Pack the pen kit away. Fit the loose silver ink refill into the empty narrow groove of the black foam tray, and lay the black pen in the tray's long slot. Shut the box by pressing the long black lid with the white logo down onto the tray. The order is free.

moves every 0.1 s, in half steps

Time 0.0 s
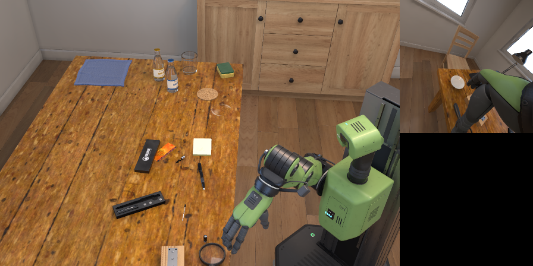C539 R527734431500600500422500438096t515488623i521606624m504606625r487607622e568736495

hold
Rm500498500
Ri498500500m500481499r500489501
Ri496500500m500456485r500458494
Ri495500500m502445462r502437467
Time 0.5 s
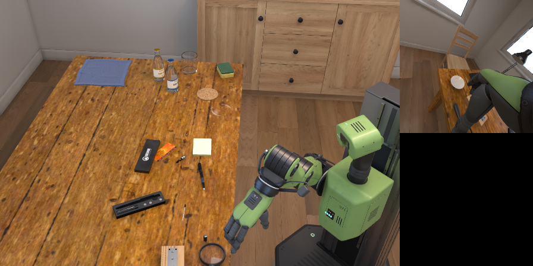C539 R527734431500600500422500438092t515488623i519605624m504584623r487590622e568736495

Rm502459456r503450448
Ri498500500m502483469r502478458
Rr501496479
Rm500499494r500499493
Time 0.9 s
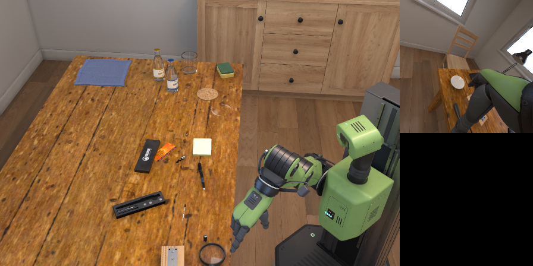C539 R527734431500600500422500438072t515488623i516605624m506544579r490540572e568736495

Rm500500496r500500495
R500498500r500501496
R500494500e500494500
R500486500e500486500
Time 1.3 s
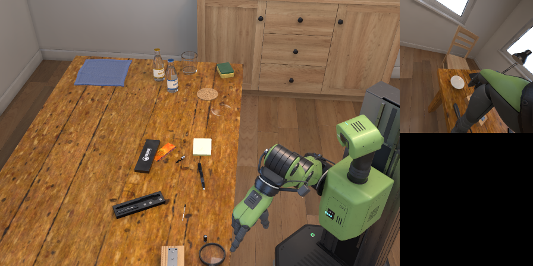C539 R527733431500600500422500438072t515488623i515605624m506544575r490540566e568736495

R500478500e500478500
R500472500e500472500
R500466500e500466500
R500460500e500460500
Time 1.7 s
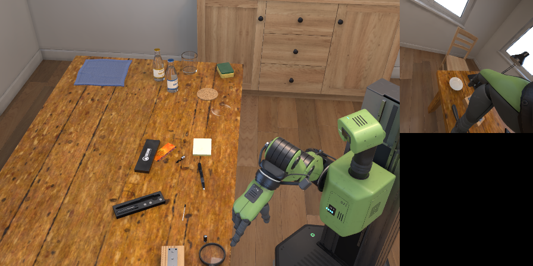C539 R527727431500600500422500438072t515488623i515605624m506544575r490540566e568730495

R500454500e502454501
R501448498e503448503
R501442498e507446504
R501444498e503448503
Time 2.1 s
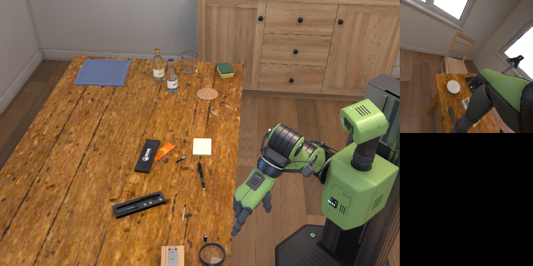C539 R527717431499600500422499438072t515488623i515605624m506544575r490540566e569720495

R499450497e501452503
R497452497e500452500
R499450497e501452503
R500450500e500452500
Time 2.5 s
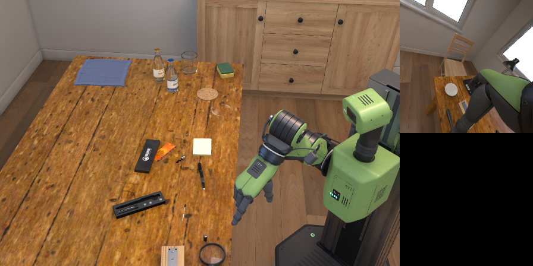C539 R527706431499600499422499438072t515488623i515605624m506544575r490540566e569710495

R500450500e500454500
R499452497e500454500
R499452497e500452500
R499450497e502452501
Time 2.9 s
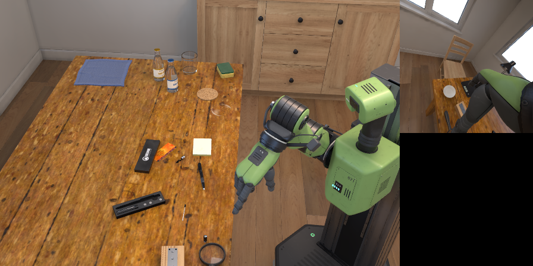C539 R527697431499600499422499438072t515488623i515605624m506544575r490540566e569700495

R499450497e502452501
R499448497e502452501
R499448497e502452501
R501448498e502452501
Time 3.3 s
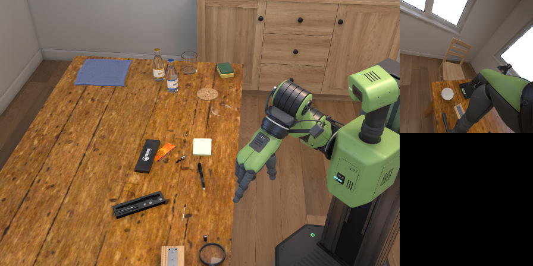C539 R527686431499600499422498438072t515488623i515605624m506544575r490540566e569690495

R501452498e500454500
R499452497e500454500
R499450497e500452500
R498448499e501452503
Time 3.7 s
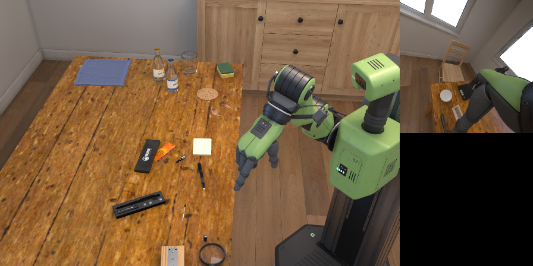C539 R527677431499600499422499438072t515488623i515605624m506544575r490540566e569680495

R500448500e501452503
R499450497e500452500
R499450497e500454500
R499452497e500454500
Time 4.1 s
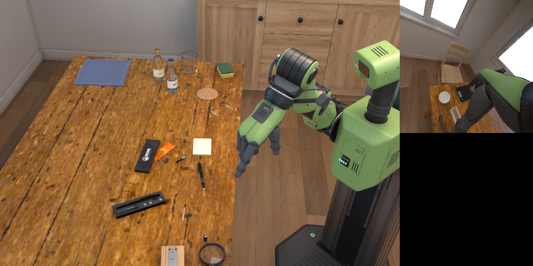C539 R527666431499600499422499438072t515488623i515605624m506544575r490540566e569670495

R499450497e502452501
R499450497e500452500
R501450498e502452501
R501450498e500454500
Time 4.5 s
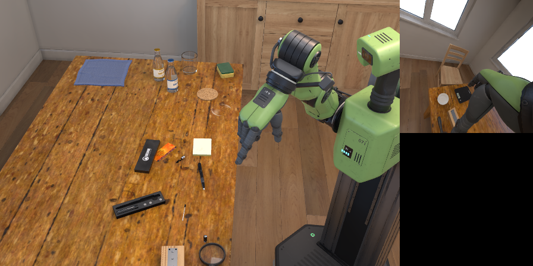C539 R527657431499600499422499438072t515488623i515605624m506544575r490540566e569660495

R499452497e500454500
R498450499e500454500
R498450499e501452503
R500450500e502452501
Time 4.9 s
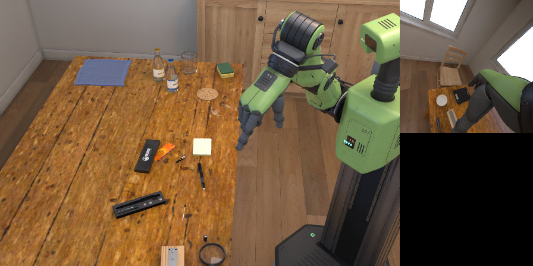C539 R527647431499600499422499438072t515488623i515605624m506544575r490540566e569650495

R501450498e500454500
R499454497e498456499
R499460497e497460497
R499468497e497466497
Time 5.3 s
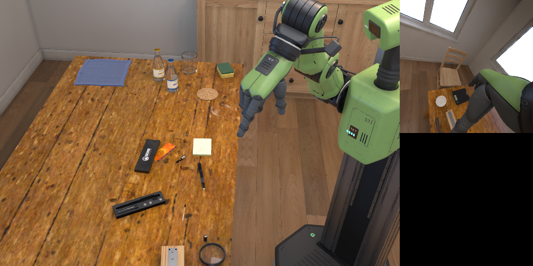C539 R527638431500600500422500438072t515488623i515605624m506544575r490540566e568640495

R501474498e499474497
R502482501e500484500
R501488503e500490500
hold
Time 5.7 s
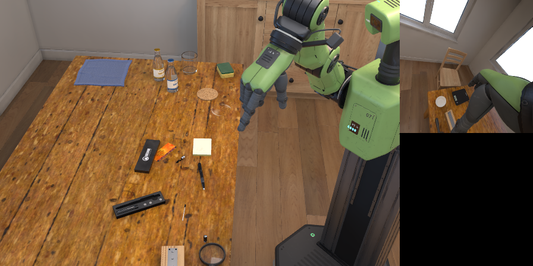C539 R527634431500600500422500438072t515488623i515605624m506544575r490540566e568636494

hold
hold
R500496500
R500486500e500486500
R500468500e500468500
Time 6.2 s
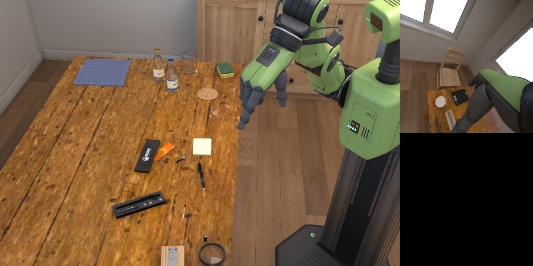C539 R527633431500600500422500438072t515488623i515605624m506544575r490540566e568635495

R500454500e502454501
R501450498e502450501
R501454498e500454500
R501466498e498466499
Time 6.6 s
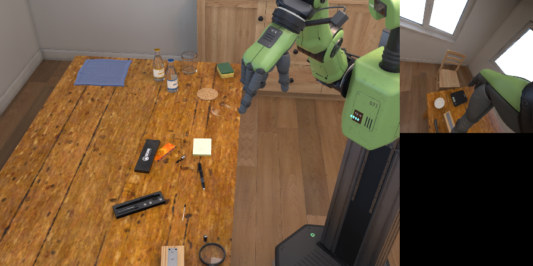C539 R527623431500600500422500438072t515488623i515605624m506544575r490540566e568626495

hold
R500498500
hold
hold
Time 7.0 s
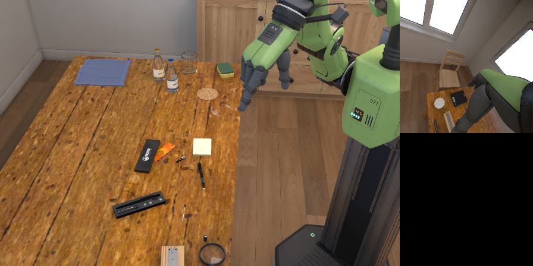C539 R527622431500600500422500438072t515488623i515605624m506544575r490540566e568624494

R499500502t500501500i500499500
R486508504499502496500t500503501i500497501
R470520509500504494500t500518504i500483504m500500497r500500498
R452538512502506488500t500503501i500498501m500500499r500500501
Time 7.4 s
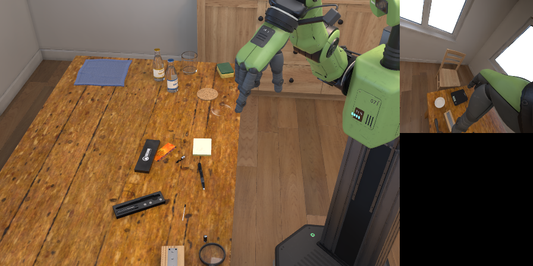C539 R523624432503600500421502439058t515497626i515596627m506544573r490540565e565626494

R442554517500508485500r500500501
R433568521501510484500m500500501r500500501
R425576524501512484500t500497499
R424580528500512485500
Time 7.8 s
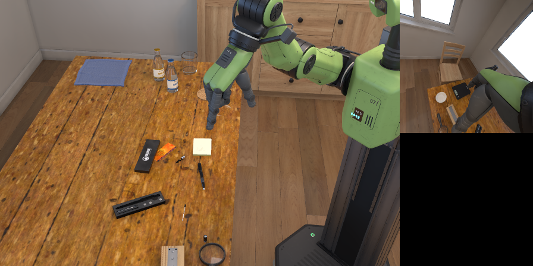C539 R509639436515599500417512445066t515492624i515602625m506544574r490540566e554637493

R428582530498512487500
R430584530497514489500
R432584531499514491500
R433584533498514493500
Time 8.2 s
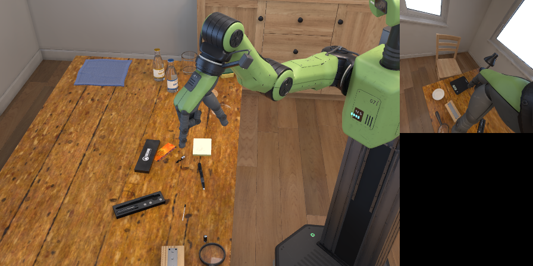C539 R495656442522598497414518453066t515492624i515602625m506544574r490540566e542654494

R436584536497516495500
R441586542497516495500
R444588545499516497500
R448588546498518499500
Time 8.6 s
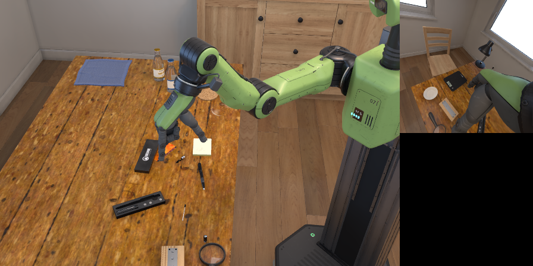C539 R483674451524597492409519463066t515492624i515602625m506544574r490540566e534671498

R451588548498520499500
R453588550498520499500
R454590553499520502500
R456590553499520504500
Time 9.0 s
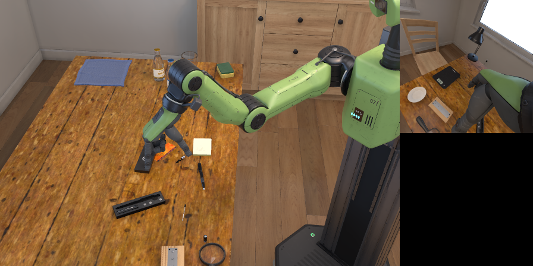C539 R474690459522597488405519475066t515492624i515602625m506544574r490540566e529689504

R458590554499520504500
R460590552500520506500
R462592555500520506500
R463590556499520508500
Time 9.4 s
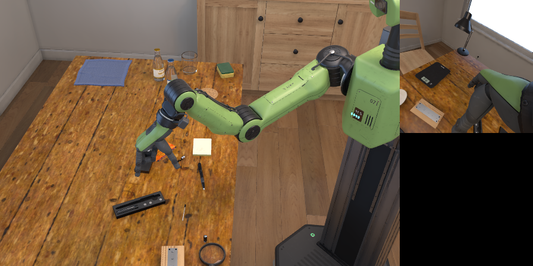C539 R465712471516597484401514491066t515492624i515602625m506544574r490540566e528705513

R465590556499520508500
R467590557499520508500
R467592557499520510500
R469592557499520510500
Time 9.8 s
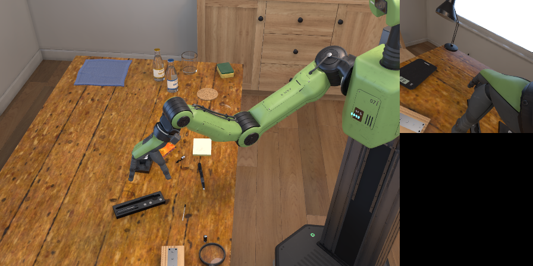C539 R457731482507598481400508505066t515492624i515602625m506544574r490540566e530719524

R472592556497520510500
R473590559497520510500
R472592560496518511500
R474592561496516511500
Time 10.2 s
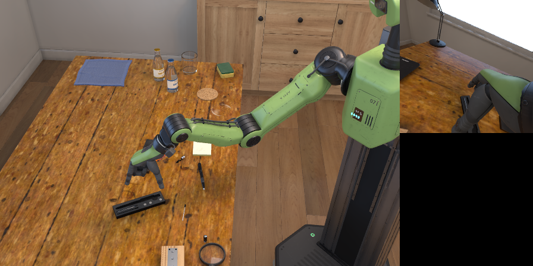C539 R451750494497598479402501518066t515492624i515602625m506544574r490540566e534730535

R477592560494516511500
R479588558494516511500
R481584555493514510500
R480578548493512510500
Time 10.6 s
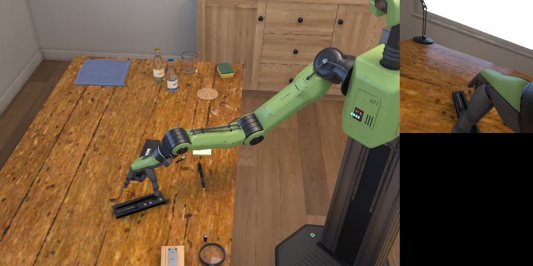C539 R446766504489596476404496528066t515492624i515602625m506544574r490540566e538737546

R483570541493510508500
R485558533494508506500
R488548525494506506500
R492538518494504505500
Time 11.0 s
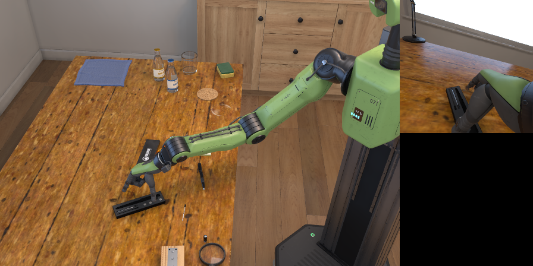C539 R442780511482594471406492534066t515492624i515602625m506544574r490540566e541740551

R494528513497502503500
R498516508
R499506502
hold
hold
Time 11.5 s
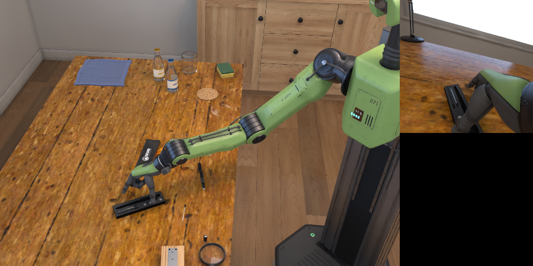C539 R442783513481594471406492534066t515492624i515602625m506544574r490540566e541740551

hold
R500510500498502499500
R499522497497502497500
R497532497497502495500
R497532497498502493500
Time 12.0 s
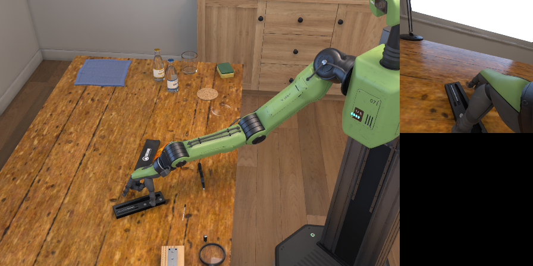C539 R442787512482594469407494536066t515492624i515602625m506544574r490540566e541740550

R496528499500504494500
R497524501501504492500
R499518502500502494500
R500514500499502496500
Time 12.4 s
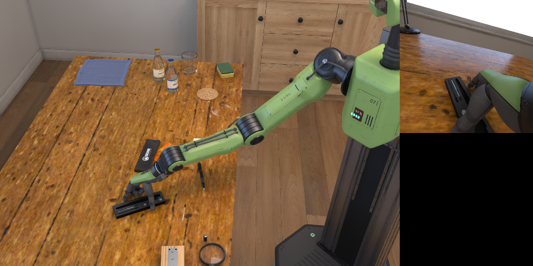C539 R441792512487594470407499538066t515492624i515602625m506544574r490540566e539738547

hold
hold
hold
R501500503t500503501i499497501
R501498503503498499500t500506501i499496501r500500499
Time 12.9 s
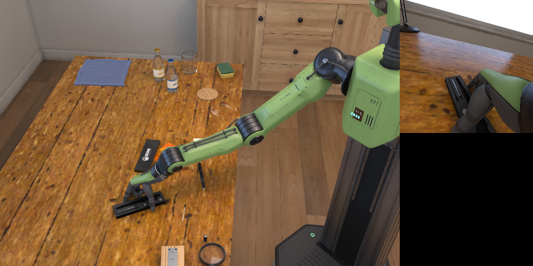C539 R441792512487594469408500538066t515492624i515602625m506544574r490540566e538737546

R500496500511490497500t500508502i500494502m500500497r500500497
R496496499519480493500
R495498496526472491500m500500497r500500497
R497498495528468492500m500500497r500500497
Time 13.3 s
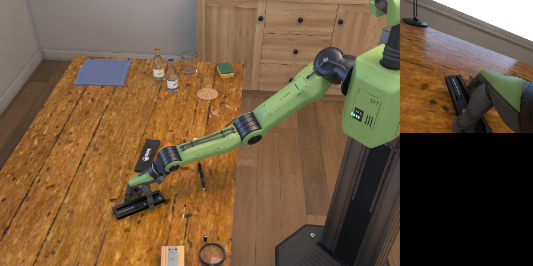C539 R441792512494598480404500526057t516498626i515595627m506544571r490540563e536734543

R500500494529462495500m500500497
R499500496528460496500m500500497r500501498
R497500495530458499500r500501498
R500500494529456501500m500500498
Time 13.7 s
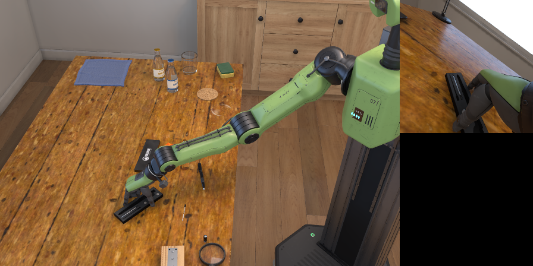C539 R441792512500600500400500499056t515499626i515595627m506544567r490541560e533730540

R502502494529456503500
R502500494528458505500
R502502494525460506500
R502502494523464507500
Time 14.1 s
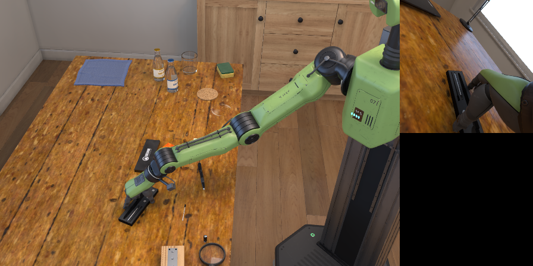C539 R441792511494598519405500469056t515499626i515594627m506544566r490541559e533730538

R504502495518470508500
R503502497517476507500
R503502499510484503500
R500500500504494501500
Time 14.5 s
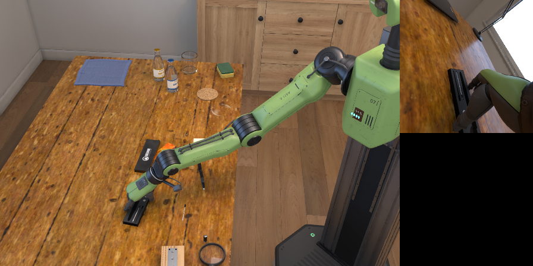C539 R441792511485595528412500452056t515499626i515594627m506544566r490541559e535733539

hold
R500496500
R500488500499500502500
R502478501501498503500
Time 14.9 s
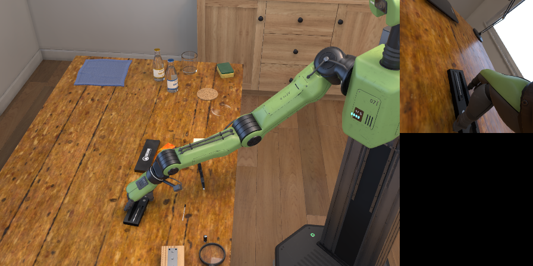C539 R441791511484595528412500452055t515499626i515594627m506544566r490541559e535733539

R502472501501498503500
R501470498501500503500t500496498i500505498m500500508r500499507
R501480498499500502500t500498498i500503498
hold
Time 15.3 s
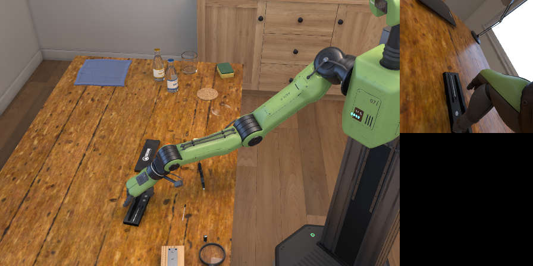C539 R441786511482594529412498452057t515498625i515595627m506544572r490540565e536735541

Rm500500502
Ri500504498
hold
Rt500503501i500507499
Rt500507501i500502499m500500498r500500498
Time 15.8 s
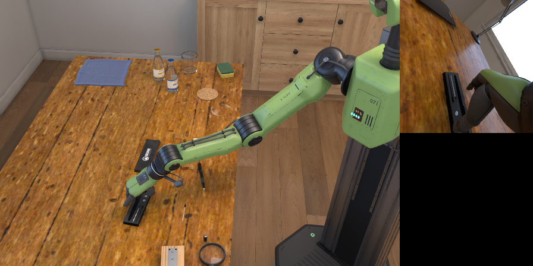C539 R441786511482594529412498452057t515498624i515595627m506544574r490540566e536735541

R502498501t500503500i500501498m501500500r500499500
R509492505500502500500t500505497i500491496m500500501r500500501
R517486514500504500500t500508491i499491493m500500501r500500501
R532482525499508502500t501513483i500487485
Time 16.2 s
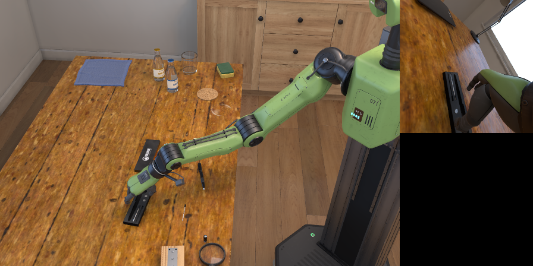C539 R442785512482594529412498452048t515504623i515590624m506544574r490540566e538736543

R549482537499510502500i501489485
R568486549499514504500t501510490i502490489
R581490555497516503500t500510496i501490496
R588496559497516503500t500506499i500498499
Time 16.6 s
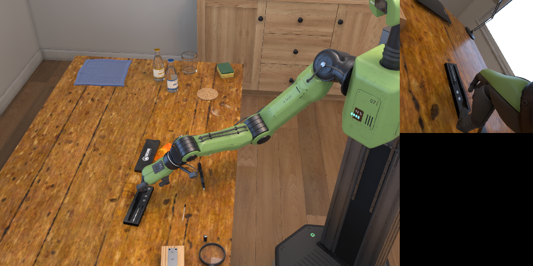C539 R456781522483594529408495461024t517520607i517574607m506544574r490540566e547745557

R588500561499514502500t500502499i500498499m500500498r500500498
R588504561499514502500t500500501i500496500m500499500r500500499
R588508561498516499500t500501500i500496501m500500501r500500501
R584512558498516499500t500503500i500496501m500500501r500500501
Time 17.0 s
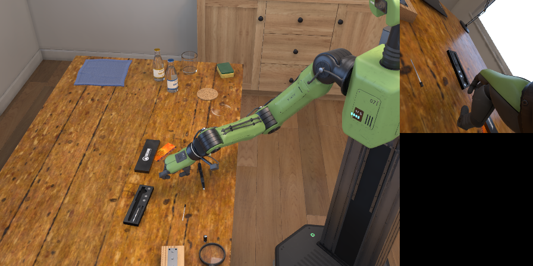C539 R474782535484594529405493471018t517523607i517569607m506543574r490540565e559749577

R579516555498514499500t500501499i500499499
R571520548499510497500t500503499i500497499m500500497r500500497
R561522540499510497500t500499500i500499500m500501500r501500500
R549526532497508495500t500501500i500497500m500500499r500500499
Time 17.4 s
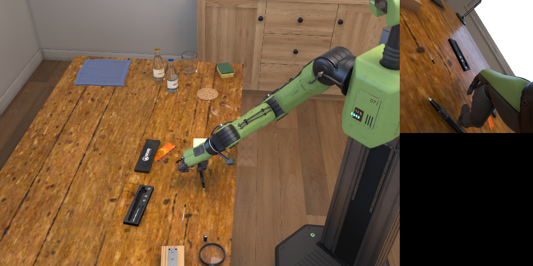C539 R489785545487595529402493479015t517526606i517567607m506544573r490540564e568746592

R538528525497506495500i500501501m500500502r500500502
R524528516497504495500
R516524509m500500501r500500501
R507516504499502497500
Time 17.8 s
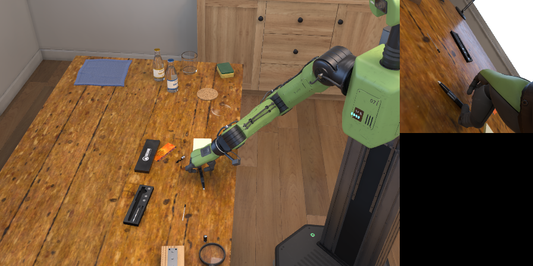C539 R495791549491596528402496482015t517526606i517568608m506544574r490540566e572745597

hold
hold
hold
R500510500499502497500
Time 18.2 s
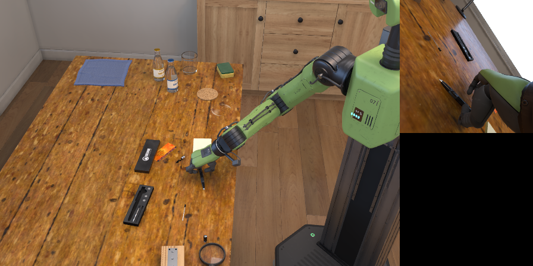C539 R495792549492596527402496483015t517526606i517568608m506544574r490540566e572745597

R500520500499504496500
R500524500497506495500
R500520500497506495500
R500516500
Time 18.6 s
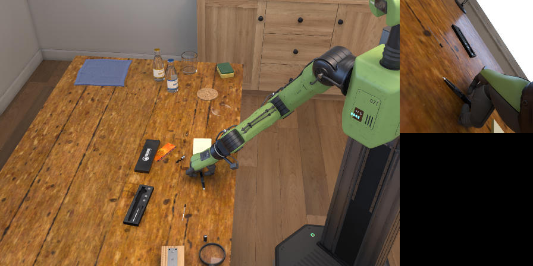C539 R495796549496596526401499487015t517526606i517567608m506544574r490540566e573747595

R500512500499502497500
hold
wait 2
R502506501
R502504501t501504501i500497502
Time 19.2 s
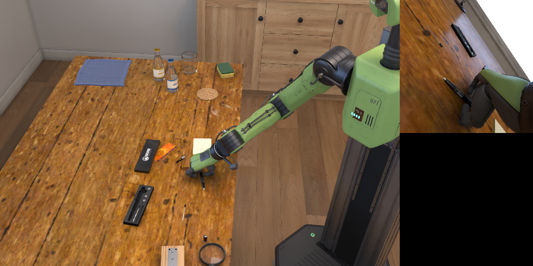C539 R495796549496597526401499488014t517526606i517567607m506544574r490540566e573747594

Ri500496501
R501504503t501504500
Rt500503500i500495501
hold
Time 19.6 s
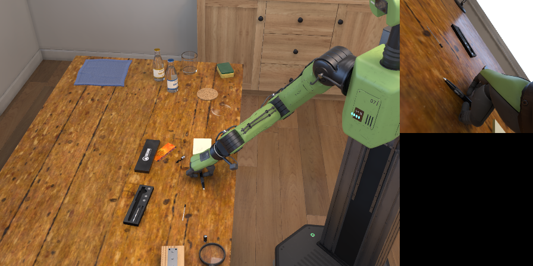C539 R495796549496597526401499487008t517531606i518563607m506543574r490540566e572747594

R501504503t500502500i500496501
Rt500502500i500495501
Rt500502500
Rt500503500i500495501
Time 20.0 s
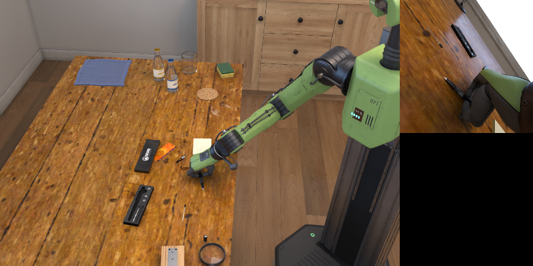C539 R495796549496596526401499487003t517533607i518558608m506543574r490540566e572747594

Rt500503500i500495501
Rt500499500i500499500
Rt501501498i501498498m500500499r500500499
Rt501504497i501496497m500500497r500500497
hold
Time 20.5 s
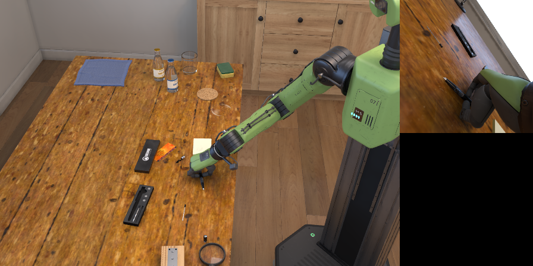C539 R495796549496596526401499488002t518534606i519557607m506544573r490540565e572747594

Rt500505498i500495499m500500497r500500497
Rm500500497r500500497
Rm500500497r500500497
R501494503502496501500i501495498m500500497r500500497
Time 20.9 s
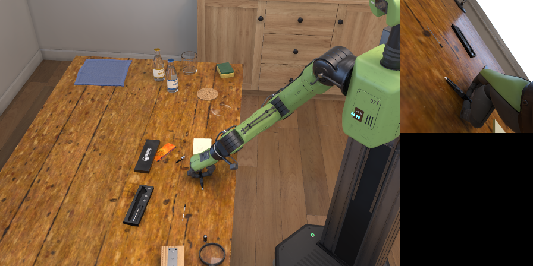C539 R495796549496596526401499488001t517535606i519557607m506544570r490540561e572747594

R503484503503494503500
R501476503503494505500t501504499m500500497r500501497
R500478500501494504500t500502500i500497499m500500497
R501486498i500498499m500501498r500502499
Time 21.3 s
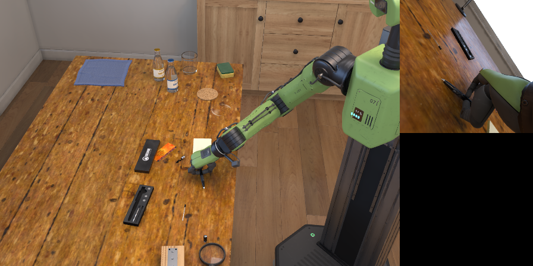C539 R495792549492596527401497484001t518534606i519557608m507544566r490541558e572745597

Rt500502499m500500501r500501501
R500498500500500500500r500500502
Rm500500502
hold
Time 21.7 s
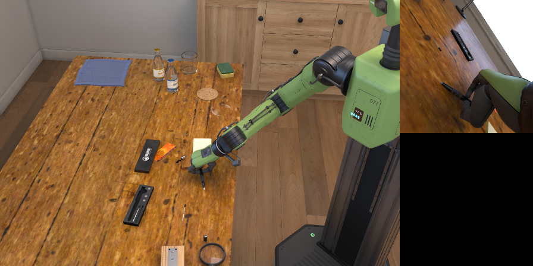C539 R495792549491596527402496483001t517534606i518557608m507544566r490542559e572745597

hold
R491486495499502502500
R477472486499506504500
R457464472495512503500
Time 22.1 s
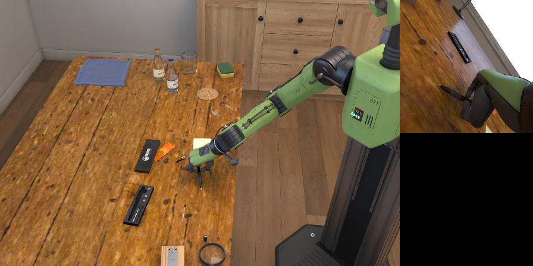C539 R492788548491596526401494486001t517534606i518557608m507544567r490542559e570745596

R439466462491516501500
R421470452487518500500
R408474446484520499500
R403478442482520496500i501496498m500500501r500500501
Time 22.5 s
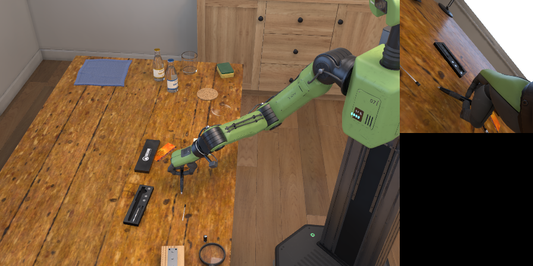C539 R475783537495598518400495500001t517534606i518557608m507544567r490542559e559748579

R401484441480518496500t501503499
R401490441480518496500t501504499m500500499r500500499
R403494442479518493500t501505498i501495498m500500498r500501498
R406498445479516493500i501495497m500500497r500501497
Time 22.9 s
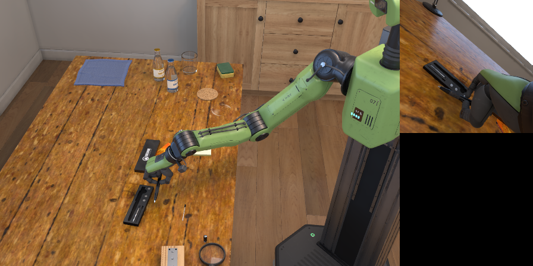C539 R456781523502600504401501513001t518534607i519556608m507544566r490542558e545743558

R413504449481514494500t500506497i501494497
R429510459482512496500m500501498r500501498
R445512468484510499500m500501498
R462516480487508500500
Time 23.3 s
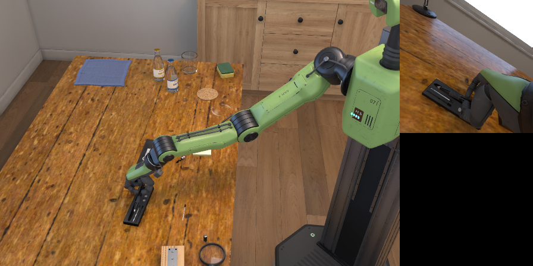C539 R442783514505600492402507521002t518534607i519556608m507545563r490543556e533731543

R473516485489506501500
R482516490493504502500
R489514494495502503500
R496510499t500504498i500496498
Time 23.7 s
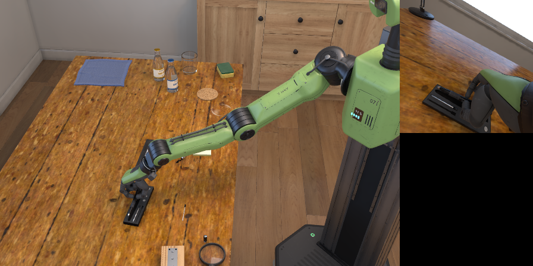C539 R439786512504599487403507523002t518534607i519556608m507545563r490543556e530725539

Rt500503498i500497498m500500502r500499501
Rm500499503r500499502
Rm500499503r500499503
Rt500503499m500499503
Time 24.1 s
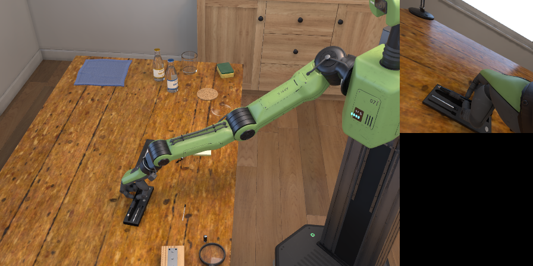C539 R439786512504599487403507523001t518534607i519556608m507544565r490542558e530725538

hold
hold
hold
R500506500500498500500
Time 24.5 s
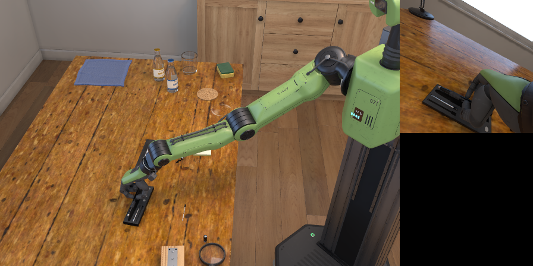C539 R439786512504599487403507523001t518534607i519556608m507544567r490542559e530725539

R500512500
R501516498500498500500
R501514498
R502514501
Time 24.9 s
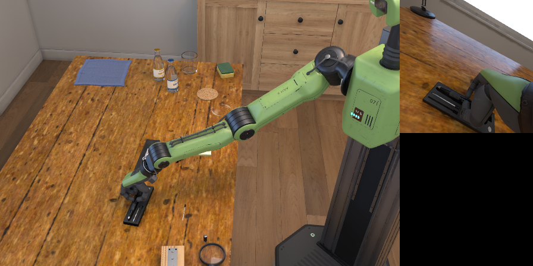C539 R439789512504599487403507521001t518534607i519556608m507544567r490542559e529724538

R502512501500500500500
R500512500
R500510500498500499500
R500508500
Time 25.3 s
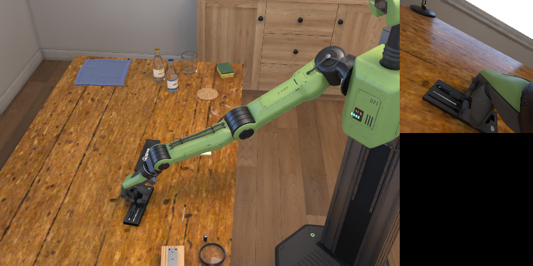C539 R439792512504599486403507521001t518534607i519556608m507544567r490542559e529723537

R500506500t500502499i500498499r500499501
Rt500501500i500499500r500500501
Rt500499500i500501500r500501500
Rt500497500i500502500r500501499
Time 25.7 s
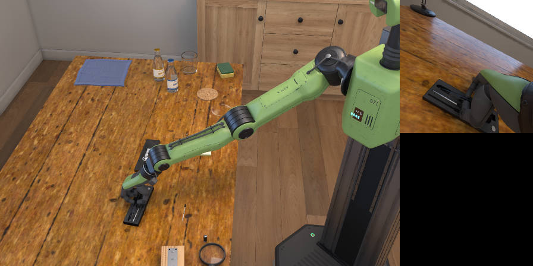C539 R439793512504599486403507521002t518533607i519557608m507544567r490542560e528722536

Rt500496501i500504499
Rt500498500i499505500m500500502r500498503
Rt500500499m500500505r500499504
Rt500501499m500500505r500499505
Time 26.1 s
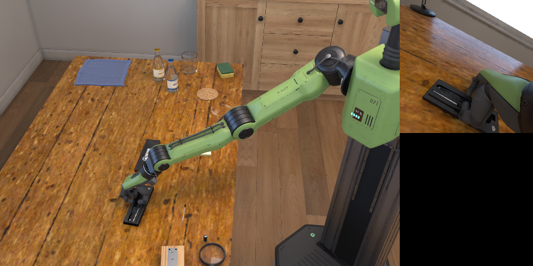C539 R439793512504599486403507521007t518531607i518562608m507543571r490541562e528722536

Rm500500502r500499504
Rm500500502
hold
Rm500500502
hold
R500498500t500501500
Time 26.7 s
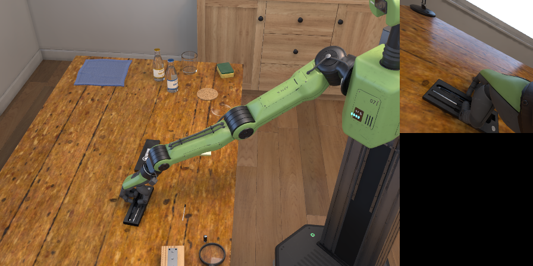C539 R439793512504599486403507521006t518532606i518562608m507543574r490540566e528722536

R500484500501502496500
R503472499502504492500
R512466495502504492500
R525470493505500497500
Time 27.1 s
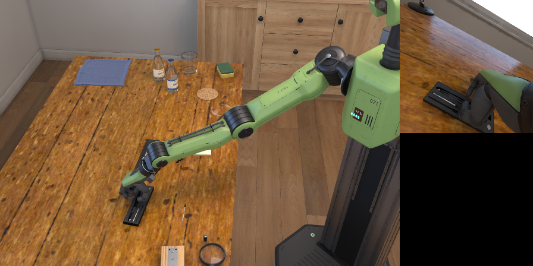C539 R440788512508599487403511523006t518532606i518562608m507543574r490540566e528723537

R543478491506498502500
R556482490503496505500
R571486489501494511500
R583490489498492514500
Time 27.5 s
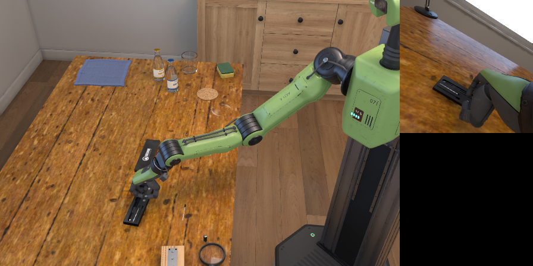C539 R450784511504599490402506521006t518532606i518562608m507543574r490540566e539738545

R595496486493490515500
R598502487491490514500
R592510487490490512500
R579518489491490510500
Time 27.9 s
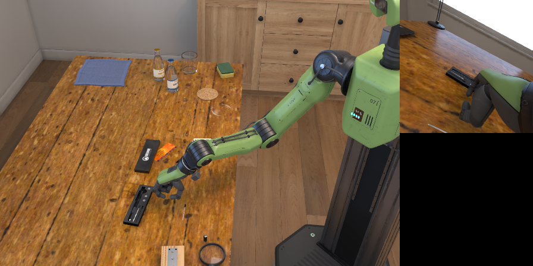C539 R467784509496599485401498515006t518532606i518562608m507543574r490540566e555751557

R562526490492492506500
R547530492492494504500
R530530493493496502500
R518528495496496501500
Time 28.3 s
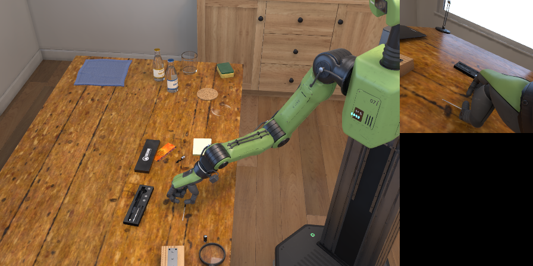C539 R480790508493597479401495510006t518532606i518562608m507543574r490540566e565755563

R508518496
hold
hold
hold
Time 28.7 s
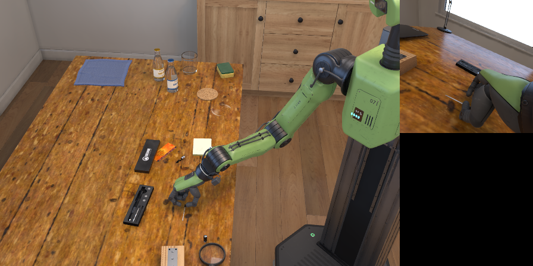C539 R481792507493597478401495509006t518532606i518562608m507543574r490540566e566756563

R500508500501502496500
R500518500
R501522498500502494500
R501520498500502494500
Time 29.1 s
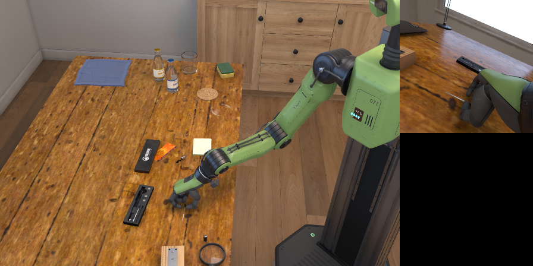C539 R481795507496598479401498510006t518532606i518562608m507543574r490540566e566756562

R500514500501502496500
R500512500501502496500
hold
Ri500499500
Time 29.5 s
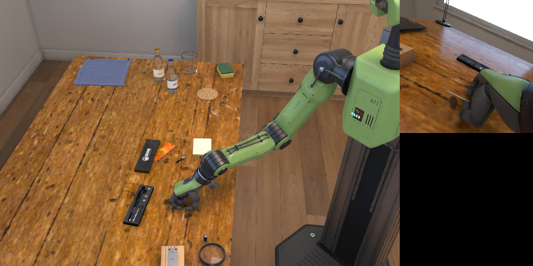C539 R481797507498598479401500511005t517533606i518562608m507543574r490540566e565756560

hold
Rt500504500i501495500
hold
Ri500495500
Ri500495500
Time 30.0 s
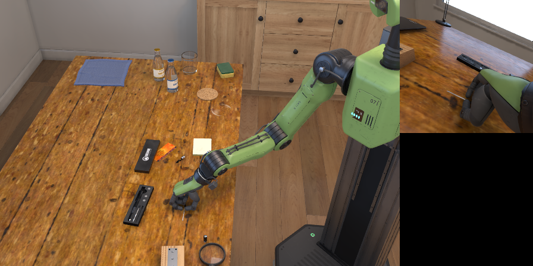C539 R481797507498598479401500511000t518536606i519558607m507543574r490540566e565756560

Rt500501501
Rt500497501i501496501
Rt500498500i500499500
Rt500501499i500498499m500500499r500500499
Rt500504499i500498499m500500497r500500497
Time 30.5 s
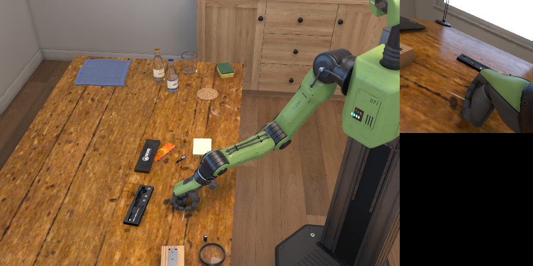C539 R481797507498598479401500511000t518536605i519553607m507543574r490540566e565756560

hold
Rm500500497r500500497
Rt500502500i500498500m500500497r500500497
R500498500499500502500m500500497
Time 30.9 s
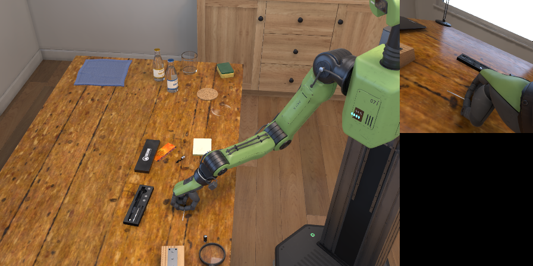C539 R481797507498598479401500511000t518539605i519551607m507543570r490540561e565756560

R502488501499498504500m500500497r500500497
R502480501498498506500t500502499i500497499m500500497r500501498
R500476500500496506500i500498499m500501498
R500480500500498506500t500502500r500501500
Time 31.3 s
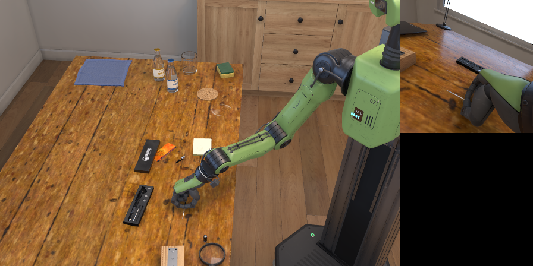C539 R481794507495597478401497510000t518539606i519551607m507544566r490541559e566756562

Rm499500501r500501501
hold
R500500500500500500500
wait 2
R494486500
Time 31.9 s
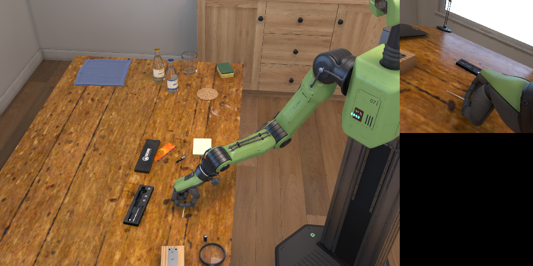C539 R481792507494597478401496509000t518539606i519551608m506544567r490542560e566756563

R484472499499502502500
R464462495499504502500
R446464493500508500500
R423472492500510500500
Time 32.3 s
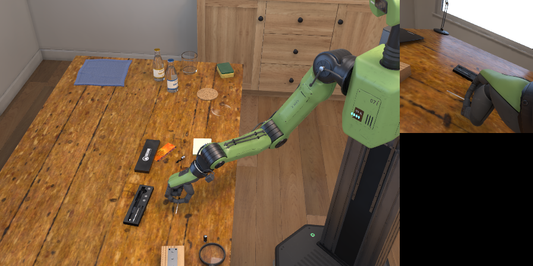C539 R474786507492597478401494513000t518539606i519551608m506544567r490542560e560754560

R408482492501510498500
R406492493499510497500
R412498493497510497500
R427508498497508495500t500502499
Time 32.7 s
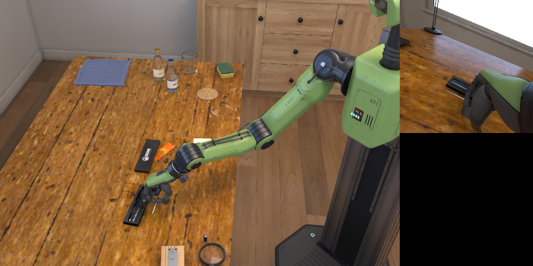C539 R455784504492597478402497520000t518539606i519551608m506544567r490542560e547745549

R440514498497506497500i500497498
R458520499497504497500t500503499i501496498m500500499
R470520501t500504498r500500499
R482520503498502499500t500503499m500501498
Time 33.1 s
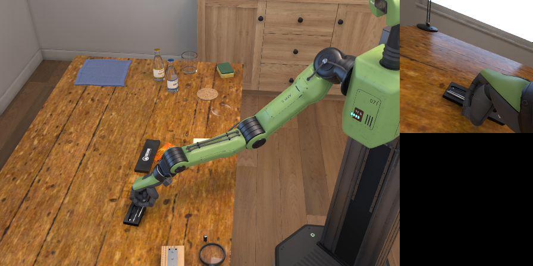C539 R446788503494597477403500523000t518539606i519551608m506544566r490542559e539738542

R489518503t500502499i500497498m501500500
Rm500500501
Rr500500501
R502500501m500500501
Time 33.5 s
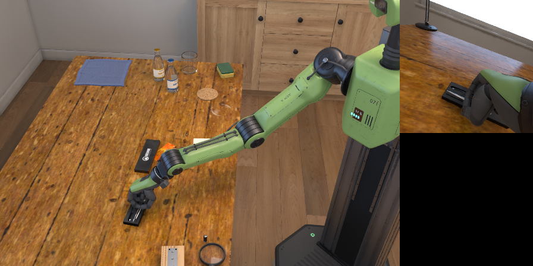C539 R444790504494597476403500524000t518539606i519551608m506544567r490542559e538737541

hold
hold
R500500500
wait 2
R496504501
R494508500503498499500
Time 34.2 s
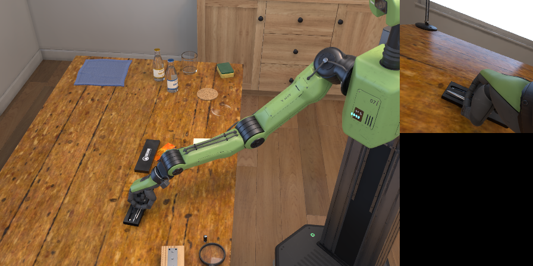C539 R444790504494597476403500524000t518539606i519551608m507544567r490542560e538736541

R494510500
R496508499500498500500
R500506500
R502508501
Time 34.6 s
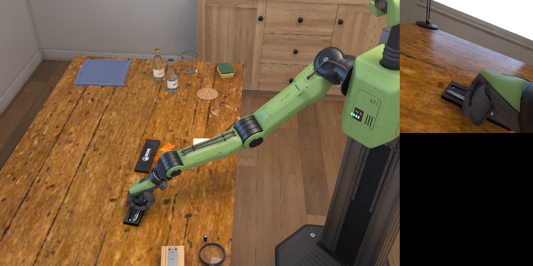C539 R443792504495597477403500522000t518539606i519551608m507544567r490542560e537735540

hold
R500504500
R500502500
R501502503
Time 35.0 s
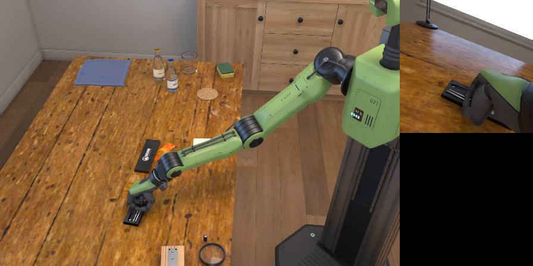C539 R443793504495597476403500522000t518539606i519551608m507544567r490542560e537735540

hold
Ri500498499m500500501
Rt500501500i500499500
Rt500499500i500501500m500500499
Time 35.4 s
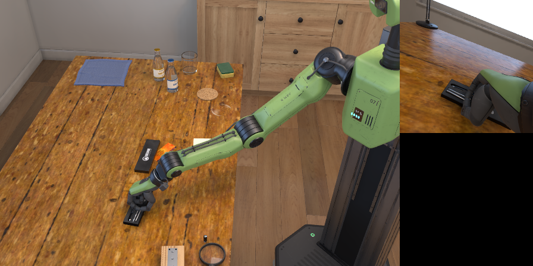C539 R443793504495597477403500522000t518539606i519551608m507544567r490542560e537735540

Rt500497500i500502500m500500499
Rt500496500i500504500
Rt500496500i499504500
hold
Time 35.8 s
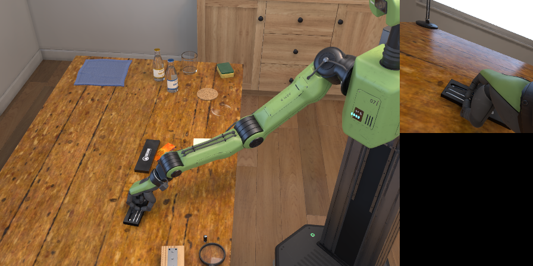C539 R443793504495597477403500522000t518536606i519554608m507544567r490542560e537735540

Rt500497500
Rt500499500
hold
Rt500503501i500501501
Rt500503500
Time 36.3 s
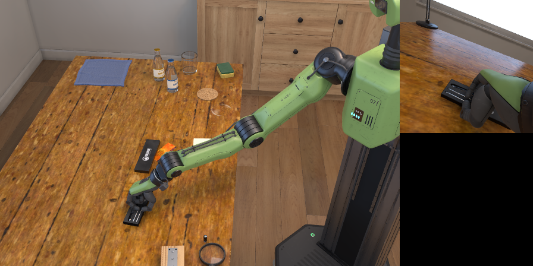C539 R443793504495597477403500522000t518535606i519555608m507544567r490542560e537735540

hold
R500500500
R500488500501498504500
R499476502501496509500
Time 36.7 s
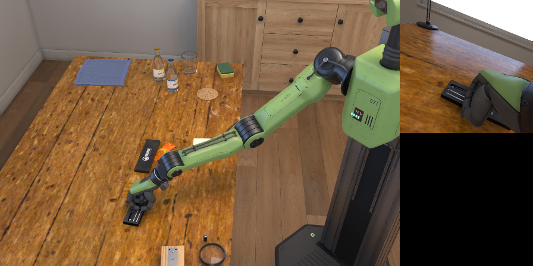C539 R443792504493597477402498521000t518537606i519556608m507544567r490542560e538736541

R499464508500496513500i500502500m500500503r500499502
R500460513502496513500m500500505r500499504
R500462513503496511500t500499500m500500506r500499505
R501470511501498509500
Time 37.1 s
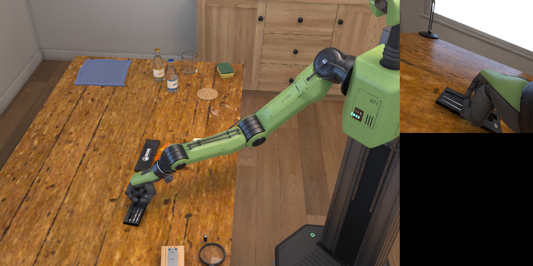C539 R443785506486596477402490519000t518537606i519558608m507544571r490541563e540739546

Ri500500499m499500503
R500496500r500500501
R501500498
hold
hold
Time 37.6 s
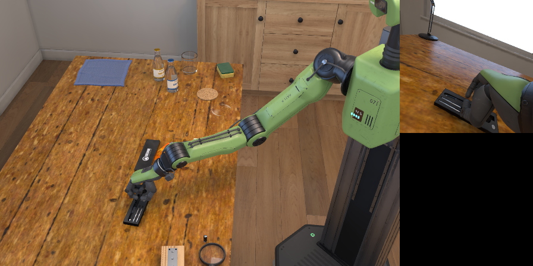C539 R443783507484596477402489519000t518536606i519558608m506544574r490541566e541740548

hold
Rt500499502i499502503
Rt500493509i497511512
Rt500475518i496528518
Rt500461516i497540512
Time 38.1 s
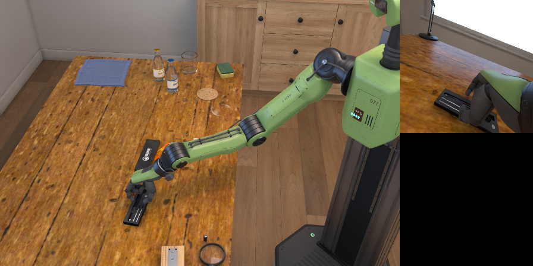C539 R443783507484596477402489519026t518520621i515579625m506544574r490541566e541740548

Rt498462507i499533503
hold
Rt498489497i501507498
Rt499496499
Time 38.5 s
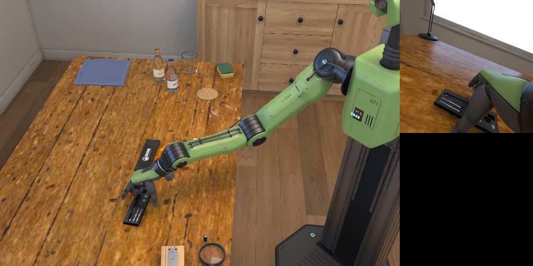C539 R443783507484596477402489519069t516490623i515604624m506544574r490541566e541740548

hold
hold
hold
hold
R498490512504500499500t500507501i500488502
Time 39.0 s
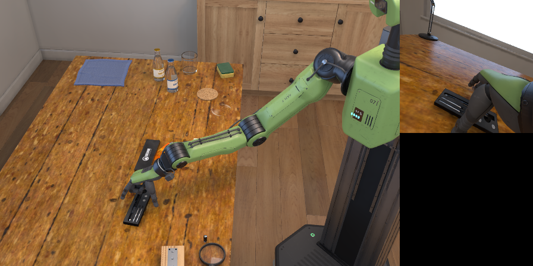C539 R443783507484596477402489519072t515488623i515606623m506544574r490541566e541740548

R498480527511500499500t500511501
R497476549516500497500t500508501
R498480566521502494500t500505500i500496500
R498482585525504493500i500497500
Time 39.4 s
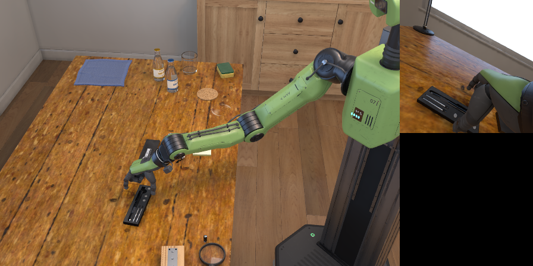C539 R442779517486598488402489518056t515498624i515593625m506544574r490541566e539739552

R499486596528504492500t500507501i500493501m500500498r500500499
R499490602528502490500t500502500i499500500m501500500r500500501
R498496604528502490500
R498500604528502490500m500500501
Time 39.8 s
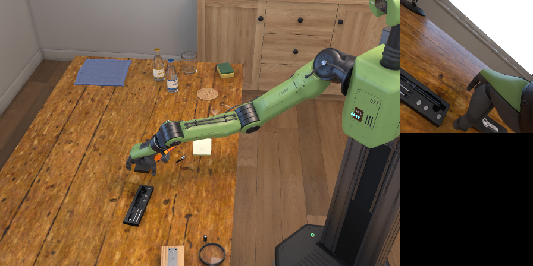C539 R442777538492599508402491518051t515502625i515591626m507544574r490540566e538736561

R498504604526502489500
R500506601525502489500
R501512595522500490500
R503514583519500493500
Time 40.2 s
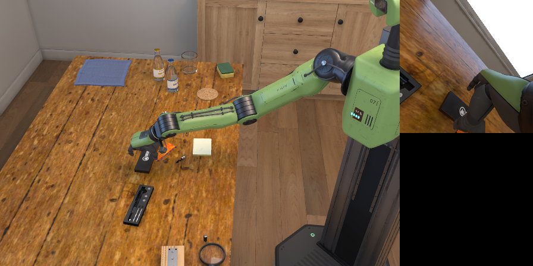C539 R442779559500597525402495518052t515501624i515592625m506544574r490541566e536733568

R502518572514500494500
R502522559513498493500
R503524545508498494500
R503524530505498497500
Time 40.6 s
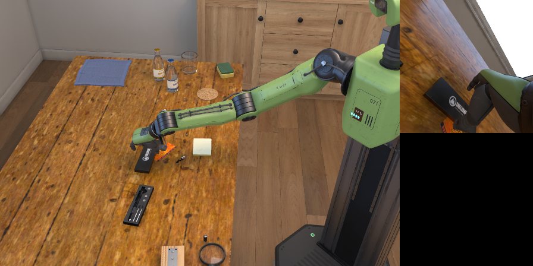C539 R442783572503594534401498516052t515501624i514592625m506544574r490541566e536731571

R502522520
R503514509
hold
hold
hold
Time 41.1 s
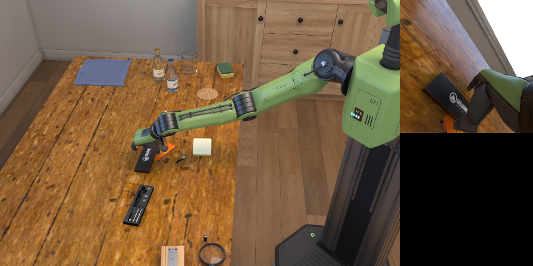C539 R442786575503594534401498516052t515501624i514592625m506544574r490541566e536732572

hold
R500508500
R501518498499500497500
R501522498497502497500
R500518500
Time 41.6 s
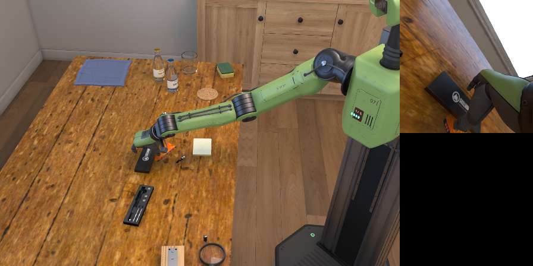C539 R442789575505594533401499516052t515501624i514592625m506544574r490541566e536732570

R500516500498502499500
R500512500498500499500
hold
hold
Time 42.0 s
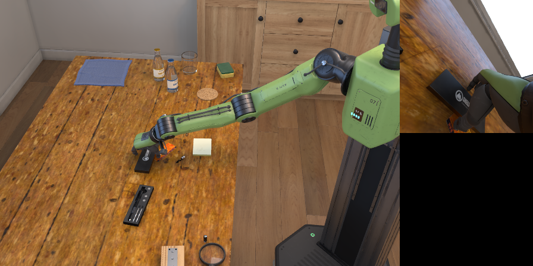C539 R442792575506594532401500517052t515501624i514592625m506544574r490541566e535731569

hold
Rt500509500i501492500
Rt500512500i501488500
Rt499512500i500488500
Rt500511500i500490500
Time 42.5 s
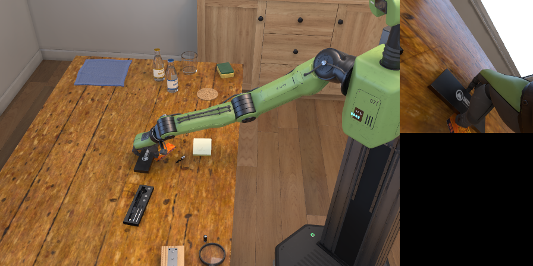C539 R442792575505595532401500517037t515511624i515581625m506544574r490541566e535731569

Rt500502500i500497500r500500499
Rt501505500i501494500m500500498r500500498
Rt501510499i501489499m500500497r500500497
Rm500500497r500500497
Rt500512498i501487498m500500497r500500497
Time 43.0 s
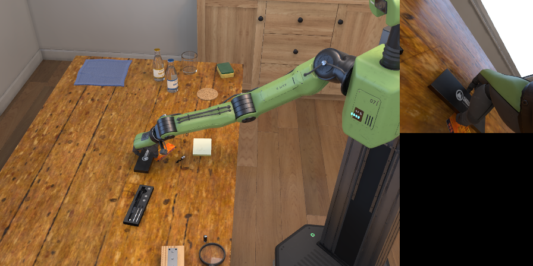C539 R442792575505595532401500517034t515513624i515580626m506544571r490541563e535731569

Rt500512499m500500497r500500497
R501494498m500500497r500500497
R501486498502500501500m500500497r500500497
R501480498504498501500
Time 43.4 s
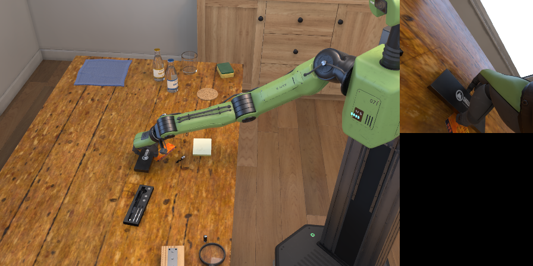C539 R442790575505594533401500517034t515512624i515579625m506544567r490541559e535732570

R500478500503498503500t501513499i501489499m500500497r500501497
R500482500
Rm500500497
Rm500501498r499501499
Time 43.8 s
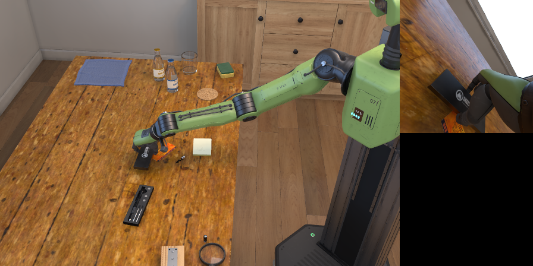C539 R442787575504594534401498516034t515513625i515579625m506544564r490542557e536732572

hold
hold
R499486489
R499472477499502497500
R496462453493504496500
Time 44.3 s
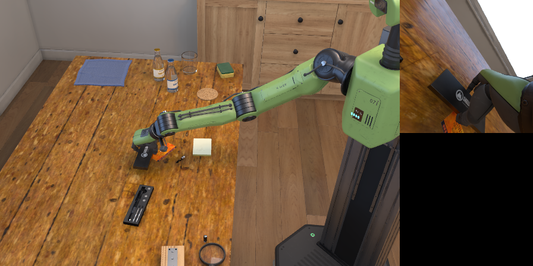C539 R442784572504594534401499516035t515513625i515579625m506545563r489542556e536731571

R496464432489506496500
R497466411484506497500
R495472402480504496500
R493476395478504495500
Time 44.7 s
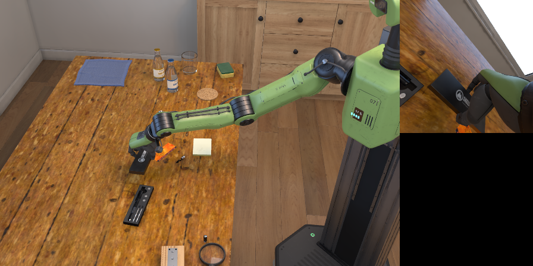C539 R442778555508597523402503520035t515513625i515579625m506545563r489542556e533730562

R496480394478504495500
R497484396478504497500
R496488400480502498500
R497494411482502498500
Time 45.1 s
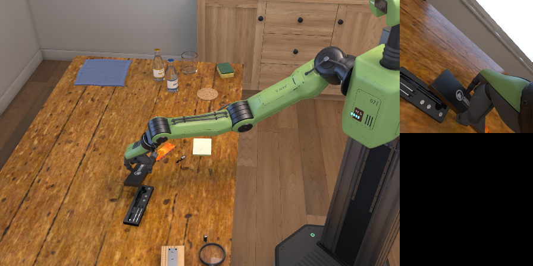C539 R441774534511599508403509521035t515513625i515579625m506545563r489542556e530727550

R496498421484502499500
R498502434485502500500
R498506447487502500500
R499512462491500501500
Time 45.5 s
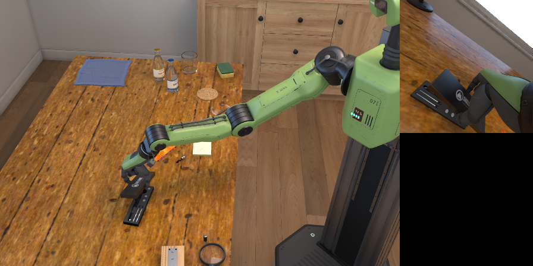C539 R441775519512599498403512522035t515513625i515579625m506545563r489542556e529725542

R498512474493500502500
R500508487
R499502496
hold
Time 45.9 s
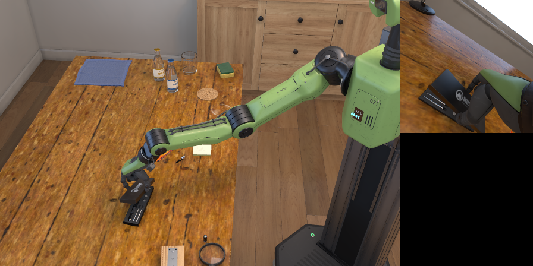C539 R441777516511599495403512521035t515513625i515579625m506545563r489542556e529724540

hold
hold
R501510498
R501520498
R501524496497500501500
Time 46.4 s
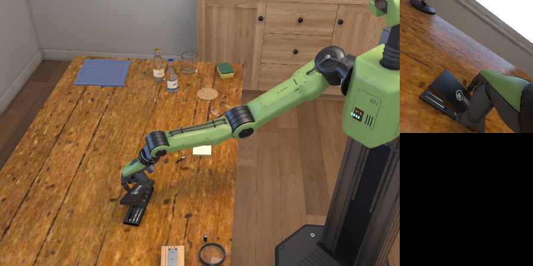C539 R441779515511599494403512521035t515513625i515579625m506545563r489542556e529724540

R499522496
R498522493497500501500
R499520491496502501500
R499520491
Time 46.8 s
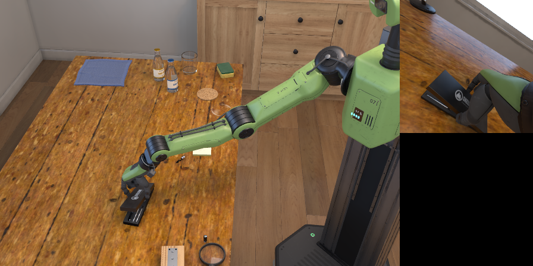C539 R441784514511599492403512522035t515513625i515579625m506545563r489542556e529724539

R498520493497500501500
R499518496497500501500
R499514496
R499508497
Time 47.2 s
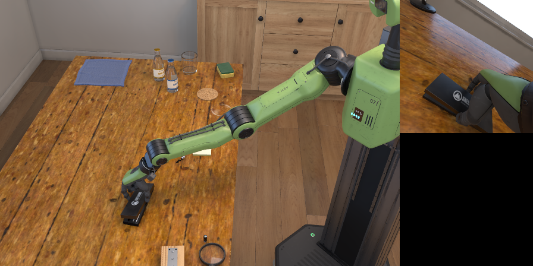C539 R440787513510599490403512522035t515513625i515579625m506545563r489542556e528723537

hold
hold
hold
R500502500500500500500
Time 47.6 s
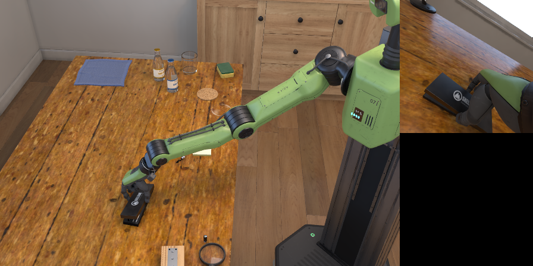C539 R440787513510599490403512521035t515512625i515579625m506545563r489542556e528723537

hold
hold
hold
R500502500499500502500
R498504499499500504500
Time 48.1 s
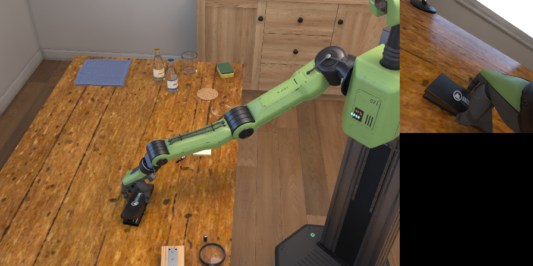C539 R440788513509599490403511521035t515512625i515579625m506545563r489542556e528723537

R499506497
R499504496497502501500
hold
R501504496
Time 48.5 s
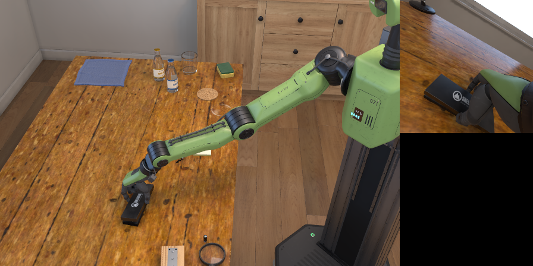C539 R440788513509599489403511522035t515512625i515579625m506545563r489542556e529723537

R503504497
R505502497
R505500497
R503502497499500502500
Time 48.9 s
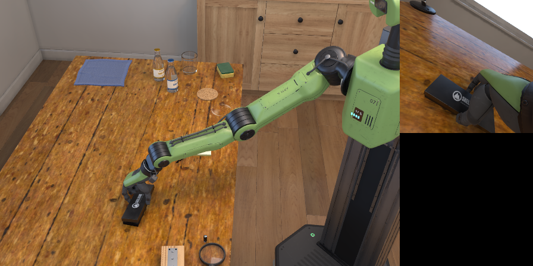C539 R441789512508599489403511522035t515513625i515580625m506545563r489542556e529725538

R504504499498500508500
R504504499496500513500
R506506500495500515500
R504508499493500515500
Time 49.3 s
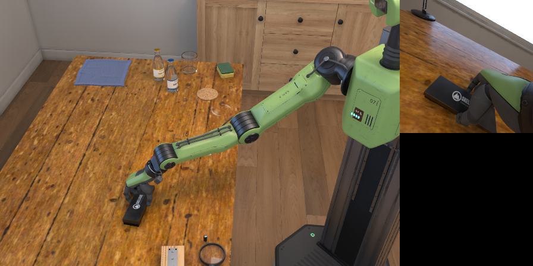C539 R441790512501599486402504522035t515513625i515580625m506545563r489542556e534731541

R504508499494500511500
R503508499496500507500
R501506498496500505500
R501506498
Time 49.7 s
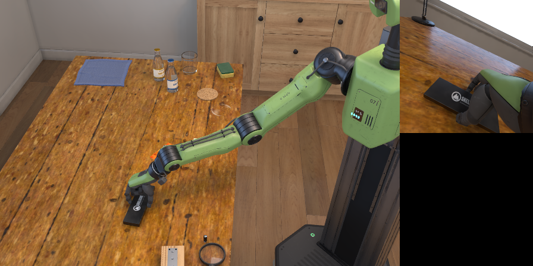C539 R442791512494598483402498522035t515512625i515579625m506545563r489542556e536735544

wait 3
Rt500506500i500494500
Rt501500500i500499500
Rt500498500i500501500
Rt500497500i500502500
Rt500496500i500504500
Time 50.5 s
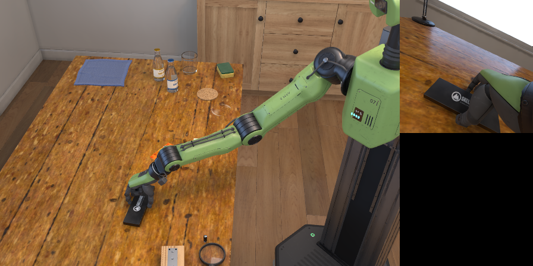C539 R442791512494598483402498522038t515511625i515581626m506545563r489542556e537735544

Rt500493500i500508500m500499503r500499502
Ri500508500m500500506r500499505
Rm500499507r500499505
Rm500500506r501499506
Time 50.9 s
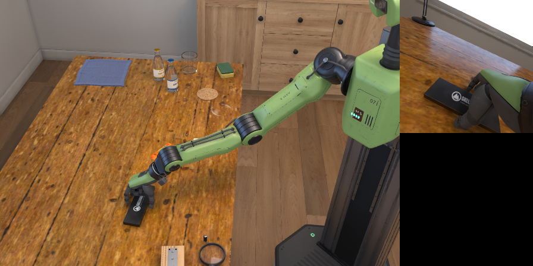C539 R442791512494598483402498522048t515504625i515590626m506544569r489541561e537735544

Rm500500505r501499505
R500500500503498499500
R499500497508494496500m500500502r500500502
R497500497513484493500
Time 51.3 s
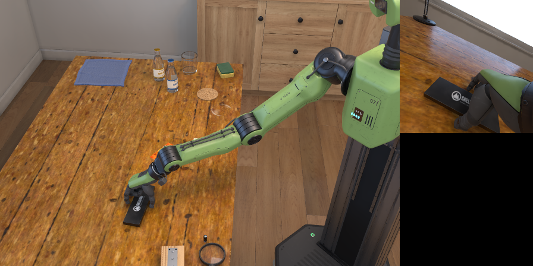C539 R442792512496599485402499520049t515503625i515590626m506544574r490540565e536734543

R495500496520474496500
R497500497524466497500
R497500495526462498500
R499500496525462500500
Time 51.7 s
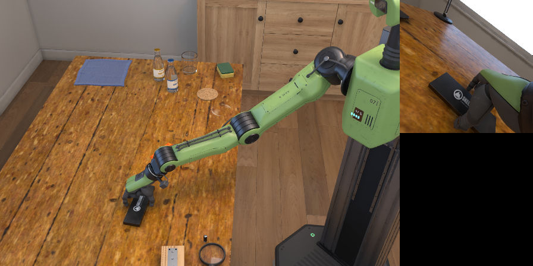C539 R441792512500600500400500498049t515503625i515590626m506544574r490540566e533730539

R499500496523466501500
R501500496516476503500t500508500i500493500
Rt500511500i500490500
Rt500502500i500490500
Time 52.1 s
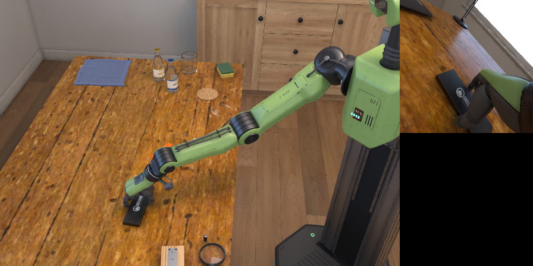C539 R441792511497599512402500480041t515508625i515585626m506544574r490540566e533730539

Rt500499500i500501500
Rt500503500i501497500m500500499r500500499
Rt500510500i501494500m500500497r500500497
R500500500498504499500t501511500i501491500
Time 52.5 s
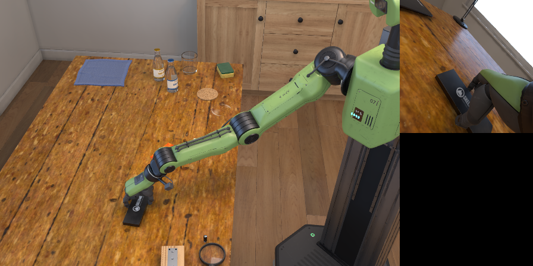C539 R441792511497599512402500481040t515509625i515584626m506544573r490540565e533730539

R499500502492514498500t501512499i501489499m500500497r500500497
R499500504487524496500i501488499m500500497r500500497
R499500504482530496500m500500497
R498500506478534497500m500500497r500500497
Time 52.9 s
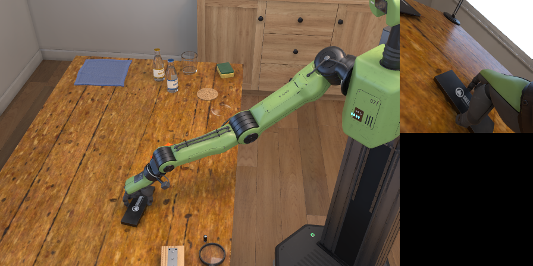C539 R441792511501600503400501495038t515510624i516582626m506544569r490541561e532729539

R498500506475538500500t501511499m500500497
R500500506474540502500m500500497r500501497
R502500507474540502500
R502500507472538504500m500500497r500501498
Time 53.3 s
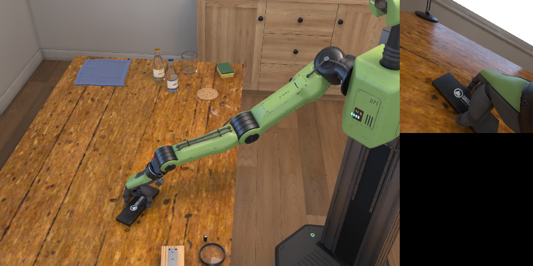C539 R441792512499599487402502518038t515511624i516582626m506544565r490541558e534732541

R503502505470536507500
R503502505472532510500i500489499m500501498r500501499
R503502505474528511500
R503502503479520508500
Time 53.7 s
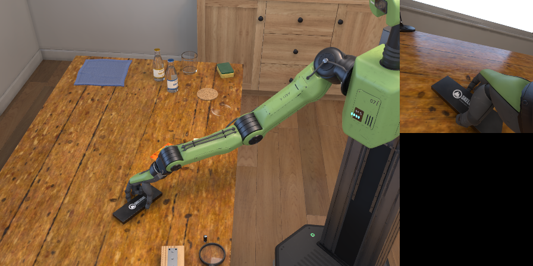C539 R441792512487593467410503544038t515511624i515582625m506545563r490542556e538737546

hold
hold
R501502498500500500500
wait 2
Rt501505500i500495500
Rt499500500i500501500
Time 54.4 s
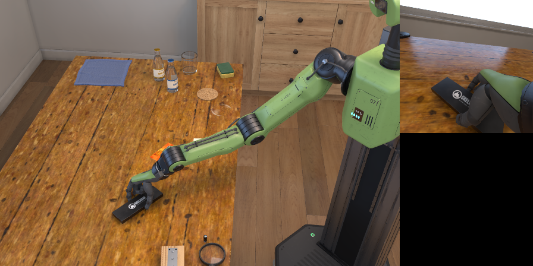C539 R441792512483591463412503547038t515511624i515582625m506545563r490543556e539738547

Rt500499500i500502500
Rt500498500i500503500
Rt501497500i500504500
Rt500492500i500509500m500499503r500499502
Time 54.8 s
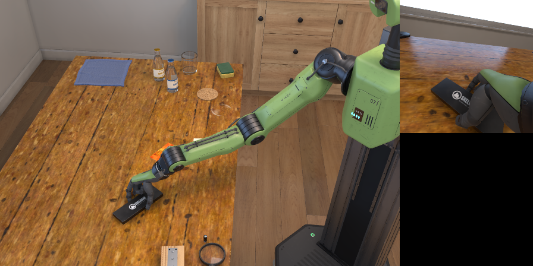C539 R441792512483591463412503547041t515508624i515584625m506545563r490543556e539738547

Rt500494500i500509500m500499507r500499505
Ri499508500m500498507r500499505
Ri499505499m500500506r500499506
Rm500500505r500499505
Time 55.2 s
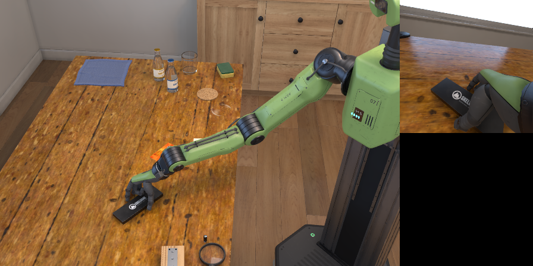C539 R441792512483591463412503547051t515502624i515593626m506543570r490541562e539738547

R499496497501500498500
R499488497503500497500
R501478496505500491500t500502500i500496501m500500501r500500501
R504472495509500486500t501507500i501491501m500500499r500500499
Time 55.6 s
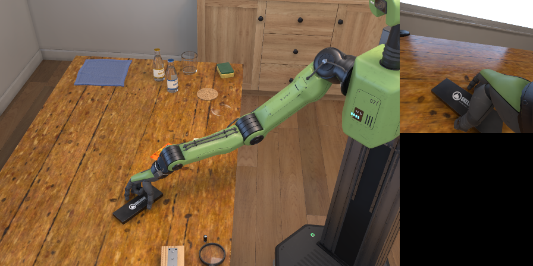C539 R441790512485592464412504547052t515502624i515595625m506543573r490540565e538737547

R509472490510498480500t500507500i500491500m500500501r500500501
R520478483512498475500i500489500
R526486479511498472500t500504500i500496500r500500501
R521496481508496475500t500504500i500495500
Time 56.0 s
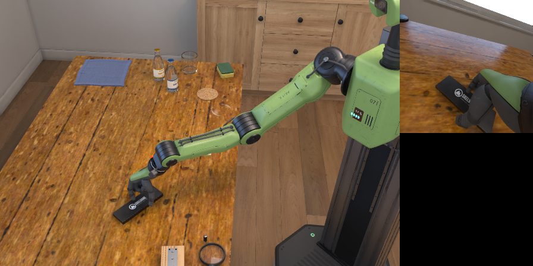C539 R445785510502596472413515547038t515510624i515582625m506543574r490540566e535732541

R511504491505496483500t500504500
R505508497t500501500i500498500
R502510501t500505500i500494500m500500498r500500499
R500510500t500501500i500498500m500501500r499500500
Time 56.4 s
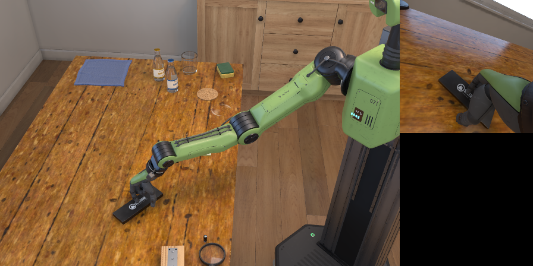C539 R447786509510596475414521546034t515513624i515580625m506543574r490540566e533729538

R503514499t501505500i501494500m500500499r500500499
R503520499498502499500t500499500i500502500m500500501r500500501
R503524499
R503528497i500504500
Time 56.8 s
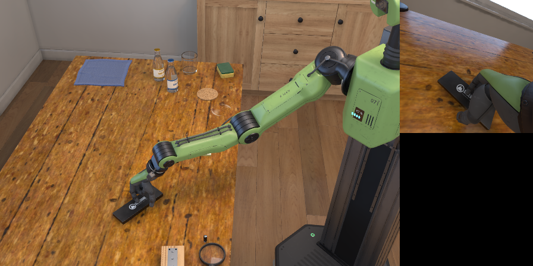C539 R446787509508596474414520547030t515515624i515576625m506543574r490540566e533730539

R505530497
Ri500506501
R504530495499500496500r500500499
Ri499507501
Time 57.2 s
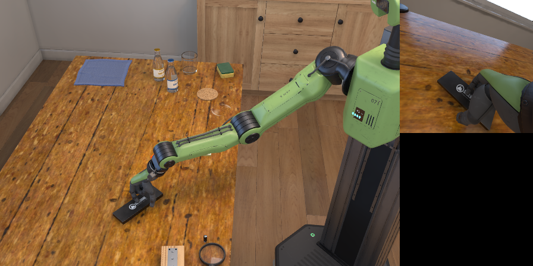C539 R446787509507596474413519546031t515514624i516576624m506543574r490540567e533730539

Ri499508502
R504522493i499509502
R506510495i499510502
R504492495502502492500i499510501
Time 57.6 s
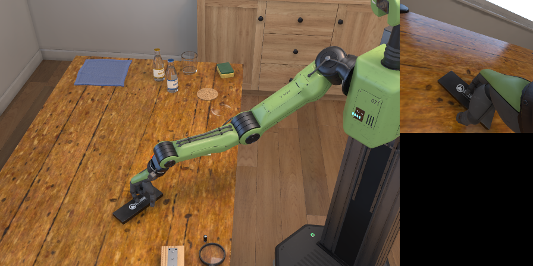C539 R447786509507596474413519547032t515514624i515577626m506543574r490540566e533731539

R501470496i499509500
R503442497502502494500t500494500i500513499
R515424499504502495500t500485500i500511499
R525420502504504493500i500507499
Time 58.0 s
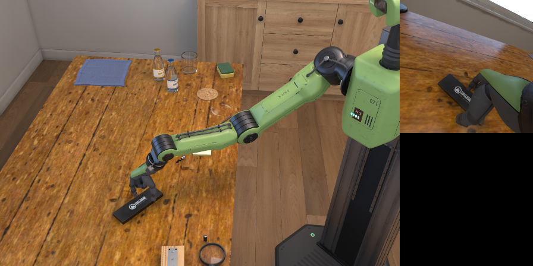C539 R448776509510597476415521548045t515508625i515593626m506543574r490540566e533730540

R530430505504504493500i500502500
R532440506504502493500
R532452506504502495500
R530460505504502495500
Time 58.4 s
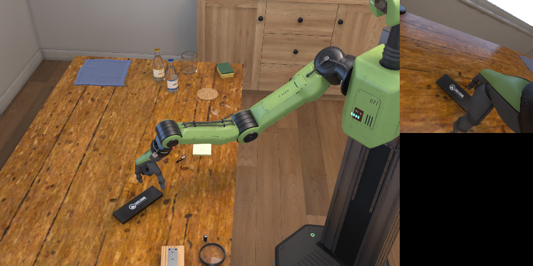C539 R455763510514597479417523551055t515499624i515595626m506543574r490540566e533731542

R526468504503502497500
R518478504
R508490501
R502498501501500498500
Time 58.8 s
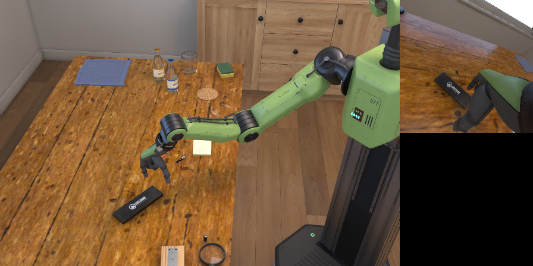C539 R459759511515597480418523552055t515499624i515595626m506543574r490540566e533731543

hold
hold
R492514498503492499500t500508500i500493500
R482528496505482497500t500512500i500490500
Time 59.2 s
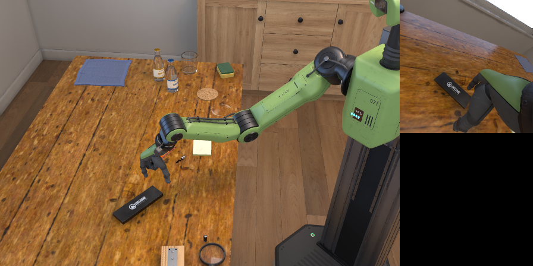C539 R458760511516597481417523551053t515501624i515593626m506543574r490540566e533731542

R472550495508472496500t500512500i500490500
R464564495508466496500t500505500i500496500
R464572495509464499500t500504500i500497500m500500499
R467570498506466500500t500501500m500501500
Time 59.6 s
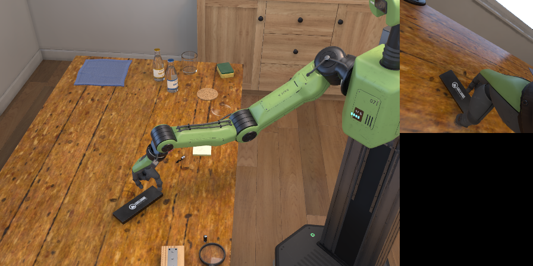C539 R452772511522597491408524532037t515511624i515584626m506543574r490540566e531727539

R475564498506472502500t500503500i500496500m500500501
R481554500503478503500t500499500i500499500m500500501
R487542500501486504500t501505500i501495500m500500499r500500499
R494534500501492504500t500501500i500498500m500500499r500500501
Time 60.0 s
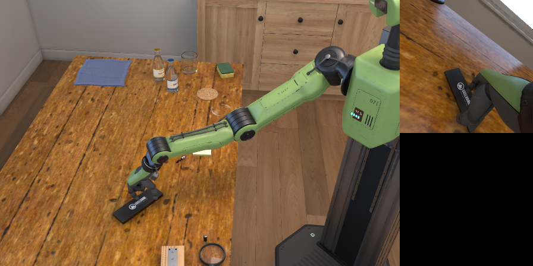C539 R448783511522598497404522518034t515513625i515581626m506544575r490540566e529724536

R498522499t500504500i500496500r500499500
R500514500t500499500i500501500r500500501
R500510500t500499500
R502514501500500500500
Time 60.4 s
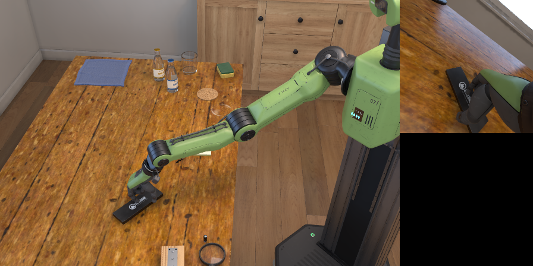C539 R447786511520598497403521516031t515515625i515577626m506544574r490540566e529724536

R502518501
R503522499i500503500
R503526499499500497500i500504500
R504530499i500506500
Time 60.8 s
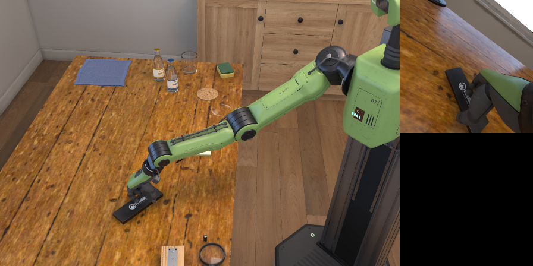C539 R447787511518598496403519516030t515514625i515575625m506544574r490540566e529724536

R506532500
R507534498i500509501
R509534499i500510502
R509534499i501512502
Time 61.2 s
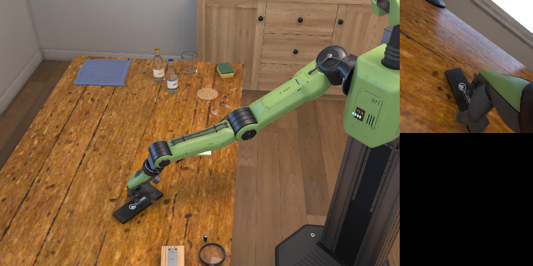C539 R446787511517598496403517516030t515514625i515574624m506544574r490540566e529724536

Ri501513502
Ri501514502
Ri501515502
Ri501516502
R507532498501502490500i501518502
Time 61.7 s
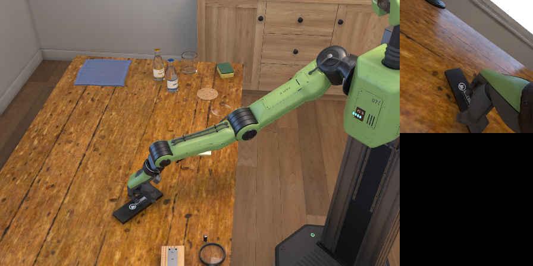C539 R446787511517599496403517516030t515514625i515574624m506544574r490540566e530724536

R506520495502504488500i501519502
R506506495501504484500t500498500i501522501
R501496496501504484500t500491500i501530498
R496492499499506489500i501529496
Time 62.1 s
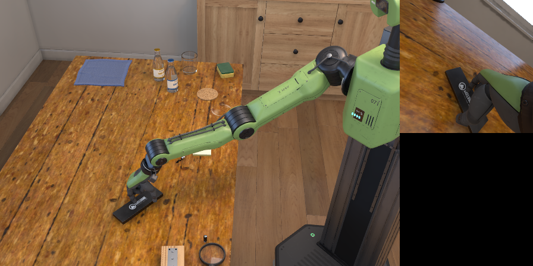C539 R447785510523597495405524519045t515509625i516594626m506544574r490540566e528721534

R490496505492518506500i501522495
R482502509484530524500i500507497
R479506512477536533500i499489501
R480508510471536533500i498483503
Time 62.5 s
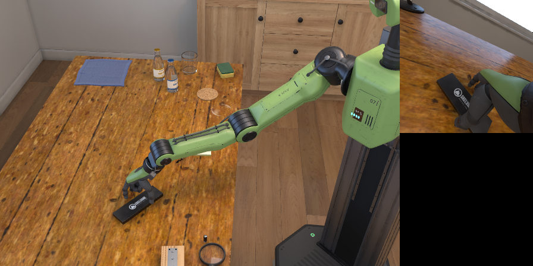C539 R442786512505598480408512536052t515505624i516600624m506544574r490540566e531728539

R485514508467536531500i499485502
R496518507465530531500
R500520506476518522500i500497500
R501522503489506509500
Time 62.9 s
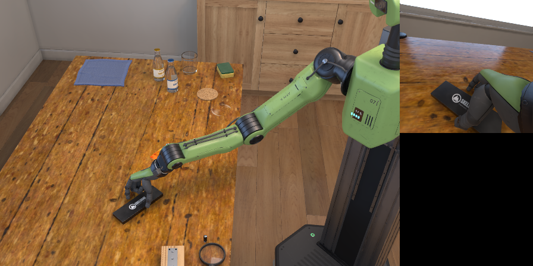C539 R440789513483591462414505550046t515505625i515589625m506544574r490540566e538738547

R500520500495502503500
R501516498t500503500i500495500
R502510501t500511500i500487500
Rt500511500i500487500
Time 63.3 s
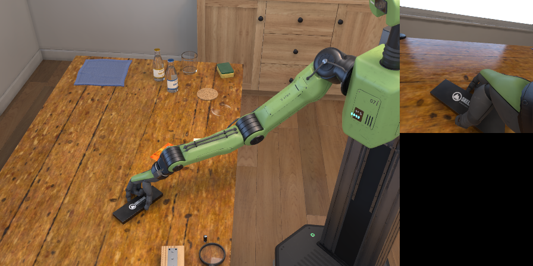C539 R440791512482590461414505551038t515510625i515582625m506544574r490540566e539738547

Rt500499500i500495500
Rt500501500r500500499
Rt500504500i500494500m500500498r500500497
Rt500506500i500495500m500500497
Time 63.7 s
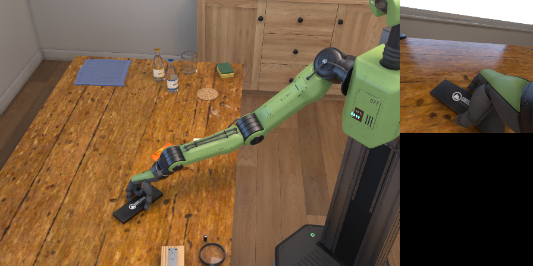C539 R440791512482590461414505551038t515510625i515581625m506544573r490540564e539738547

Ri500494500m500500497r500500497
R501502498t500506500m500500497r500500497
R501498498m500500497r500500497
R501496498m500500497
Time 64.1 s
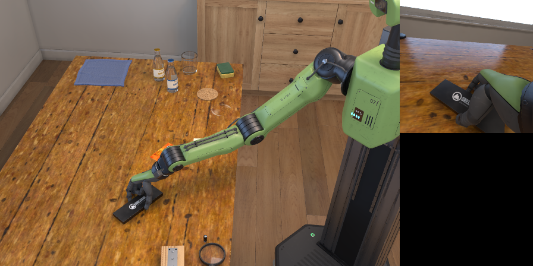C539 R441791512483590461414505551037t515511625i515581626m506544569r490540561e539738547

R498490499503500499500m500500497r500501498
R498488499
R499488497
R501496498
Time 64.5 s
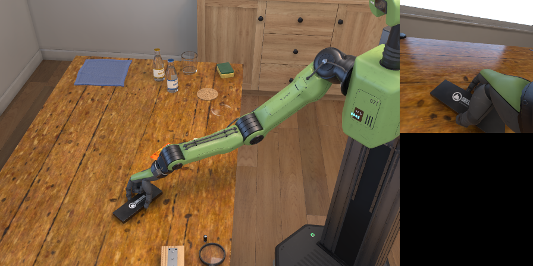C539 R440790512483591462414505551037t515510625i515581626m506544566r490541559e539738547

R500498500
hold
hold
hold
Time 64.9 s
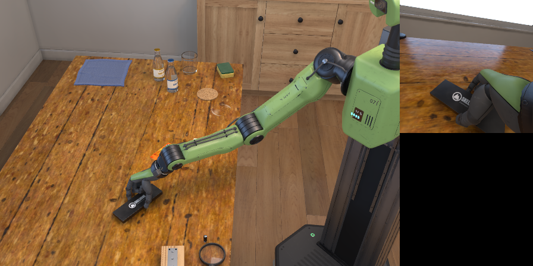C539 R440790512483591462414505551037t515510625i515581626m506544566r490541559e539738547

hold
R500504500497500501500
R502508501497502503500
R502510501
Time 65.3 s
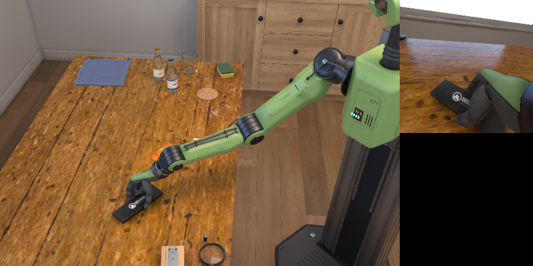C539 R440791513482590461414505551037t515510625i515581626m506544566r490541559e539738547

R503506499497500501500
R501504498
Rt501504500i501496500
R500502500t500501500i500499500
Rt500499500i500501500
Rt500498500i500502500
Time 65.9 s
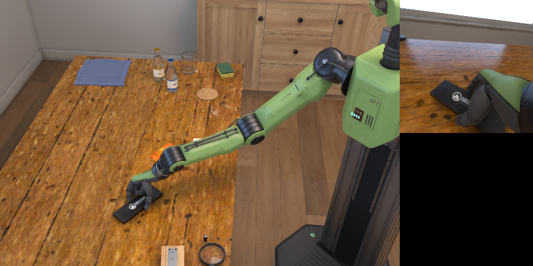C539 R440791512481590460414505551040t515509625i515582626m506544566r490541559e539738547

Rt500497500i500504500
Rt500496500i500505500
Rt500494500i500511500m500500504r500499503
Ri499511500m500500506r500499505
Ri500509499m500500506r500499505
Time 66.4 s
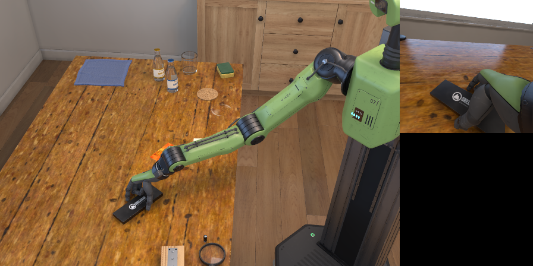C539 R440791512481590460414505551049t515503625i515591626m506544570r490540562e539738547

Ri500505499m500500504
Rr500500502
Ri499501500
Ri499499500m500500501
hold
Ri500497500
Ri500497500
Ri500496500
hold
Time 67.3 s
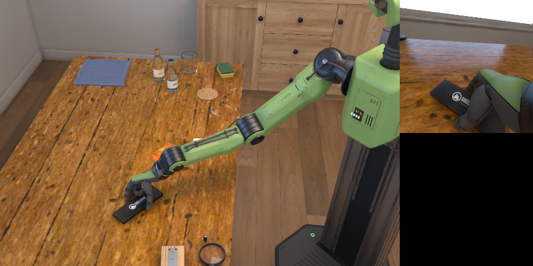C539 R440792512481590460414505551051t515502625i515592625m506544574r490540566e539738548

hold
Ri500498501
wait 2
Ri500498500
R501500498t500497500i500501500
R501486498501498504500i500502500
R503468499501496511500i500503500
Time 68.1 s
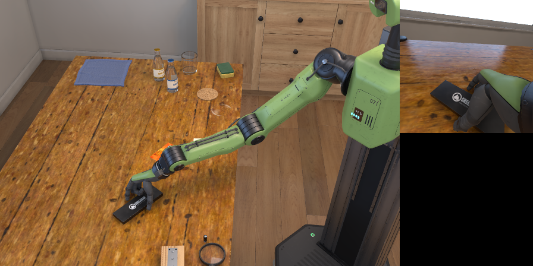C539 R441790512480590460414503550054t515500625i515593626m506544574r490540566e540739548

R506442500502494513500
R512426502503494516500
R524414503504490520500
R536418505505488523500
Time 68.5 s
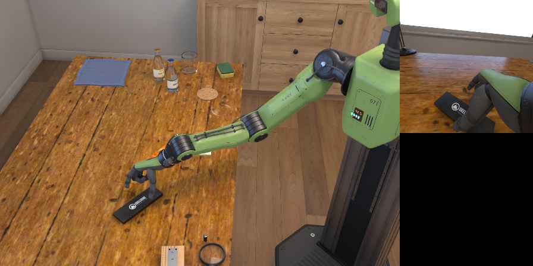C539 R443776513473588461411493546055t515499625i515594626m506544574r490540566e544743556

R542428507505486523500
R540440506506484521500
R536454505505486518500
R530466503503488516500
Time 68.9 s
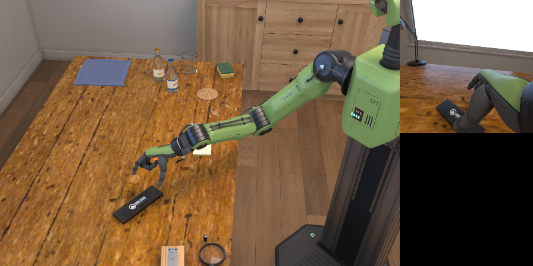C539 R451762515463584461409476535055t515499625i515594626m506544574r490540566e549745568

R518482502503492509500
hold
hold
hold
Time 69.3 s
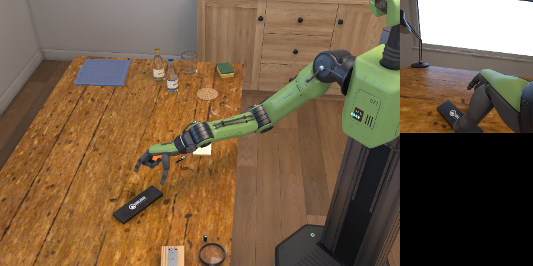C539 R453761515461583461409473533055t515499625i515594626m506544574r490540566e551745572

hold
hold
hold
hold
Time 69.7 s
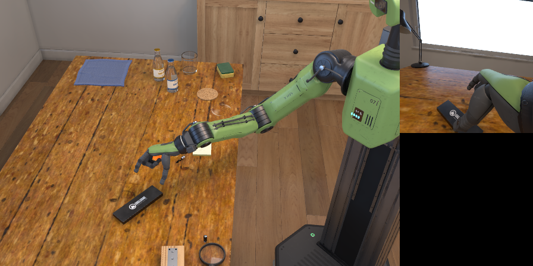C539 R453761515461583461409474533055t515499625i515594626m506544574r490540566e551745571

hold
hold
hold
hold
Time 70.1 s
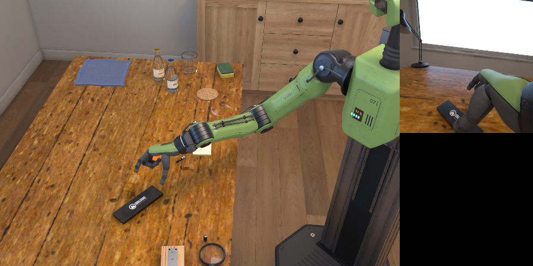C539 R453761515461583461409474533055t515499625i515594626m506544574r490540566e551745571

done
